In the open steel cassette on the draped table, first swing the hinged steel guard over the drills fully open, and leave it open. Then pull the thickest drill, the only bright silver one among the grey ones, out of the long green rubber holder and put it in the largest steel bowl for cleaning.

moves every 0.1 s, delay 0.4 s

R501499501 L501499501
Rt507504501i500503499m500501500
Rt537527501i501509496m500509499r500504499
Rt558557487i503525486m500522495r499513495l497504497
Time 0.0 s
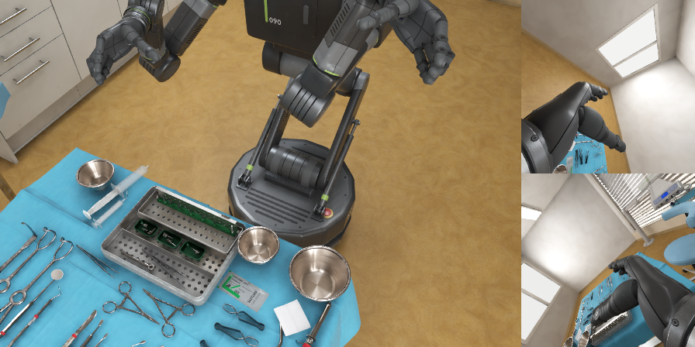C550 R436636441544512411411495455096t515488623i521606624m504606625r487607622l472604602e428700534 L552591388443497418420481557096t515512623i521394624m504394625r487393622l472396602e529660441

Rt552583467i505531479m500539482r497528485l494509493
Rt513589453i505531475m500536479r495531480l490516486
Rt487564462l491516485
Ri501503496m501507493r498509492l494508492
Rt490510495i498495505m501499501r500503497l497503497
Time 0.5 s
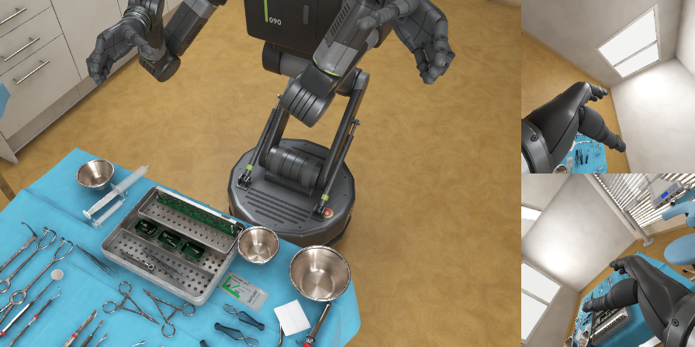C550 R436636441544512411411495455083t562523620i523620617m504621623r487615619l471605602e428700534 L552591388443497418420481557096t515512623i521394624m504394625r487393622l472396602e529660441

Rt495495505i493472522m500477515r500490508l499499500
Rt491479512i491442527m499424516r502451520l502477512
Rt480465511i493423518m501403485r505410500l510437506
Rt467457500i497440506m502420458r507412462l515424477
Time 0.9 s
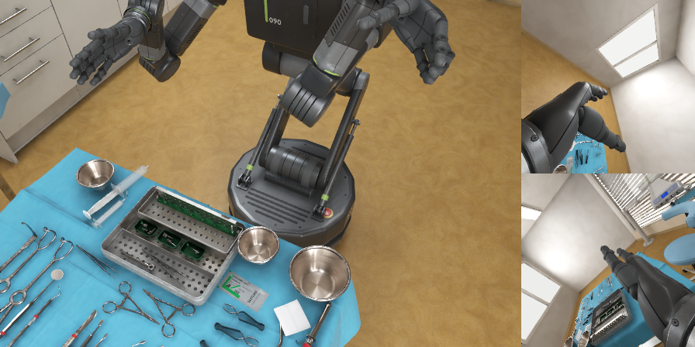C550 R436636441544512411411495455031t562600576i527641600m504651604r483641601l462618591e428700534 L552591388443497418420481557096t515512623i521394624m504394625r487393622l472396602e529660441

Rt464457495i500466498r506447447l512447456
Rt467456494i500487498
Rt470458491i499493498m500498493l503499483
Rt475461492i500489497m500499498r500500496l501500495
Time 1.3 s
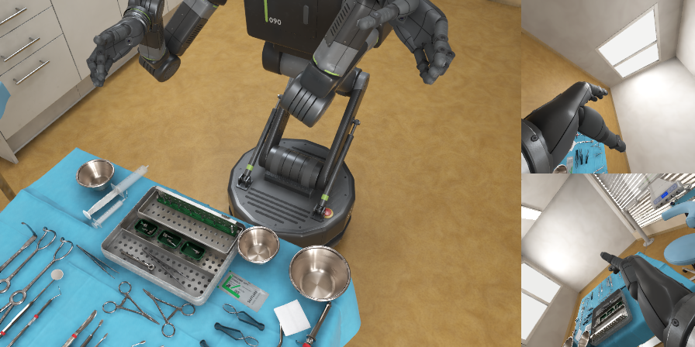C550 R436636441544512411411495455000t557589586i516575629m503563611r485572616l468575605e428700534 L552591388443497418420481557096t515512623i521394624m504394625r487393622l472396602e529660441

Rt488477503i501490498
Rt509489503
Rt533483512
Rt516473517i500501500
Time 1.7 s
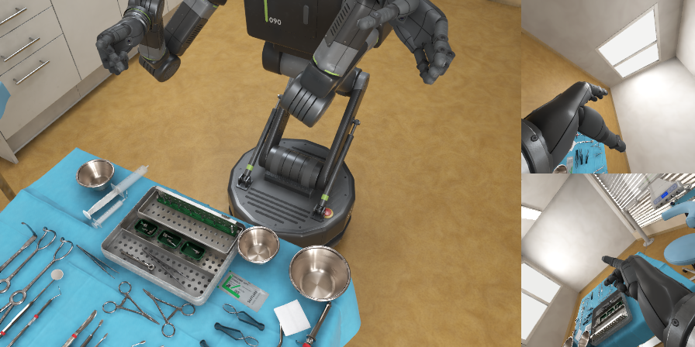C550 R436636441544512411411495455000t551587591i515560628m506543578r490540567l477539561e428700534 L552591388443497418420481557096t515512623i521394624m504394625r487393622l472396602e529660441

Rt517467513
Rt518465505
Rt519464499
Rt518463492
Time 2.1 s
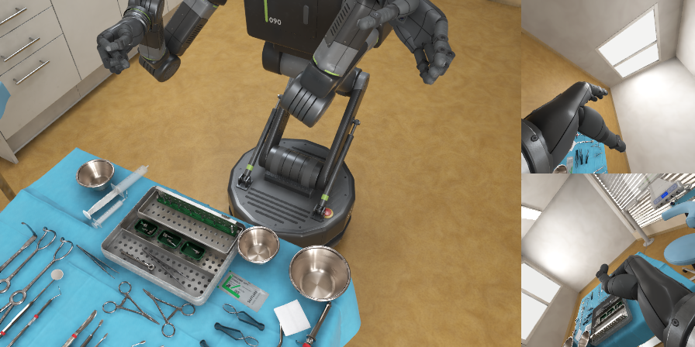C550 R436636441544512411411495455000t558569602i517550625m506543578r490540566l477539560e428700534 L552591388443497418420481557096t515512623i521394624m504394625r487393622l472396602e529660441

Rt515463487
Rt510463484
Rt509471481
Rt510484481
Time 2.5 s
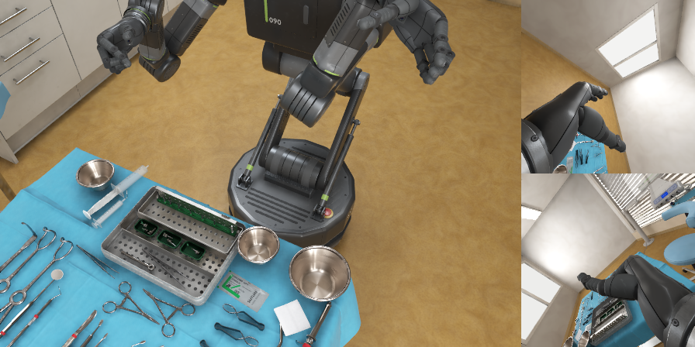C550 R436636441544512411411495455004t578526610i518546624m506543578r490540566l477539560e428700534 L552591388443497418420481557096t515512623i521394624m504394625r487393622l472396602e529660441

Rt510495484
Rt511502486
Rt509503488
R501498501
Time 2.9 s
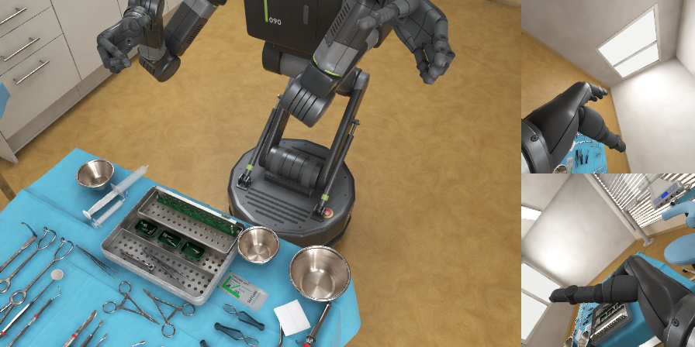C550 R436636441544512411411495455045t592484591i518546624m506543578r490540566l477539560e428700534 L552591388443497418420481557096t515512623i521394624m504394625r487393622l472396602e529660441

R502497501
hold
hold
R501499501
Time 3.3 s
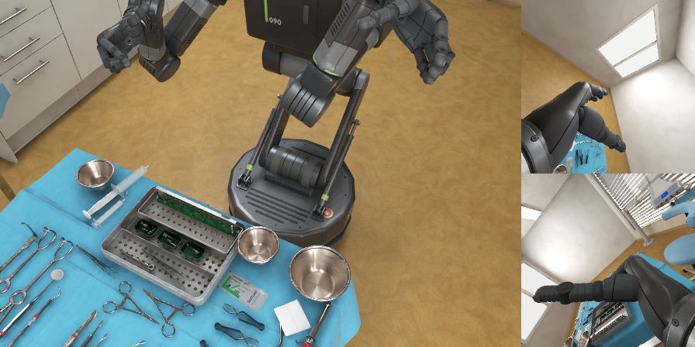C550 R436636441544512411411495455043t606487575i518546624m506543578r490540566l478539560e428700534 L552591388443497418420481557096t515512623i521394624m504394625r487393622l472396602e529660441

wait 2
Li499500500m500508500r500502501
Li497500500m500530494r500525500l501510505
Li495500500m501553474r501555484l504540505
Li495500500m502552453r502561458l507563484
Lm502532456r502540445l506553458
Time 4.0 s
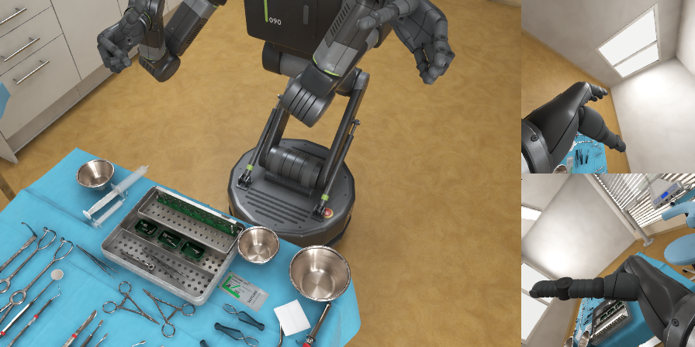C550 R436635441544512411411495455043t607487572i518546624m506543578r490540566l478539560e428700534 L552591388443497418420481557096t515512623i521394624m504394625r487393622l472396602e529660441

Lr501514460l503526456
Ll501504471
Lr501500496
Lm500500499
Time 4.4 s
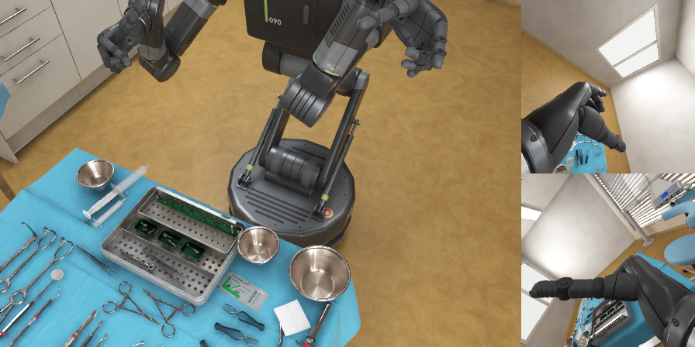C550 R436635441544512411411495455043t607487572i518546624m506543578r490540566l478539560e428700534 L552591388443497418420481557074t515512623i516395624m505452591r489454595l477448600e529660441

Ll500500498
hold
hold
hold
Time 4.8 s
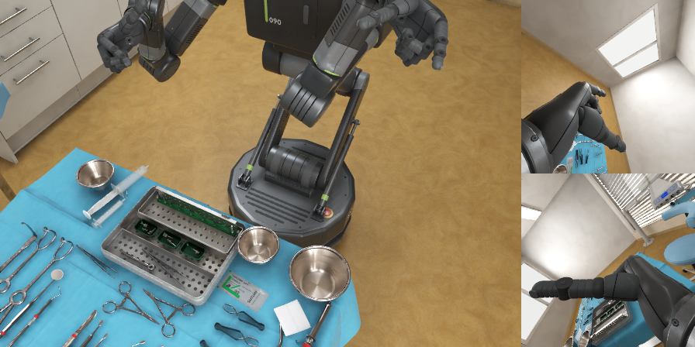C550 R436635441544512411411495455043t607487572i518546624m506543578r490540566l478539560e428700534 L552591388443497418420481557072t515512623i515395624m506456575r490460567l479461561e529660441

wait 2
R502502497500499502500 L496508500496505495500t500498501i500506502e515520496
R504506493501497505500 L490517498491511489500t500495502i500510502e531540494
R506511488502496507500 L485526496488516483500e545554495
R507512486503495508500 L482527496487519481500t500495501e552555499
R507514485502495509500 L481528497486520481500t500495500i500503499e559553503
R507515485502494510500 L480528497486520481500t500495500i500504500e566549507
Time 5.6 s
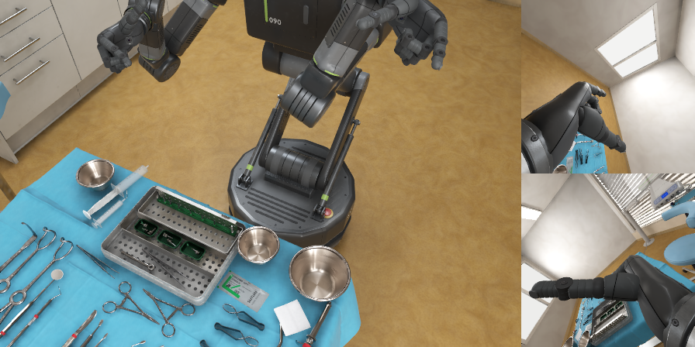C550 R436636440545512412411494454043t607486572i518546624m506543578r490540566l478539560e428700534 L550593388440497420421486560070t515512623i515397625m506456574r490460567l478461560e534667440

R507516484503494510500 L479528497486520480500t500496500i500504500e565541511
R507514484503494510500 L479528497486520480500t500496500i500506500e555532514
R508515484503494510500 L479528497486520481500t500496500e546525515
R507515484503495510500 L479527496486520481500t500496500i500504500e540517513
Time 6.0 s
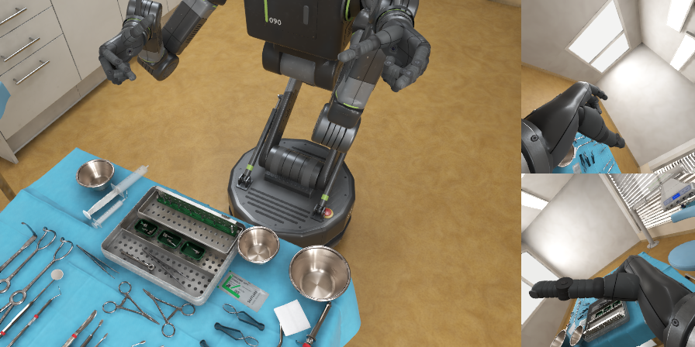C550 R438642435549521415416486448043t607486572i518546624m506543578r490540566l478539560e427699535 L542604387422502438439516577058t515504625i515406625m506456574r490460567l478461560e556688440

R507515483502495510500 L479527496486520481500t500496500i500505500e539510509
R507515484502494510500 L479527496486519481500t500496500i500505500
R507516484503494510500 L478527497486519481500t500496500i500505500
R507515484503494510500 L477526497485519481500t500496500i500505500
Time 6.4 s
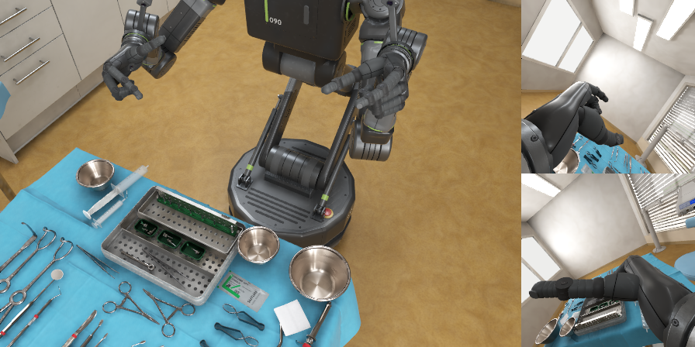C550 R441649428552531421423477441043t607486572i518546624m506543578r490540566l478539560e425697535 L533616386410514459468544584050t515499625i515412625m506456574r490460567l478461560e575698445

R507514484503495510500 L478526497486519481500t500496500i500505500
R507515484503495510500 L478526496486519481500t500496500i500505500
R508514484502494510500 L477525497486519481500t500496500i500505500e506484487
R508515484502494510500 L476525498486520481500t500496500i500505500e498483485
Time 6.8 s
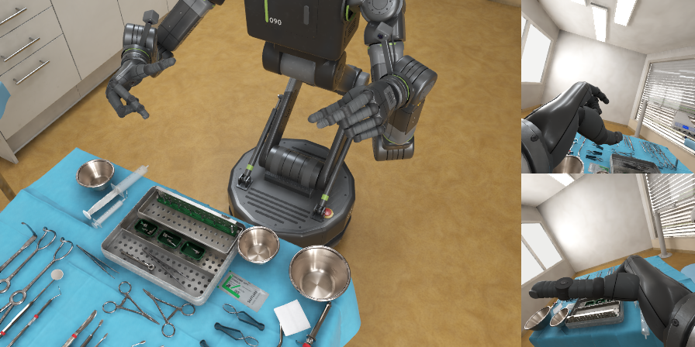C550 R444655421553541426432470434043t607486572i518546624m506543578r490540566l478539560e423694532 L524628385408532478504564577043t515495625i515418625m506456574r490460567l478461560e589697446

R507515484503494510500 L475526499486520481500t500496500i500505500e493482484
R507515484503494510500 L476526498486519480500t500496500i500505500e490480483
R507515484503494510500 L476527498485519480500t500496500i500505500
R507515484502495510500 L475526499485519481500t500495500i500505500
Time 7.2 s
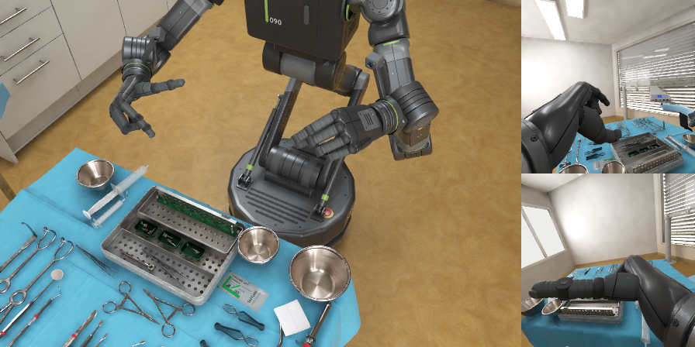C550 R447662415552551432441464428043t607486572i517547624m506543578r490540566l478539560e422691529 L516639384415552494539571558035t515490625i515424625m506456574r490460567l478461560e592691441

R507515484503495510500 L475526499486519481500t500495500i500505500
R508515484503494509500 L475526499486519480500t500495500i500505500
R508515484503494510500 L475526499486519480500t500495500i500505500
R508516484502494510500 L474527500485519480500t500495500i500505500
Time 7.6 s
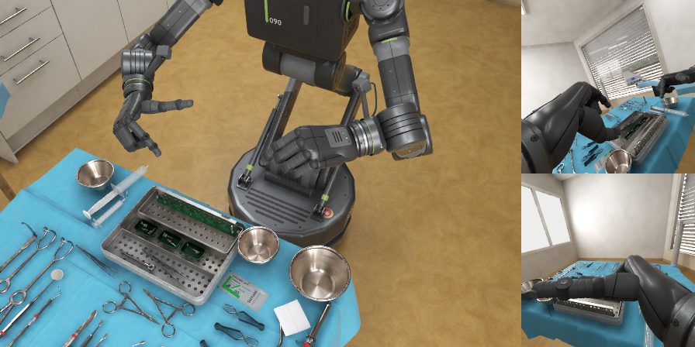C550 R449669408550561439453460422043t607486572i517547624m506543578r490540566l478539560e422688524 L507651384431572502570565530028t515486625i516430626m506456574r490460567l478461560e587683434

R508514484502495510500 L474527500486519481500t500495500i500505500
R508514484502495510500 L474527500486518481500t499495500i500506500
R507514485503495509500 L474528500486519481500t499495500i500506500
R506513487502495508500 L475527501486518481500t499494500
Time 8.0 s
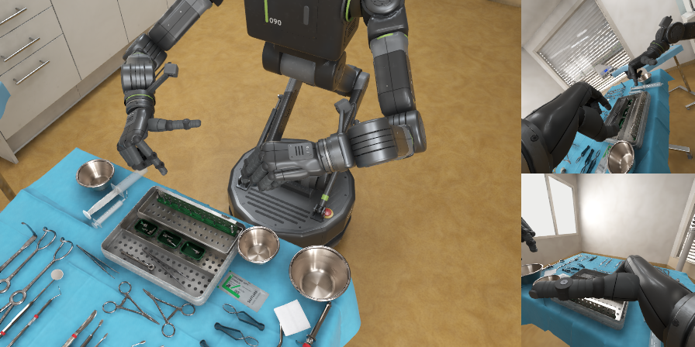C550 R452676401546570445465457417043t607486572i517547624m506543578r490540566l478539560e423684518 L497663383453588502588547498019t516480625i516435626m506456574r490460567l478461560e578674429

R505510490502496507500 L478525501487517482500t500494500
R505507492501497505500 L482520501489514485500t500494500
R503503496501498503500 L490511501493509492500t500494500
Lt500494500
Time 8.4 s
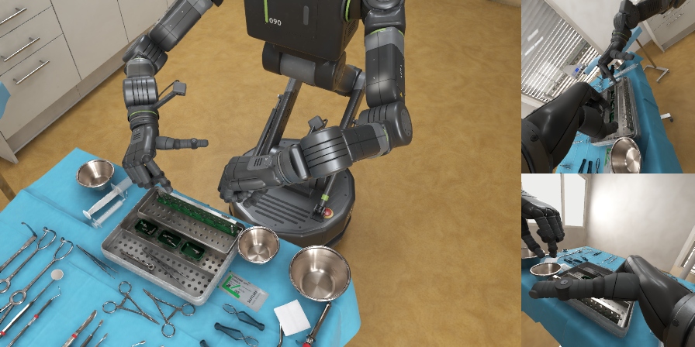C550 R455682395540577451476457413044t607486572i517547624m506543578r490540566l478539560e425681512 L488675382476597494592521468010t515474625i516442626m506456574r490460567l478461560e565664426

L501499501499500500500t500498499i500502499
Lt501493498i501507498m500500499r500500498l500499499
Lt500498500i500499500m500500501r499500500l501500500
R500504497 L498500501498500501500i500498501m500500501
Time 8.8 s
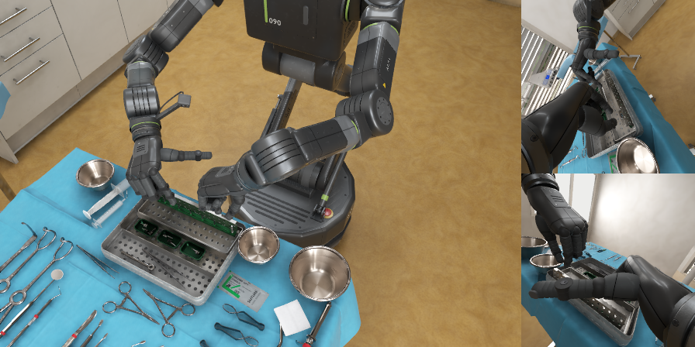C550 R456685392537581454483457411044t607486572i517547624m506543578r490540566l478539560e426679510 L482682382491598484587500451002t515467625i516443626m506456574r490460567l478461560e557659427

R499513489 L495502502495500502500m500500501r500500501
R500520486 L492503502492500504500
R499521490 L490504503491499505500
R500520496 L490504503491499505500
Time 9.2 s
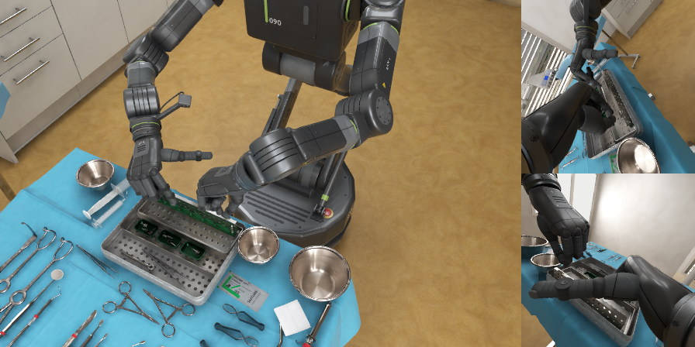C550 R456685392537581454483457411044t607486572i517547624m506543578r490540566l478539560e426679509 L483682382491598483588500452000t515462624i516446625m506456574r490460566l479461560e557660427

R500518499 L492505503493500504500
R500515500 L494505502495500502500
R500514501 L497507502498500501500
R500513501e501502501 L499509502500500500500
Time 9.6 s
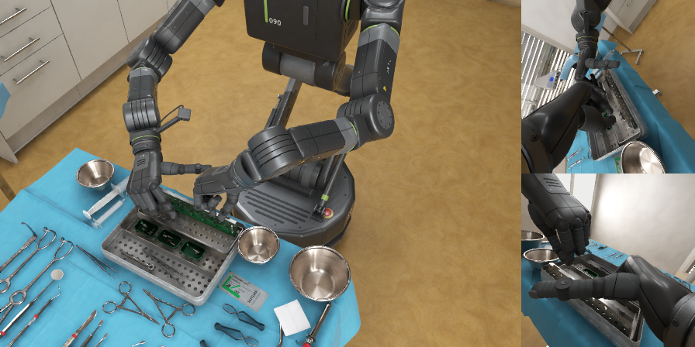C550 R456693387537581454483457411044t607486572i517547624m506543578r490540566l478539560e429681507 L479683382486595473588500452000t515463625i516444626m506456575r490460566l479461560e559665428

R500518501e502503501 L500511501502500499500
R500520500e503504501 L500508500
R500520500e503505500
Re503504500
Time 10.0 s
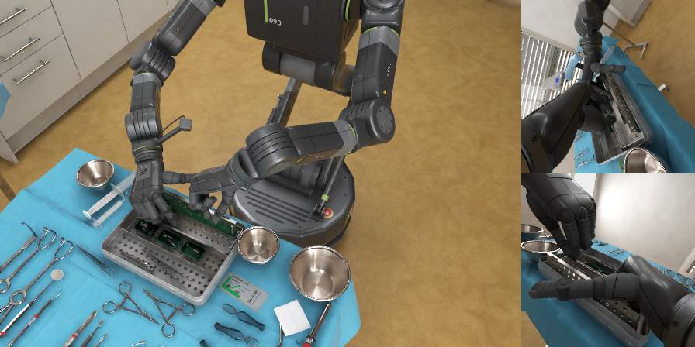C550 R455697387537580453483456412044t607486572i517547624m506543578r490540566l478539560e430682508 L477686382483593468588500452000t515463625i516444626m506456575r490460566l479461560e560668428

R500520500
hold
hold
hold
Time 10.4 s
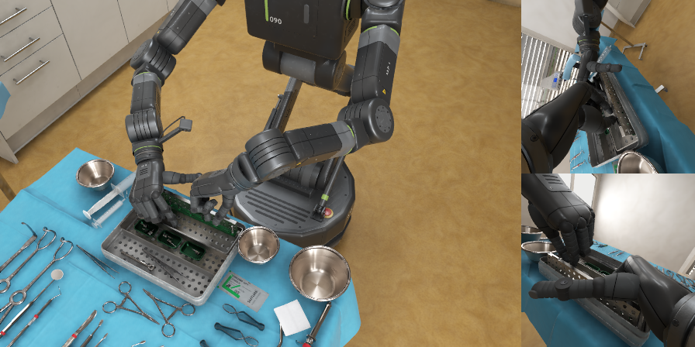C550 R455698387538579451483454413044t607486572i518548624m506543578r490540566l478539560e430682508 L477689383484594469588500452000t515463625i516444626m506456575r490460566l479461560e559668429

L500500498
hold
L499500497
L499500498
hold
L500500499
hold
R500521499 L501499501
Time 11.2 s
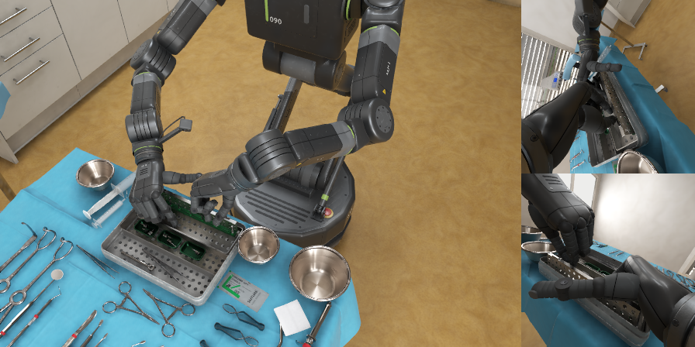C550 R455698387538579451483454413044t607486572i518548624m506543578r490540566l478539560e430682508 L477689383484594469588500452000t515463625i516444626m506456575r490460566l479461560e559668429

R499522498 L502499503
L503499505
L504500505
L503501505
L504502506i500501499
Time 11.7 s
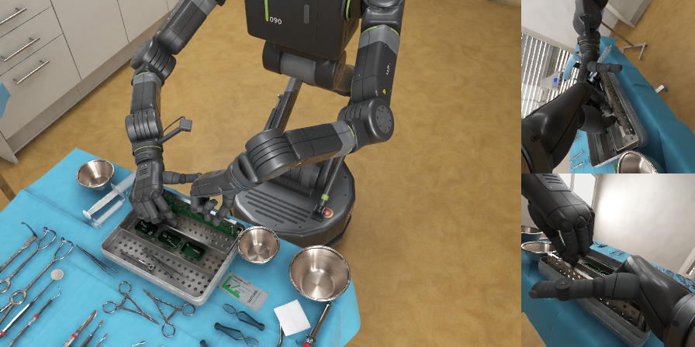C550 R455697387538579451483454413044t607486572i518547624m506543578r490540566l478539560e430682507 L478688383484594469588500452000t515463625i516444626m506456575r490460566l479461560e560668429

L504502508500501500500t502500500
L504503508497501501500i501503499
L504504509494501503500t503500500i501504499
L505508509490500505500t503500500
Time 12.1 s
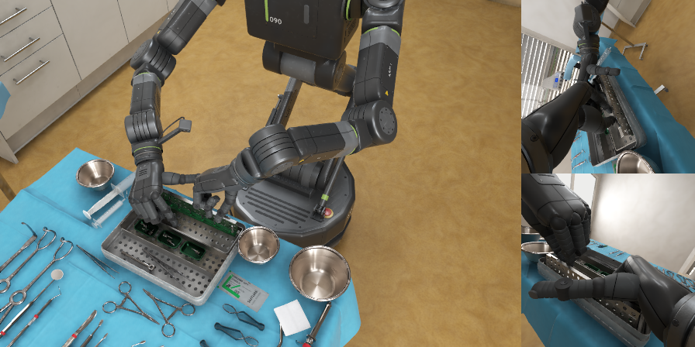C550 R455697386538579451483454413043t607486572i518545623m506543578r490540566l478539560e430682507 L478687385483593469588500453000t513463624i516442626m506456575r490460566l479461560e562670429

L505510510488501506500t503500500i501504499
L506512512487501506500i501505498
L506514513487502505500t504501500
L505516513488502505500i501506498
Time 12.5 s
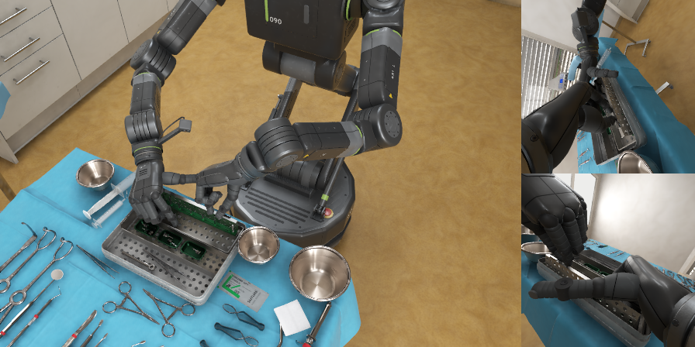C550 R455697386538579451483454413043t607486572i518544623m506543578r490540566l478539560e430682507 L479687386478589460588501453000t514462624i516441626m506456575r490460566l479461560e567674430

L504518512490502504500t505502501i501507498
L504519510493502502500t503498500i501506498m500500499r500500499
L504520509t503493498i502510497m500500497r500500498l500499498
L504521508501502497500t502488496i502514495r500500497l500500497
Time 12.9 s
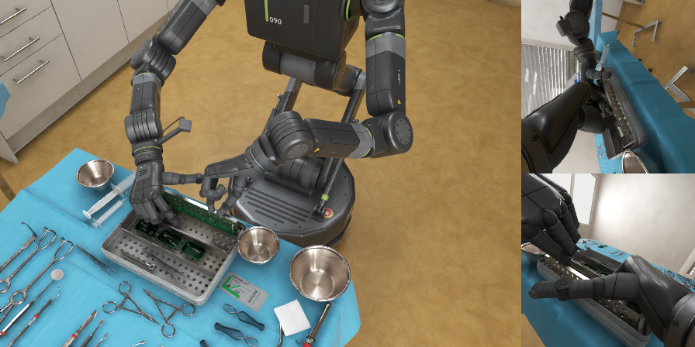C550 R455697386538579451483454413043t607486572i518544623m506543578r490540566l478539560e430682507 L480687387469575442589501454000t513462624i515441626m506456575r490460566l479461560e576683433

L503521506i502513496m500500497r500500497l501500497
L502520502t501494498i502511496m500500497r500500497l501500497
Lt501497499m500500497r500500497
Li502508497m500500497r500500497l500500498
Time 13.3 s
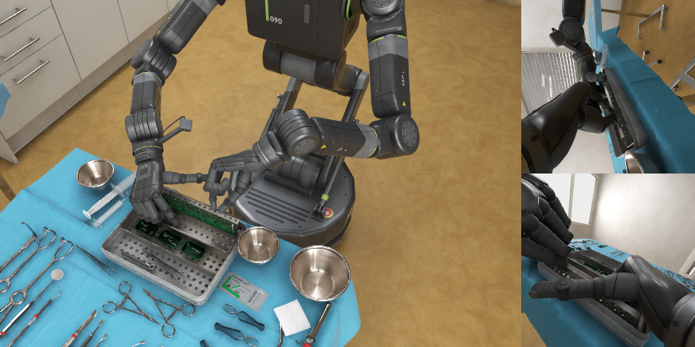C550 R456697387538579451483454413044t607486572i518546624m506543578r490540566l478539560e430682507 L481687390464568436588502453000t515457622i516443625m506456573r490460565l479461558e580687436

Lt501498500i501507498m500500497r500500497l500500498
R499519499 L501512496t501499500i501506498m500500498r500500499
R500514499 L500509495501499497500t500504501i500501500m500500502r500500502l500500501
R500508500 L499505493501499497500t500509501i500496500m500501504r499500504l500500504
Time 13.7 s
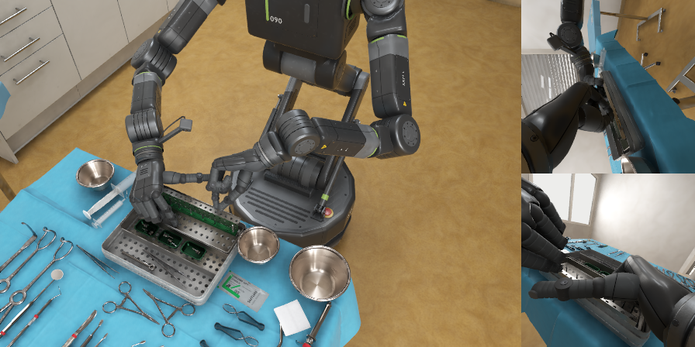C550 R456697387538579451483454413044t607486571i518547624m506543578r490540566l478539560e430682507 L481689391464569437588502452000t515456622i516445625m506456569r491460561l479461555e580687436

R500502500503499501500 L498501492502499497500t500511502i499494501m500501504l500501503
R501496500502499502500 L499497492504499497500t500510502i499494501m500501504r500500502l500501502
R503490501502499503500 L501491494506499496500t501507501i499495501m500500502r500500502l500500502
R505483502502499505500 L505488494509500495500t500502500i500498500m500500502r500500502
R507477503502499508500 L507488494513500493500i500500499
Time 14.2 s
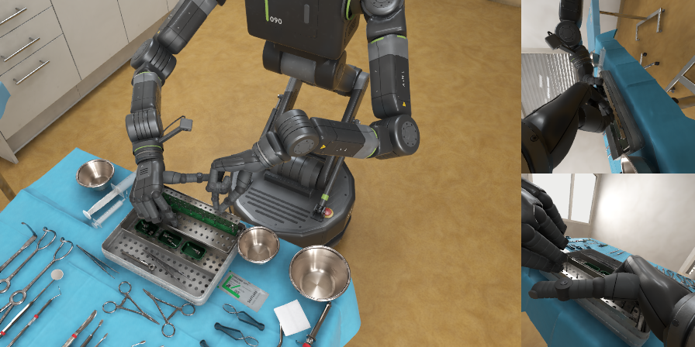C550 R456697387537580453483456412044t607486571i518548624m506543578r490540566l478539560e430682507 L481689389466570437588500453000t514461623i516443625m506456571r490460563l479461557e579686435

R509478503503499510500 L507492492516500492500t500499500i500501500
R512482503504499511500 L507496490517500491500t500499500
R515487503504499512500 L507499489517500491500r500500501
R518492505504499513500 L507500489517500491500
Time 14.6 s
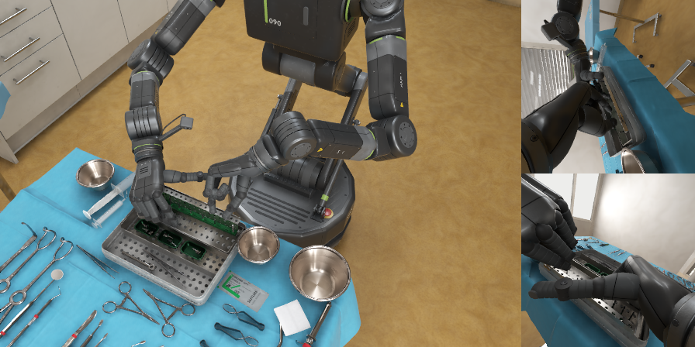C550 R457693387534583455486457411045t607486571i517548625m506543578r490540566l478539560e429679506 L482687386471578444588500453006t515469624i515438626m507457574r490460565l478461559e575680432

R518497506504499512500 L507500490516500492500
R516498506504499511500 L507500491515500493500
R514499505503499509500 L505500493512500494500
R511498504502499507500 L503500496509500495500
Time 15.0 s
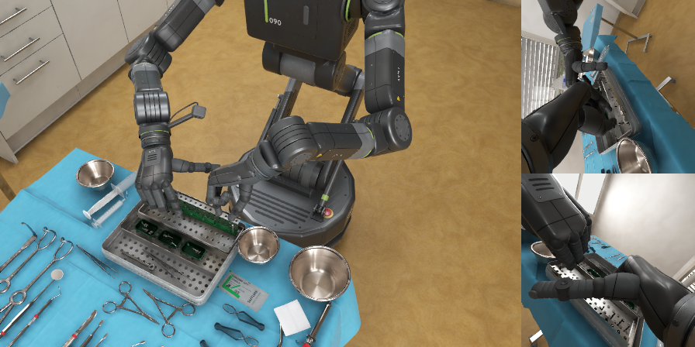C550 R461687388521589460494461408045t607486571i517549625m506543578r490540566l478539560e430674502 L485686383481591464588500453005t515468624i515439626m507457574r490460566l478461559e568671428

R506499503501500505500 L502499498
R503499502 L501499500
L501499501500500500500
hold
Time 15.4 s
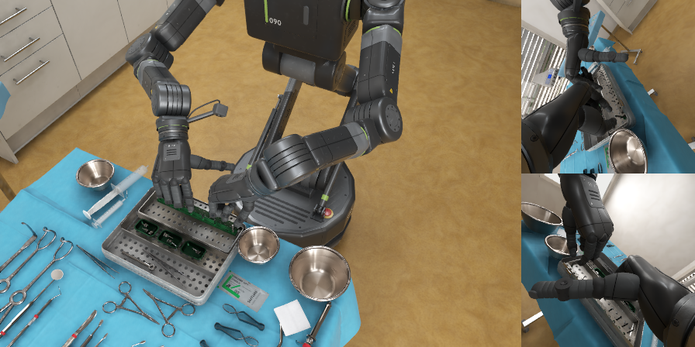C550 R467687390509593465500465406045t607486571i517549625m506543578r490540566l478539560e432672499 L487686380490598482588500453005t515468624i515439626m507457574r490460566l478461559e561662427

hold
hold
hold
R500500501 L500500502
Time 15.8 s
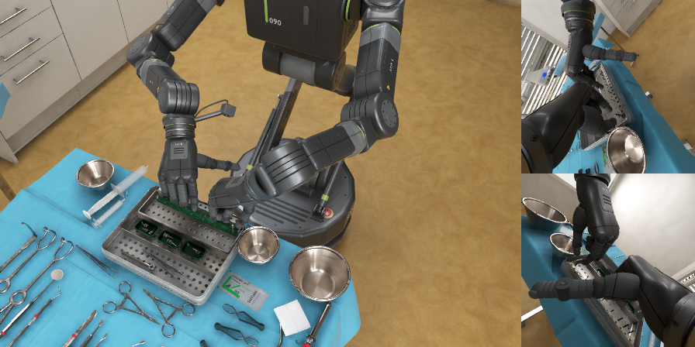C550 R468687390506594465501465406045t607486571i517549625m506543578r490540566l478539560e432671499 L488686379492598485588500453005t515468624i515439626m507457574r490460566l478461559e560661426

L500500503
hold
R500500502
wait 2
R500506502501500501500 L500502502
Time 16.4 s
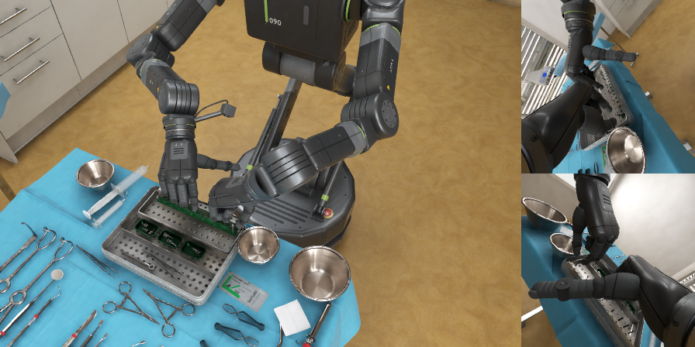C550 R468687390506594465501465406045t607486571i517549625m506543578r490540566l478539560e432672499 L488686380492598484588500453005t515468624i515439626m507457574r490460566l478461559e561662426

R501513504e500503502 L500506501
R501517504 L500507501
R501515503500500501500 L499506501
R500513502 L499504502
R500512502 L500504501
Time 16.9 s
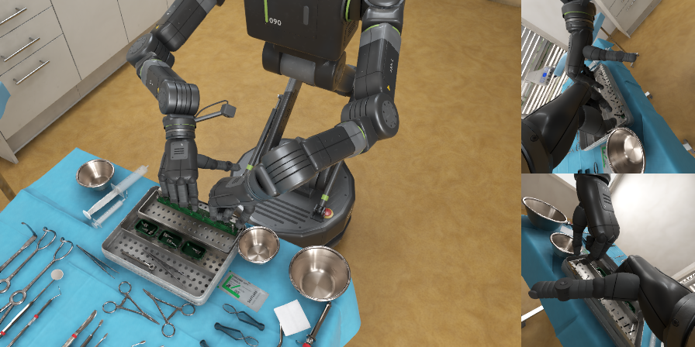C550 R468689390505594466502466406045t607486571i517549625m506543578r490540566l478539560e432672499 L488687380492598485588500453005t515468624i515439626m507457574r490460566l478461559e561662427

R500513502 L500504501
R500513502 L500504501
R500513502
hold
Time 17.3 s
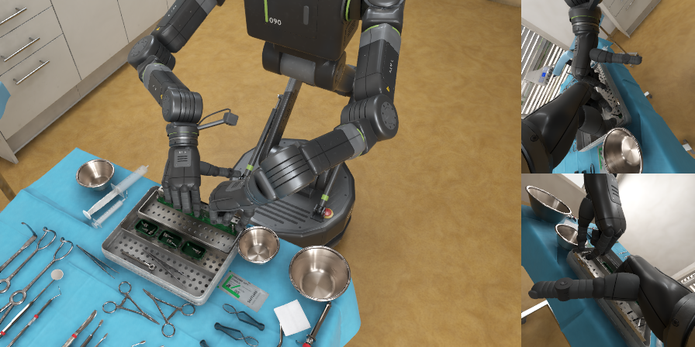C550 R468695391504594466502466406045t607486571i517549625m506543578r490540566l478539560e432675500 L488690380492598485588500453005t515468624i515439626m507457574r490460566l478461559e561663427

hold
hold
R500513502
hold
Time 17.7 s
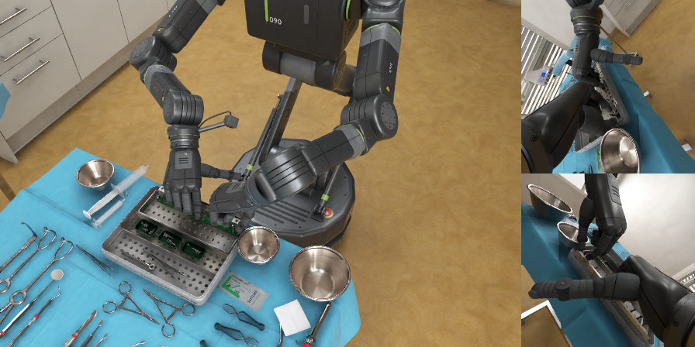C550 R468696391505593465502465407045t607486571i517550625m506543578r490540566l478539560e433676501 L488691380492598484588500453005t515468624i515439626m507457574r490460566l478461559e560664427

hold
hold
L501498499
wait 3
L500500501t500497500i500504500
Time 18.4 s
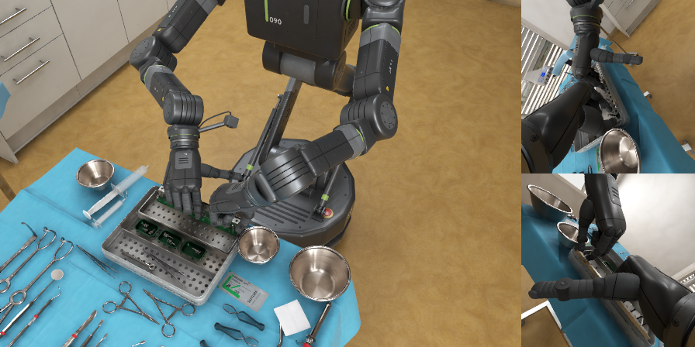C550 R468696391505593465502464407045t607486571i517550625m506543578r490540566l478539560e433676501 L488691380492598484588500453004t515467624i515439626m507457574r490460566l478461559e560664427

Lt500495500i501505500
hold
L500500500t500495499i501505498r500499499
Lt500499500i500501500r500499500
hold
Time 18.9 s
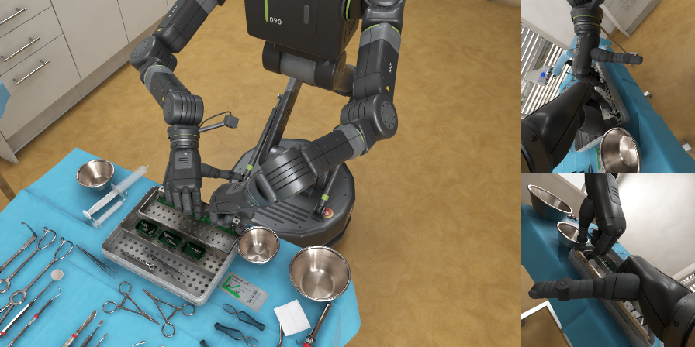C550 R468696391505593465502464407045t607486571i517550625m506543578r490540566l478539560e433676501 L488691380492598484588500453001t515465624i516442626m507457574r490460566l478461559e560664427

Lt500498499i500503499
Lt501493498i501508497m500500498r500500498l500500499
Lt501492498i502509497m500500497r500500497l501500497
Li501507498m500500497
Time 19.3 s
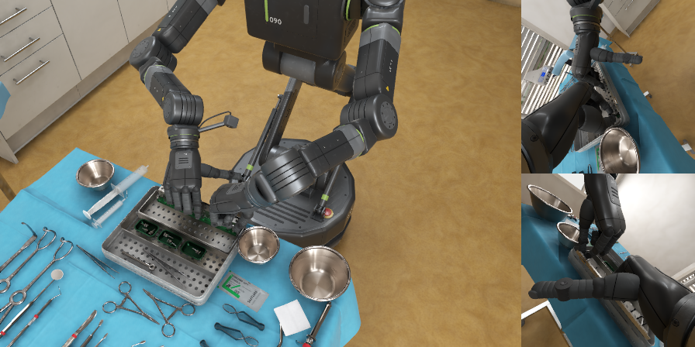C550 R468696391505593465502464407045t607486571i517550625m506543578r490540566l478539560e433676501 L488691380492598484588500453000t515462624i516444626m507457574r490459566l479461559e560664427

Li501507498m500500497r500500497l501499497
Lt500494498i500506498m500500497r500500497l501499498
L500499500t500497499i500503499m500500497l500500498
Lt500499499i500502499m500500499r500500499l500500499
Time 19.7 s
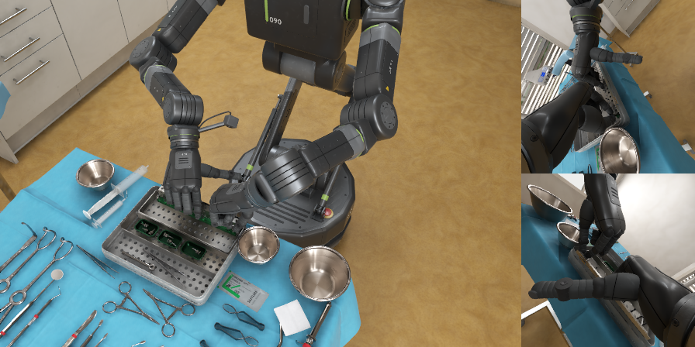C550 R468696391505593465502464407045t607486571i517550625m506543578r490540566l478539560e433676501 L488691380492598484588500453000t515461624i517446625m507457572r490459563l479461557e560664427

Lt501500500i500501500m500500502r500500502l500501501
Lt500501500i500499500r500500502
Lt500501500i500498500
Lt500502500i500498500
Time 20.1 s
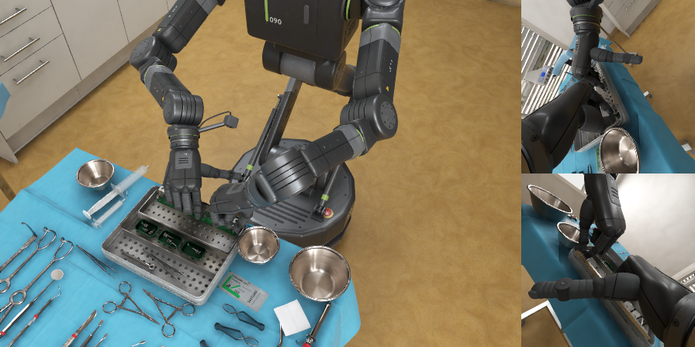C550 R468696391505593465502464407045t607486571i517550625m506543578r490540566l478539560e433676501 L488691380492598485588500453000t515461624i516445625m507457568r490460561l479461554e560664427

Lt500503500i500497500
Lr500500501l500500501
Lt500502500i499498500m500500502r500500502l500500502
Li499498500
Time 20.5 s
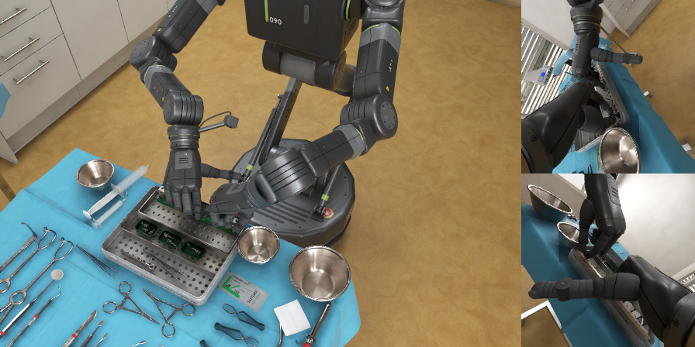C550 R468696391505593465502464407045t607486571i517550625m506543578r490540566l478539560e433676501 L488691380492598484588500453000t515463624i516443625m507457571r490460563l479461556e560664427

Lt500501500m500500502r500500502l500500502
Li500499500m500500502
Ll500500502
Lr500500501
hold
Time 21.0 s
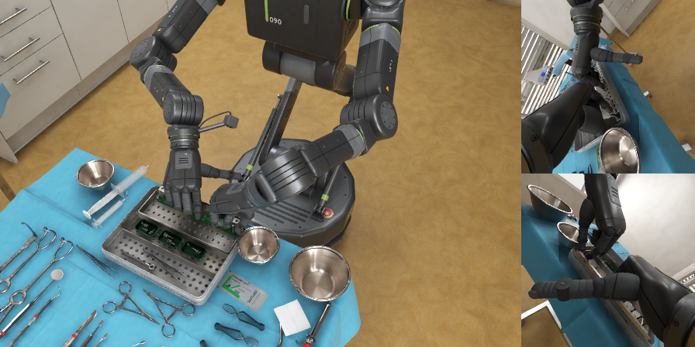C550 R468696391505593465502464407045t607486571i517550625m506543578r490540566l478539560e433676501 L488691380492598484588500453003t515466624i516440625m507457573r490460565l478461558e560664427

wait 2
Lt500498500i500503500
Lt501496499i501505499m500500499r500500499l501500499
Lt500498500i500502500m499500500r499500500l501500500
Lt500498499i500502499
Lt500494498i501507498m500500499r500500499l500499499
Lt500500501i500500501m500500501r501500500l500499500
Lt500497499i500504499m500500499r500500499l500500499
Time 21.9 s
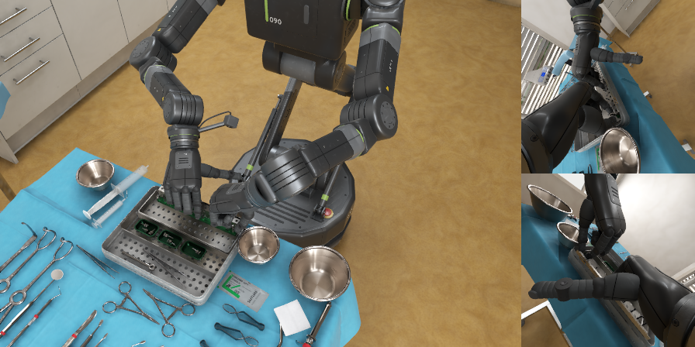C550 R468696391505593465502464407045t607486571i517550625m506543578r490540566l478539560e433676501 L488691380492598484588500453000t515464624i516443625m506457574r490460566l479461559e560664427

Lt501492498i502509497m500500497r500500497l500500498
Lt501488496i502512495
Lm500500497r500500497l501499497
L500499500t501490496m500500497r500500497
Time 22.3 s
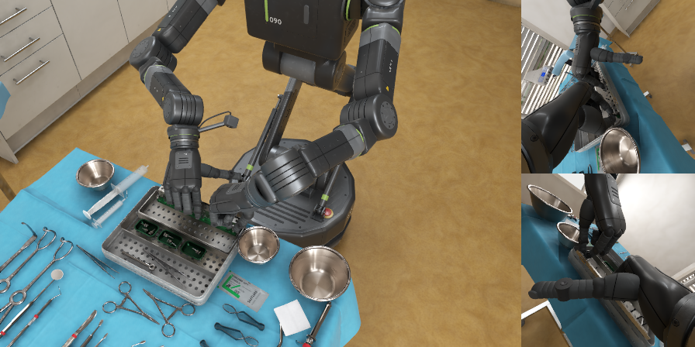C550 R468696391505593465502464407045t607486571i517550625m506543578r490540566l478539560e433676501 L488691380492598484588500453000t515463624i516444626m506457574r490460565l479461559e560664427

Lt501492497i501508497m500500497l501499498
Lt501497499i501503499m500500497r500500497l500500498
Lt500498499i500502499m500500497l500500498
Lm500500497r500499498l500500498
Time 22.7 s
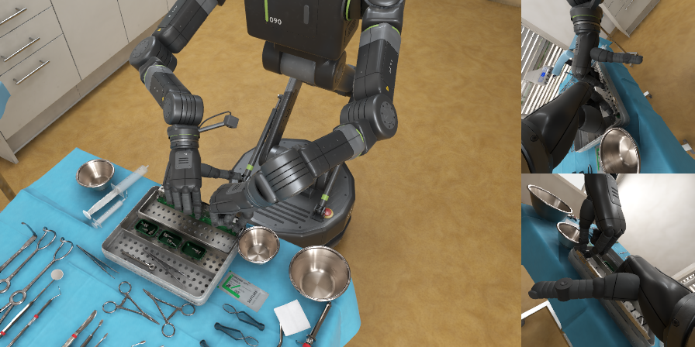C550 R468696391505593465502464407045t607486571i517550625m506543578r490540566l478539560e433676501 L488691380492598485588500453000t515461623i516446625m506456570r490460562l479460556e560664427

Lt500496499i500504499l500499498
Lm500499498
Lt501497499i501503499m500499499
Lt500499499i500501499m500500501l500500501
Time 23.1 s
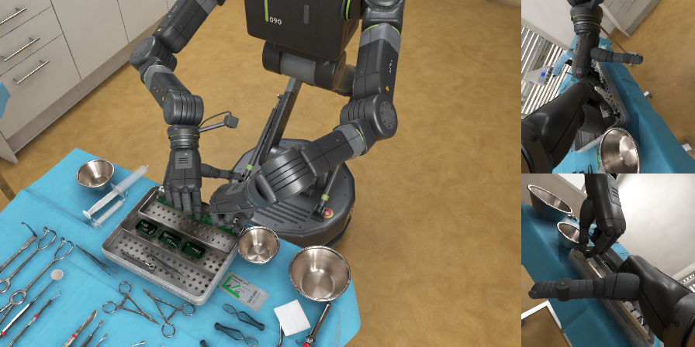C550 R468696391505593465502464407045t607486571i517550625m506543578r490540566l478539560e433676501 L488691380492598485588500453000t515462623i516445625m506456566r490460559l479460553e560664427

Lt500501500i500499500l500501501
Lt500502500i500498500m500501501
Lr500501500
Li500499500
hold
L500500500i499498500m500500502r500500502l501500502
L500500499t500502500m500501503r500500502l501501504
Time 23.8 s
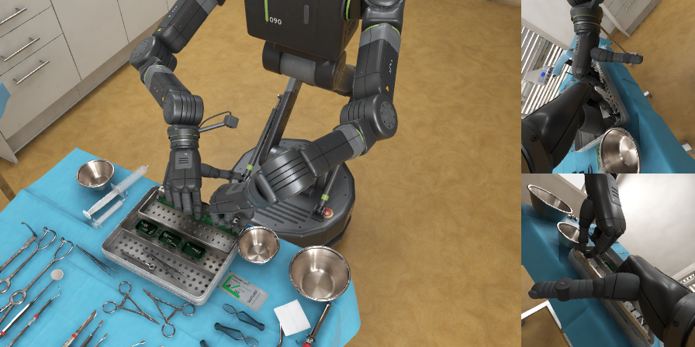C550 R468696391505593465502464407045t607486571i517550625m506543578r490540566l478539560e433676501 L488691380492598484588500453000t515463623i517444625m506456566r490459558l478460553e560664427

Lt500502501i499497501m500502504r500499504
Lt500502501m500501504r500500504l500501504
Lr500500504l500500502
Lm500500502l500500502
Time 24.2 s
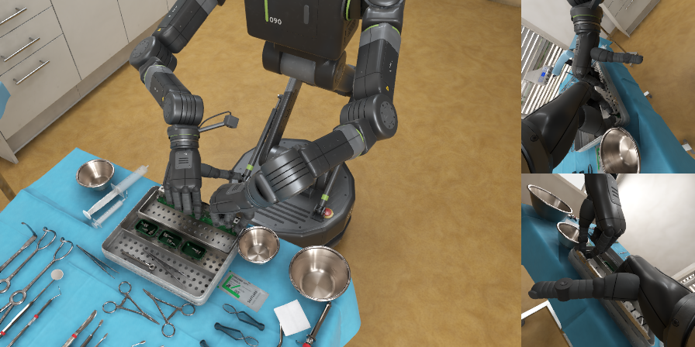C550 R468696391505593465502464407045t607486571i517550625m506543578r490540566l478539560e433676501 L488691379492598485588500453000t515464623i516442625m506456568r490460560l479460555e560664427

Lm500500502r500500502
Lt500499500i500503499m500499503
Lt500495499i501507498m500499501
Lt500498500i501504500m500499501
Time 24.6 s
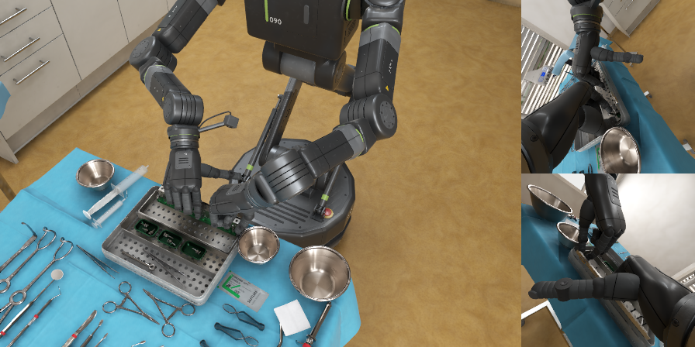C550 R468696391505593465502464407045t607486571i517550625m506543578r490540566l478539560e433676501 L488691379492598484588500453002t515466624i515440626m506458572r490460565l479461559e560663427

Lt500498499i500502499
Lt501494498i501506498m500500499r500500498l500500499
Lt501487496i502513495m500500497r500500497l501500497
Lt501489496i502511496
Lt501490497m500500497r500500497
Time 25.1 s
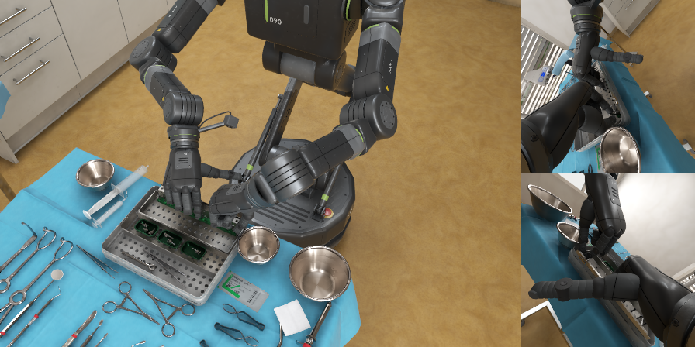C550 R468696391505593465502464407045t607486571i517550625m506543578r490540566l478539560e433676501 L488691379492598484588500453000t515463624i516444625m506457574r491460566l479461559e560663427

Lt500496499i501505498m500500497r500500497l501500498
Lt500497500i500504499m500500497l500500498
Lt500497499m500500497r499500497l500500498
Lm500500497r499499498l500499498
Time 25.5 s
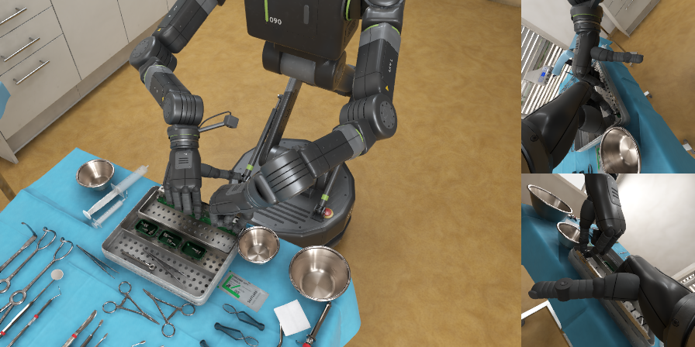C550 R468696391505593465502464407045t607486571i517550625m506543578r490540566l478539560e433676501 L488691379492598484588500453000t515460623i517447624m506457571r491460563l479461557e560663427

hold
Lt500497499i500503499
Lt500499500i500501500m500500501l500501501
Lt500501500i500499500r500501501l500501501
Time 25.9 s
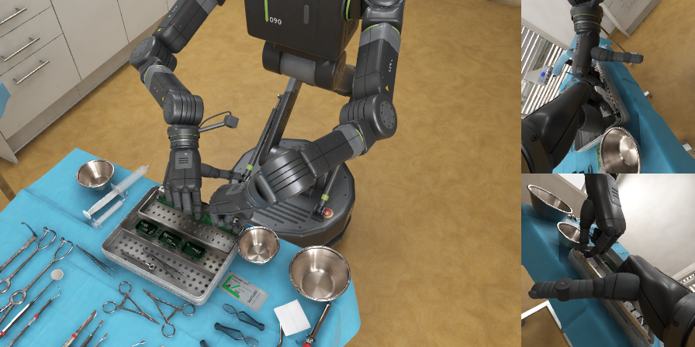C550 R468696391505593465502464407045t607486571i517550625m506543578r490540566l478539560e433676501 L488691379492598484588500453000t515461624i516446625m507456568r490460560l479461554e560663427

Lt500501500i500499500
Lt500502500i500498500
Lt500503500i500498500
Lt500502500
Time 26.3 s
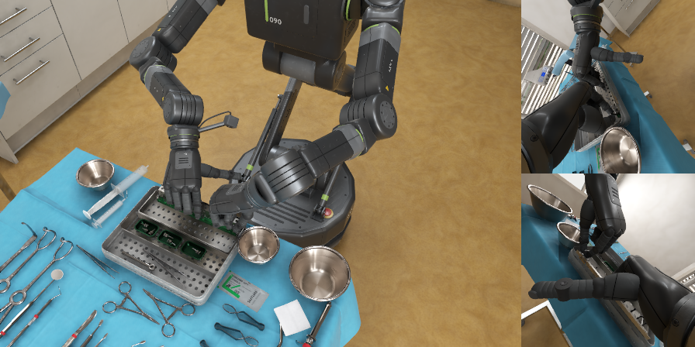C550 R468696391505593465502464407045t607486571i517550625m506543578r490540566l478539560e433676501 L488691379492598484588500453000t515462624i516445625m507456567r490460559l478461554e560663427

hold
hold
Lt500501500i499498500m500500502r500500502l501500502
Lr500499504l501500504
L500499501t500502501i499497500m500500502
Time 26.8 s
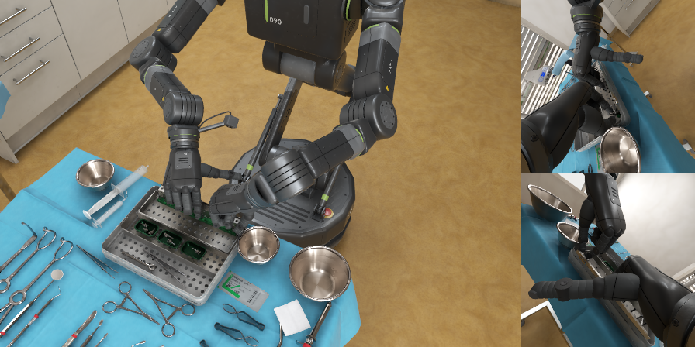C550 R468696391505593465502464407045t607486571i517550625m506543578r490540566l478539560e433676501 L488691379492598484588500453000t515464624i516443625m507456567r490460560l478461554e560663427

Lm500500502r500499503l500500503
Lm500500502r500500502
Lm500500502r500500502
Lm500500502l500500501
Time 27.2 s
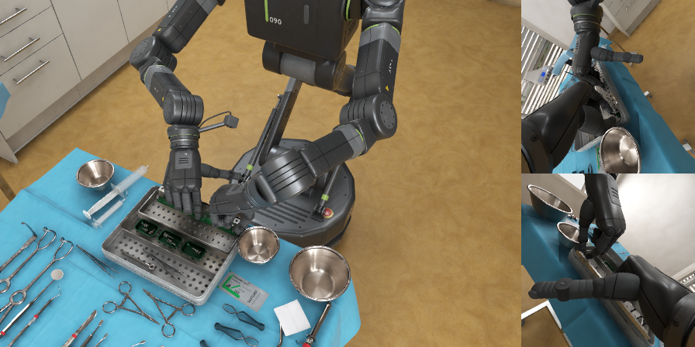C550 R468696391505593465502464407045t607486571i517550625m506543578r490540566l478539560e433676501 L488691379492598484588500453002t515465624i516441625m507456569r490460563l479461558e560663427

Lm500500502
Lm499500502
Lt500496500i500504500
L500499501m500500501
Lt500498500i500503500m500500501
Lt501494499i501504499m501500500l501500499
Lt500499500i500501500m500500501l501500500
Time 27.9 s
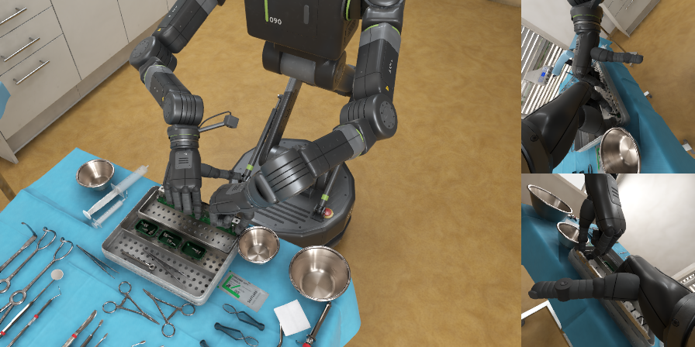C550 R468696391505593465502464407045t607486571i517550625m506543578r490540566l478539560e433676501 L488691379492598484588500453003t515466625i516440625m506456573r490459566l478461560e560664427

Lt501495499i501504499m500500499l500500499
Lt501492497i501508497m500500497r500500497l500500498
Lt501495498i501505498
Lm500500497r500500497l501500497
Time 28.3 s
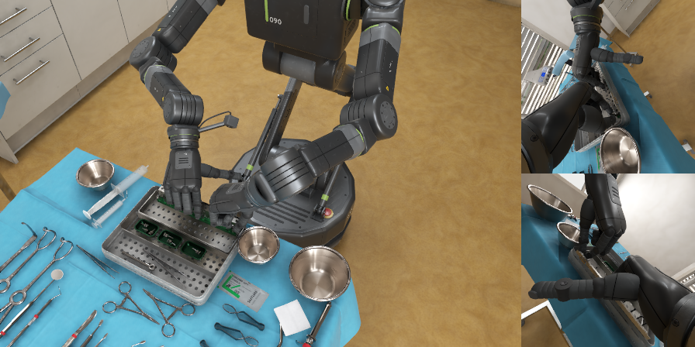C550 R468696391505593465502464407045t607486571i517550625m506543578r490540566l478539560e433676501 L488691380492598484588500453000t515462624i516444625m507456574r490459566l479461559e560664427

Lt500496499m500500497r500500497
Lt500494498i501506498m500500497l501499498
Lt500492498i501508498m500500497r500500497l500499498
Lm500500497r500500497l500500498
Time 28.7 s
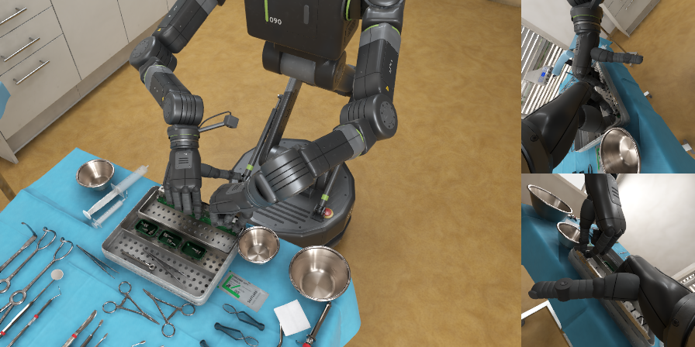C550 R468696391505593465502464407045t607486571i517550625m506543578r490540566l478539560e433676501 L488691380492598484588500453000t515461624i516445625m507456571r490459563l479461557e560664427

Lt501491497i501509497m500500497l500500498
Lt501494498i501506498m500500497r500499498l500499498
hold
Lm500499498l500499499
L500498500r499499499l500499499
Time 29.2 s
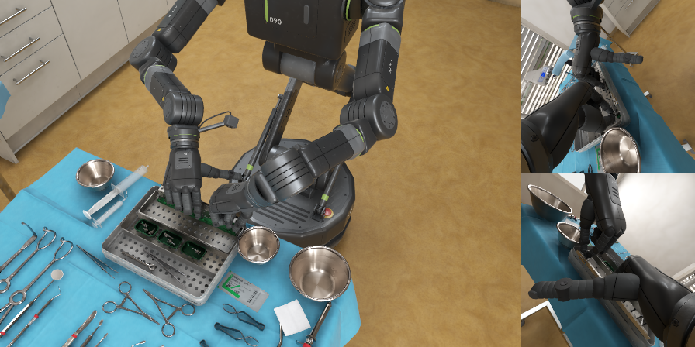C550 R468696391505593465502464407045t607486571i517550625m506543578r490540566l478539560e433676501 L488691380492598484588500453000t515460624i516445625m507456567r490460559l479460554e560664427

L500497500
L500496500
L500495501
L500493501t501492497i501508497r500499499
L501493501t501490497i501509497m500500499
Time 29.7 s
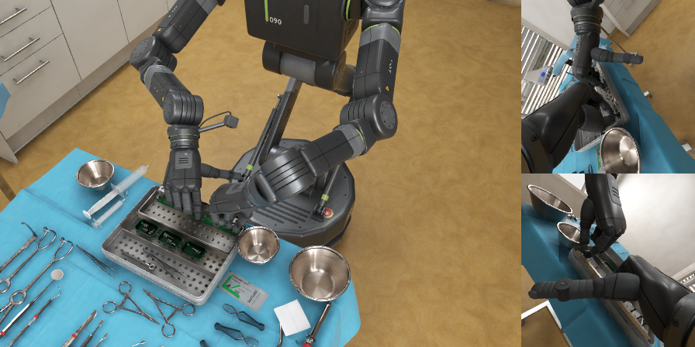C550 R468696391505593465502464407045t607486571i517550625m506543578r490540566l478539560e433676501 L488691380492598485588500453000t515461624i516445625m507455564r490458557l478459552e560663427

L501493500t502489496i502511496l500500499
Lt501494498i501506498
Lt501495498
Ll501500500
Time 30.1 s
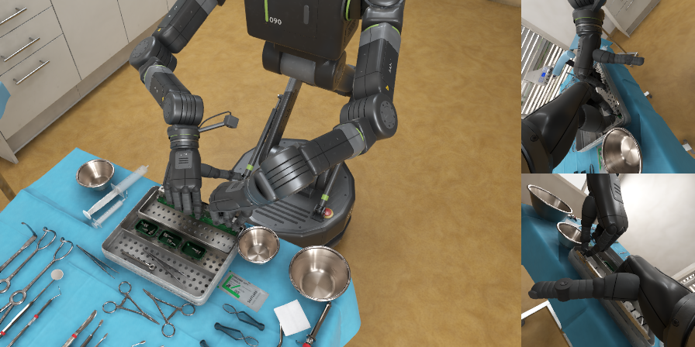C550 R468696391505593465502464407045t607486571i517550625m506543578r490540566l478539560e433676501 L488689380492598484588500453000t515460624i516446625m507455564r490457557l478458552e560663427

Lm500500501
hold
hold
hold
L499500501
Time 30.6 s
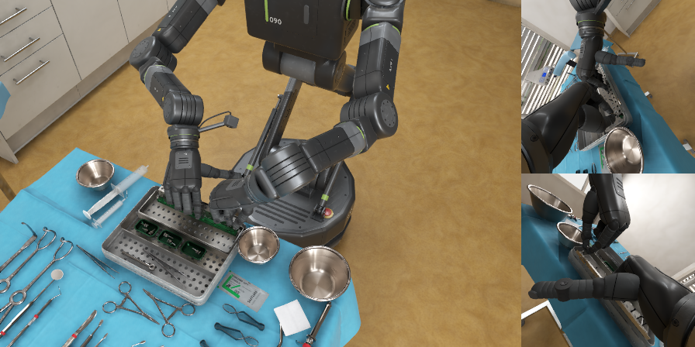C550 R468696391505593465502464407046t607486571i517550625m506543578r490540566l478539560e433676501 L488688380492598484588500453000t515461624i516446625m507455564r490457556l478458551e560662427

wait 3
R499504501502500500500 L501490501497500501500
R499494501 L502479501495500503500t501495499i501504499r500500501l500500501
R499483500502500499500 L505469500491499504500t501496499m500501501r500501502l500501502
R498472501500500498500 L510466498490498505500i501503499m500501502
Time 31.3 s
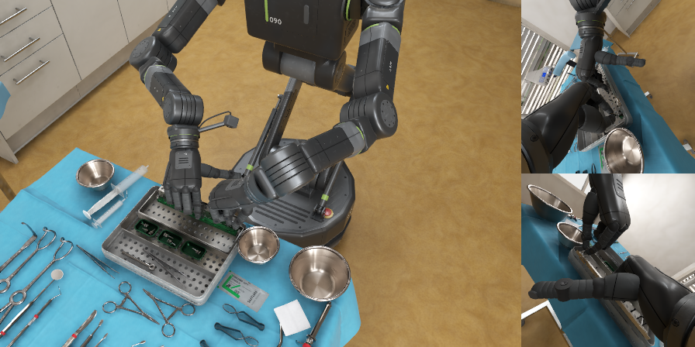C550 R468696391505593465502464407046t607486571i517550625m506543578r490540566l478539560e433676501 L488688380492598484588500453000t515461624i516446625m507455564r490457556l478458551e560662427

R493467506499500496500 L522473491489497505500t500497499r500501502l501501502
R486470513498501493500 L533483483490495504500m500500502
R476473521497502489500e476498521 L542492475490493503500
R468474527495502486500e470502531 L544496471491492503500t501497499i500503499m500500502r500500501l500500501
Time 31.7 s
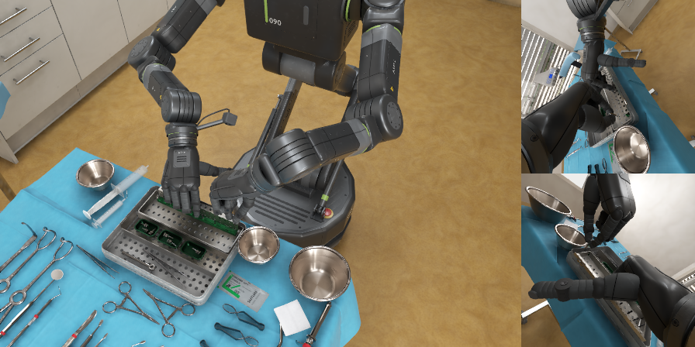C550 R468690391506594466501466406045t607486571i517549625m506543578r490540566l478539560e432673500 L489679378487596475589500454000t515461624i517445625m507456565r490458558l478459553e565662426

R463474532494502484500 L545499471491492503500
R461474534494501482500 L545501471490492504500
R462475533494501483500 L546503471490493503500e534505505
R465476531495501484500 L545504472491493503500
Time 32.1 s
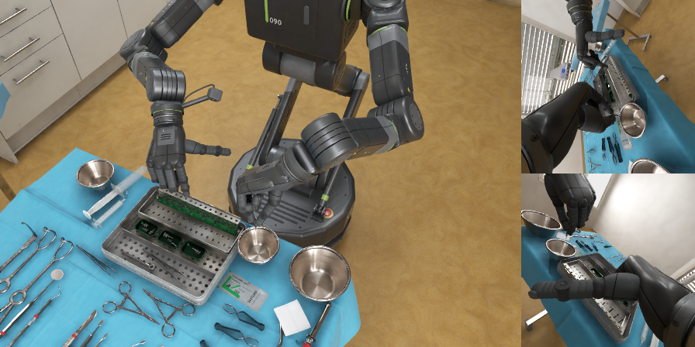C550 R460679397517591462495462408045t607486571i517549625m506543578r490540566l478539560e423672507 L504674369485591461592499462000t515461624i517445625m507456567r490458559l479460554e577664425

R473481525496501487500 L538504476492494503500
R480486518497501491500 L530503481494494502500
R490493509499501495500 L517501489496497501500
hold
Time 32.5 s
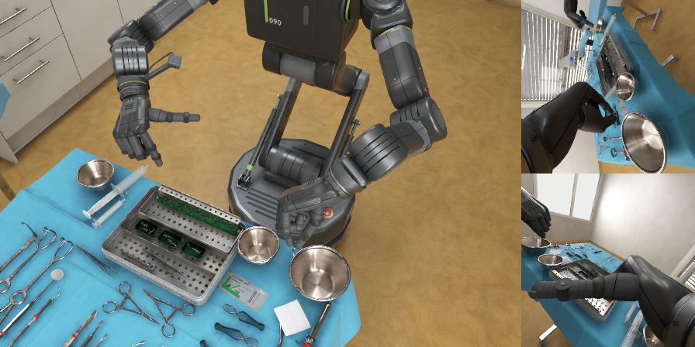C550 R446669410536581454484457411045t607486571i517549625m506543578r490540566l478539560e414674523 L521675356485584448596499471000t515461624i517445625m507456568r490458560l478460554e590666427

hold
hold
R500499502
hold
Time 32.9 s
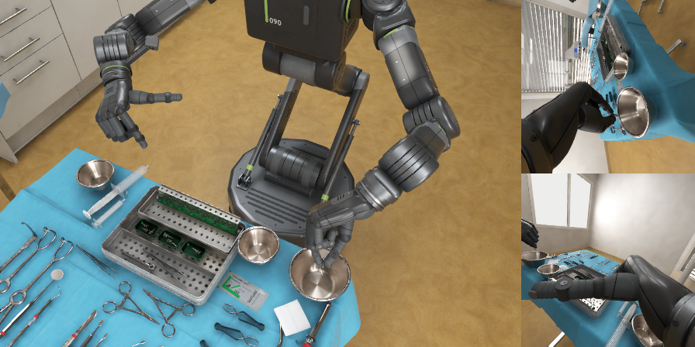C550 R441665414542577452479456412045t607486571i517549625m506543578r490540566l478539560e411674528 L529676350486581443597500476000t515461624i517445625m507456568r490458560l478460554e595668428

hold
L500498502
hold
hold
hold
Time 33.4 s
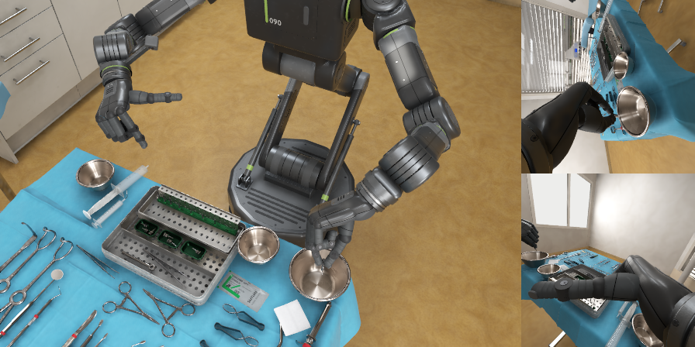C550 R441665415542577452479457412045t607486571i517549625m506543578r490540566l478539560e411674528 L529676350486581443597500476000t515461624i517445625m507456568r490458560l478460554e595668428

L500511501
L499522501
L499531500
L499530500
R500499501 L500527501
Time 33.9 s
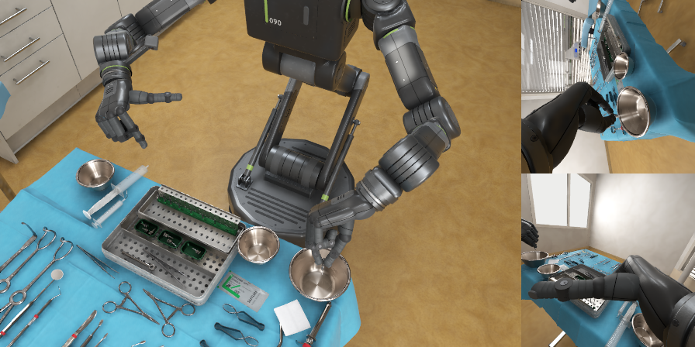C550 R441665415542577452479457412045t607486571i517549625m506543578r490540566l478539560e411674528 L529676351486581443597500476000t515461624i517445625m507456568r490458560l478460554e595668428

L500521501
L500515501
L499511502
L499508502
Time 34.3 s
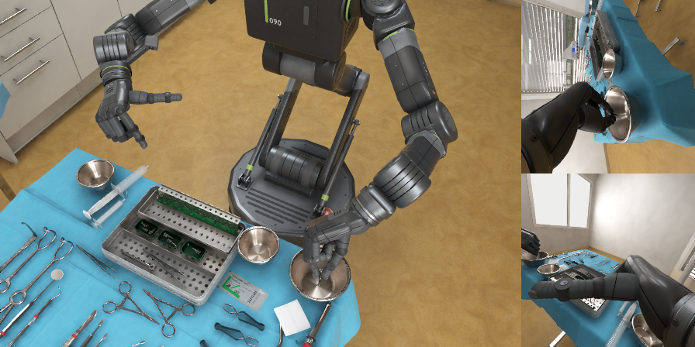C550 R441666414542577452479457412045t607486571i517549625m506543578r490540566l478539560e411674528 L529689350486581443597500476000t515461624i517445625m507456568r490458560l478460554e596674431

L500507502
hold
hold
R500499501 L500499501t500498499
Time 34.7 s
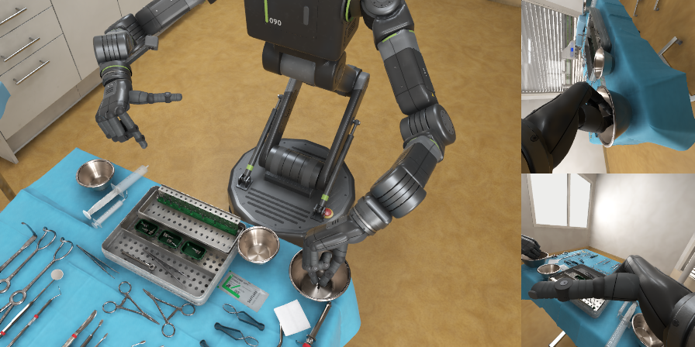C550 R441666414542577452479457412045t607486571i517549625m506543578r490540566l478539560e411674528 L529694350486581443597500476000t515461624i517445625m507456568r490458560l478460554e596676432

Lt500497499i500502499
Lt499498501i500502501m499500506r500501506l501501505
hold
Li500503500m500500505r500501505
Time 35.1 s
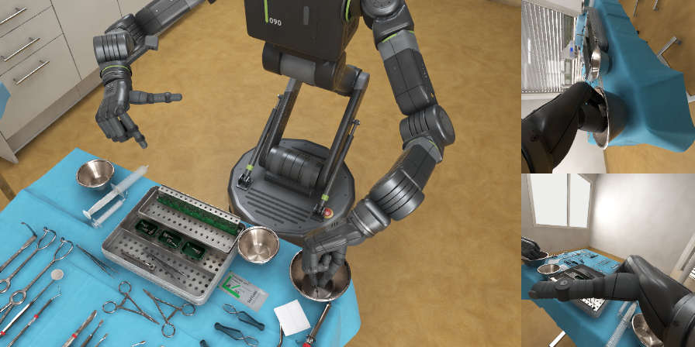C550 R441666414542577452479457412045t607486571i517549625m506543578r490540566l478539560e411674528 L529695350486581443597500476000t516459623i517447625m507456568r490458560l478460554e596677432

Lt500499500i500502499
Lt500501500i500498500
Lt500505499i499491501
Lt500507499i498488501
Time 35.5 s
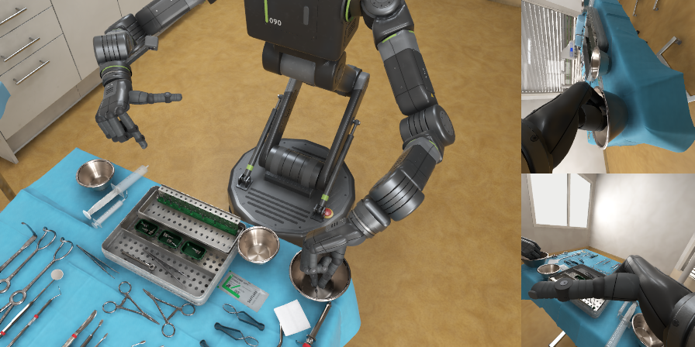C550 R441666414542577452479457412045t607486571i517549625m506543578r490540566l478539560e411674528 L529695351486581443597500476000t515460625i516447626m506456574r490459566l479461559e596677432

Li498488501
Li499493499
Li500499499
hold
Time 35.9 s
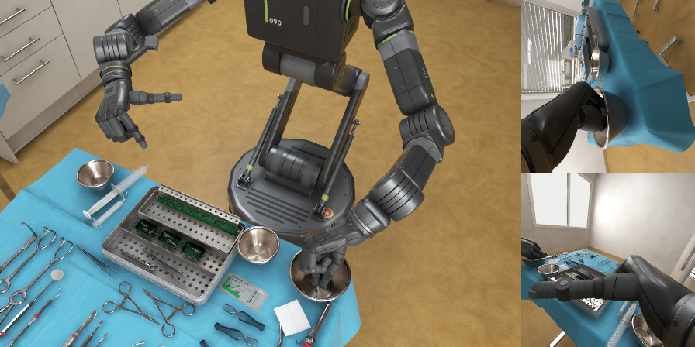C550 R441666414542577452479457412045t607486571i517549625m506543578r490540566l478539560e411674528 L529695351486581443597500476000t515464624i516444627m506456574r490460566l479461559e596677432

L500496501
L500487501
L500477501
L500469501
L501466503
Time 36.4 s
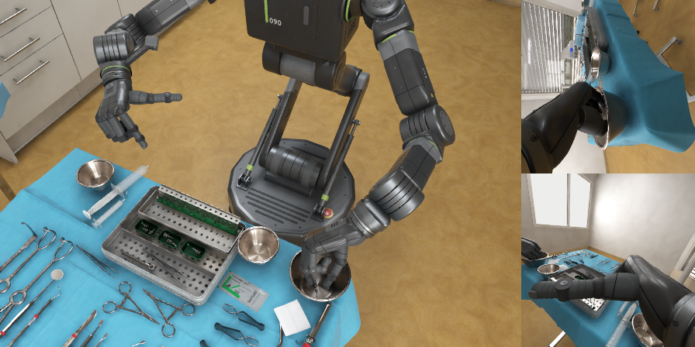C550 R441666414542577452479457412045t607486571i517549625m506543578r490540566l478539560e411674528 L529695351486581443597500476005t515468624i515439626m507456574r490460566l479461559e596677432

L502464505
L505463509
L508461515
L510461520
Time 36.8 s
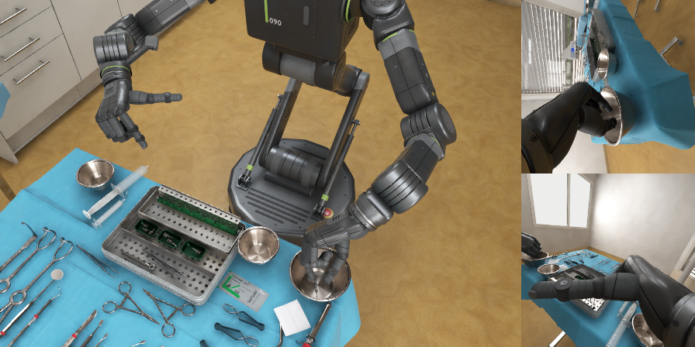C550 R441666414542577452479457412045t607486571i517549625m506543578r490540566l478539560e411674528 L529687350486581443597500476005t515468624i515439626m507456574r490460566l479461559e596672430

L509465520
L508473516
L504485509
hold
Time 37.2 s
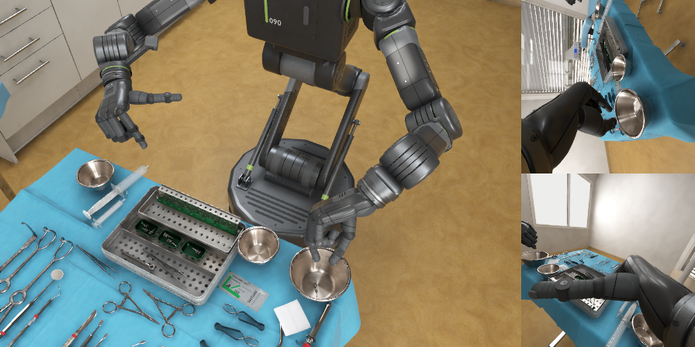C550 R441666414542577452479457412045t607486571i517549625m506543578r490540566l478539560e411674528 L531672354486581443597500476005t515468624i515439626m507456574r490460566l479461559e599668429

hold
hold
hold
hold
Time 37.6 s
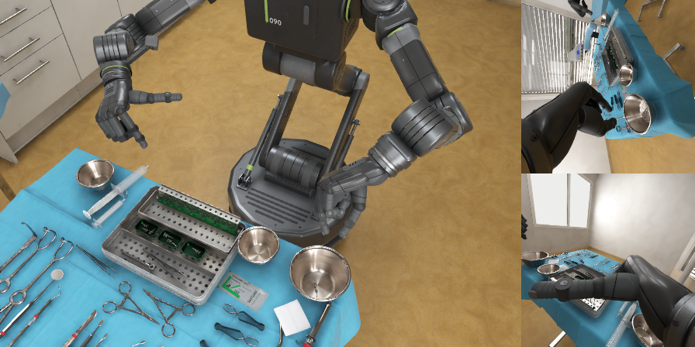C550 R441666414542577452479457412045t607486571i517549625m506543578r490540566l478539560e411674528 L534664359486581443597500476005t515468624i515439626m507456574r490460566l479461559e601666429

hold
hold
hold
hold
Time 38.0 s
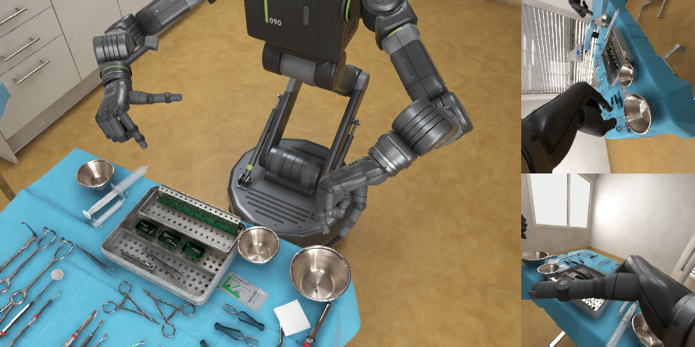C550 R441666414542577452479457412045t607486571i517549625m506543578r490540566l478539560e411674528 L534664359486581443597500476005t515468624i515439626m507456574r490460566l479461559e601665429

hold
hold
hold
hold
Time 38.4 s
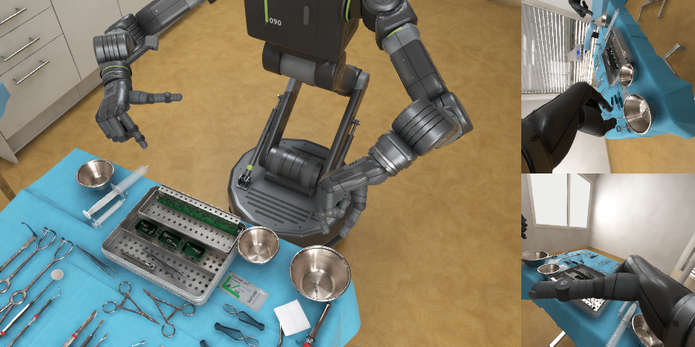C550 R441666414542577452479457412045t607486571i517549625m506543578r490540566l478539560e411674528 L534664359486581443597500476005t515468624i515439626m507456574r490460566l479461559e601666429

hold
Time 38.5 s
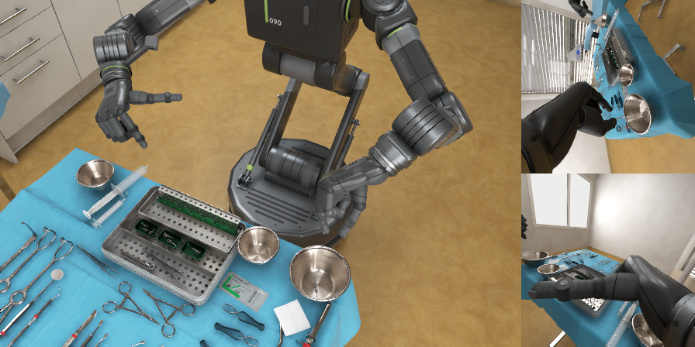C550 R441666414542577452479457412045t607486571i517549625m506543578r490540566l478539560e411674528 L534664359486581443597500476005t515468624i515439626m507456574r490460566l479461559e601666429

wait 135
Rt500500501
hold
Rt500499500
hold
Rt500497498
done
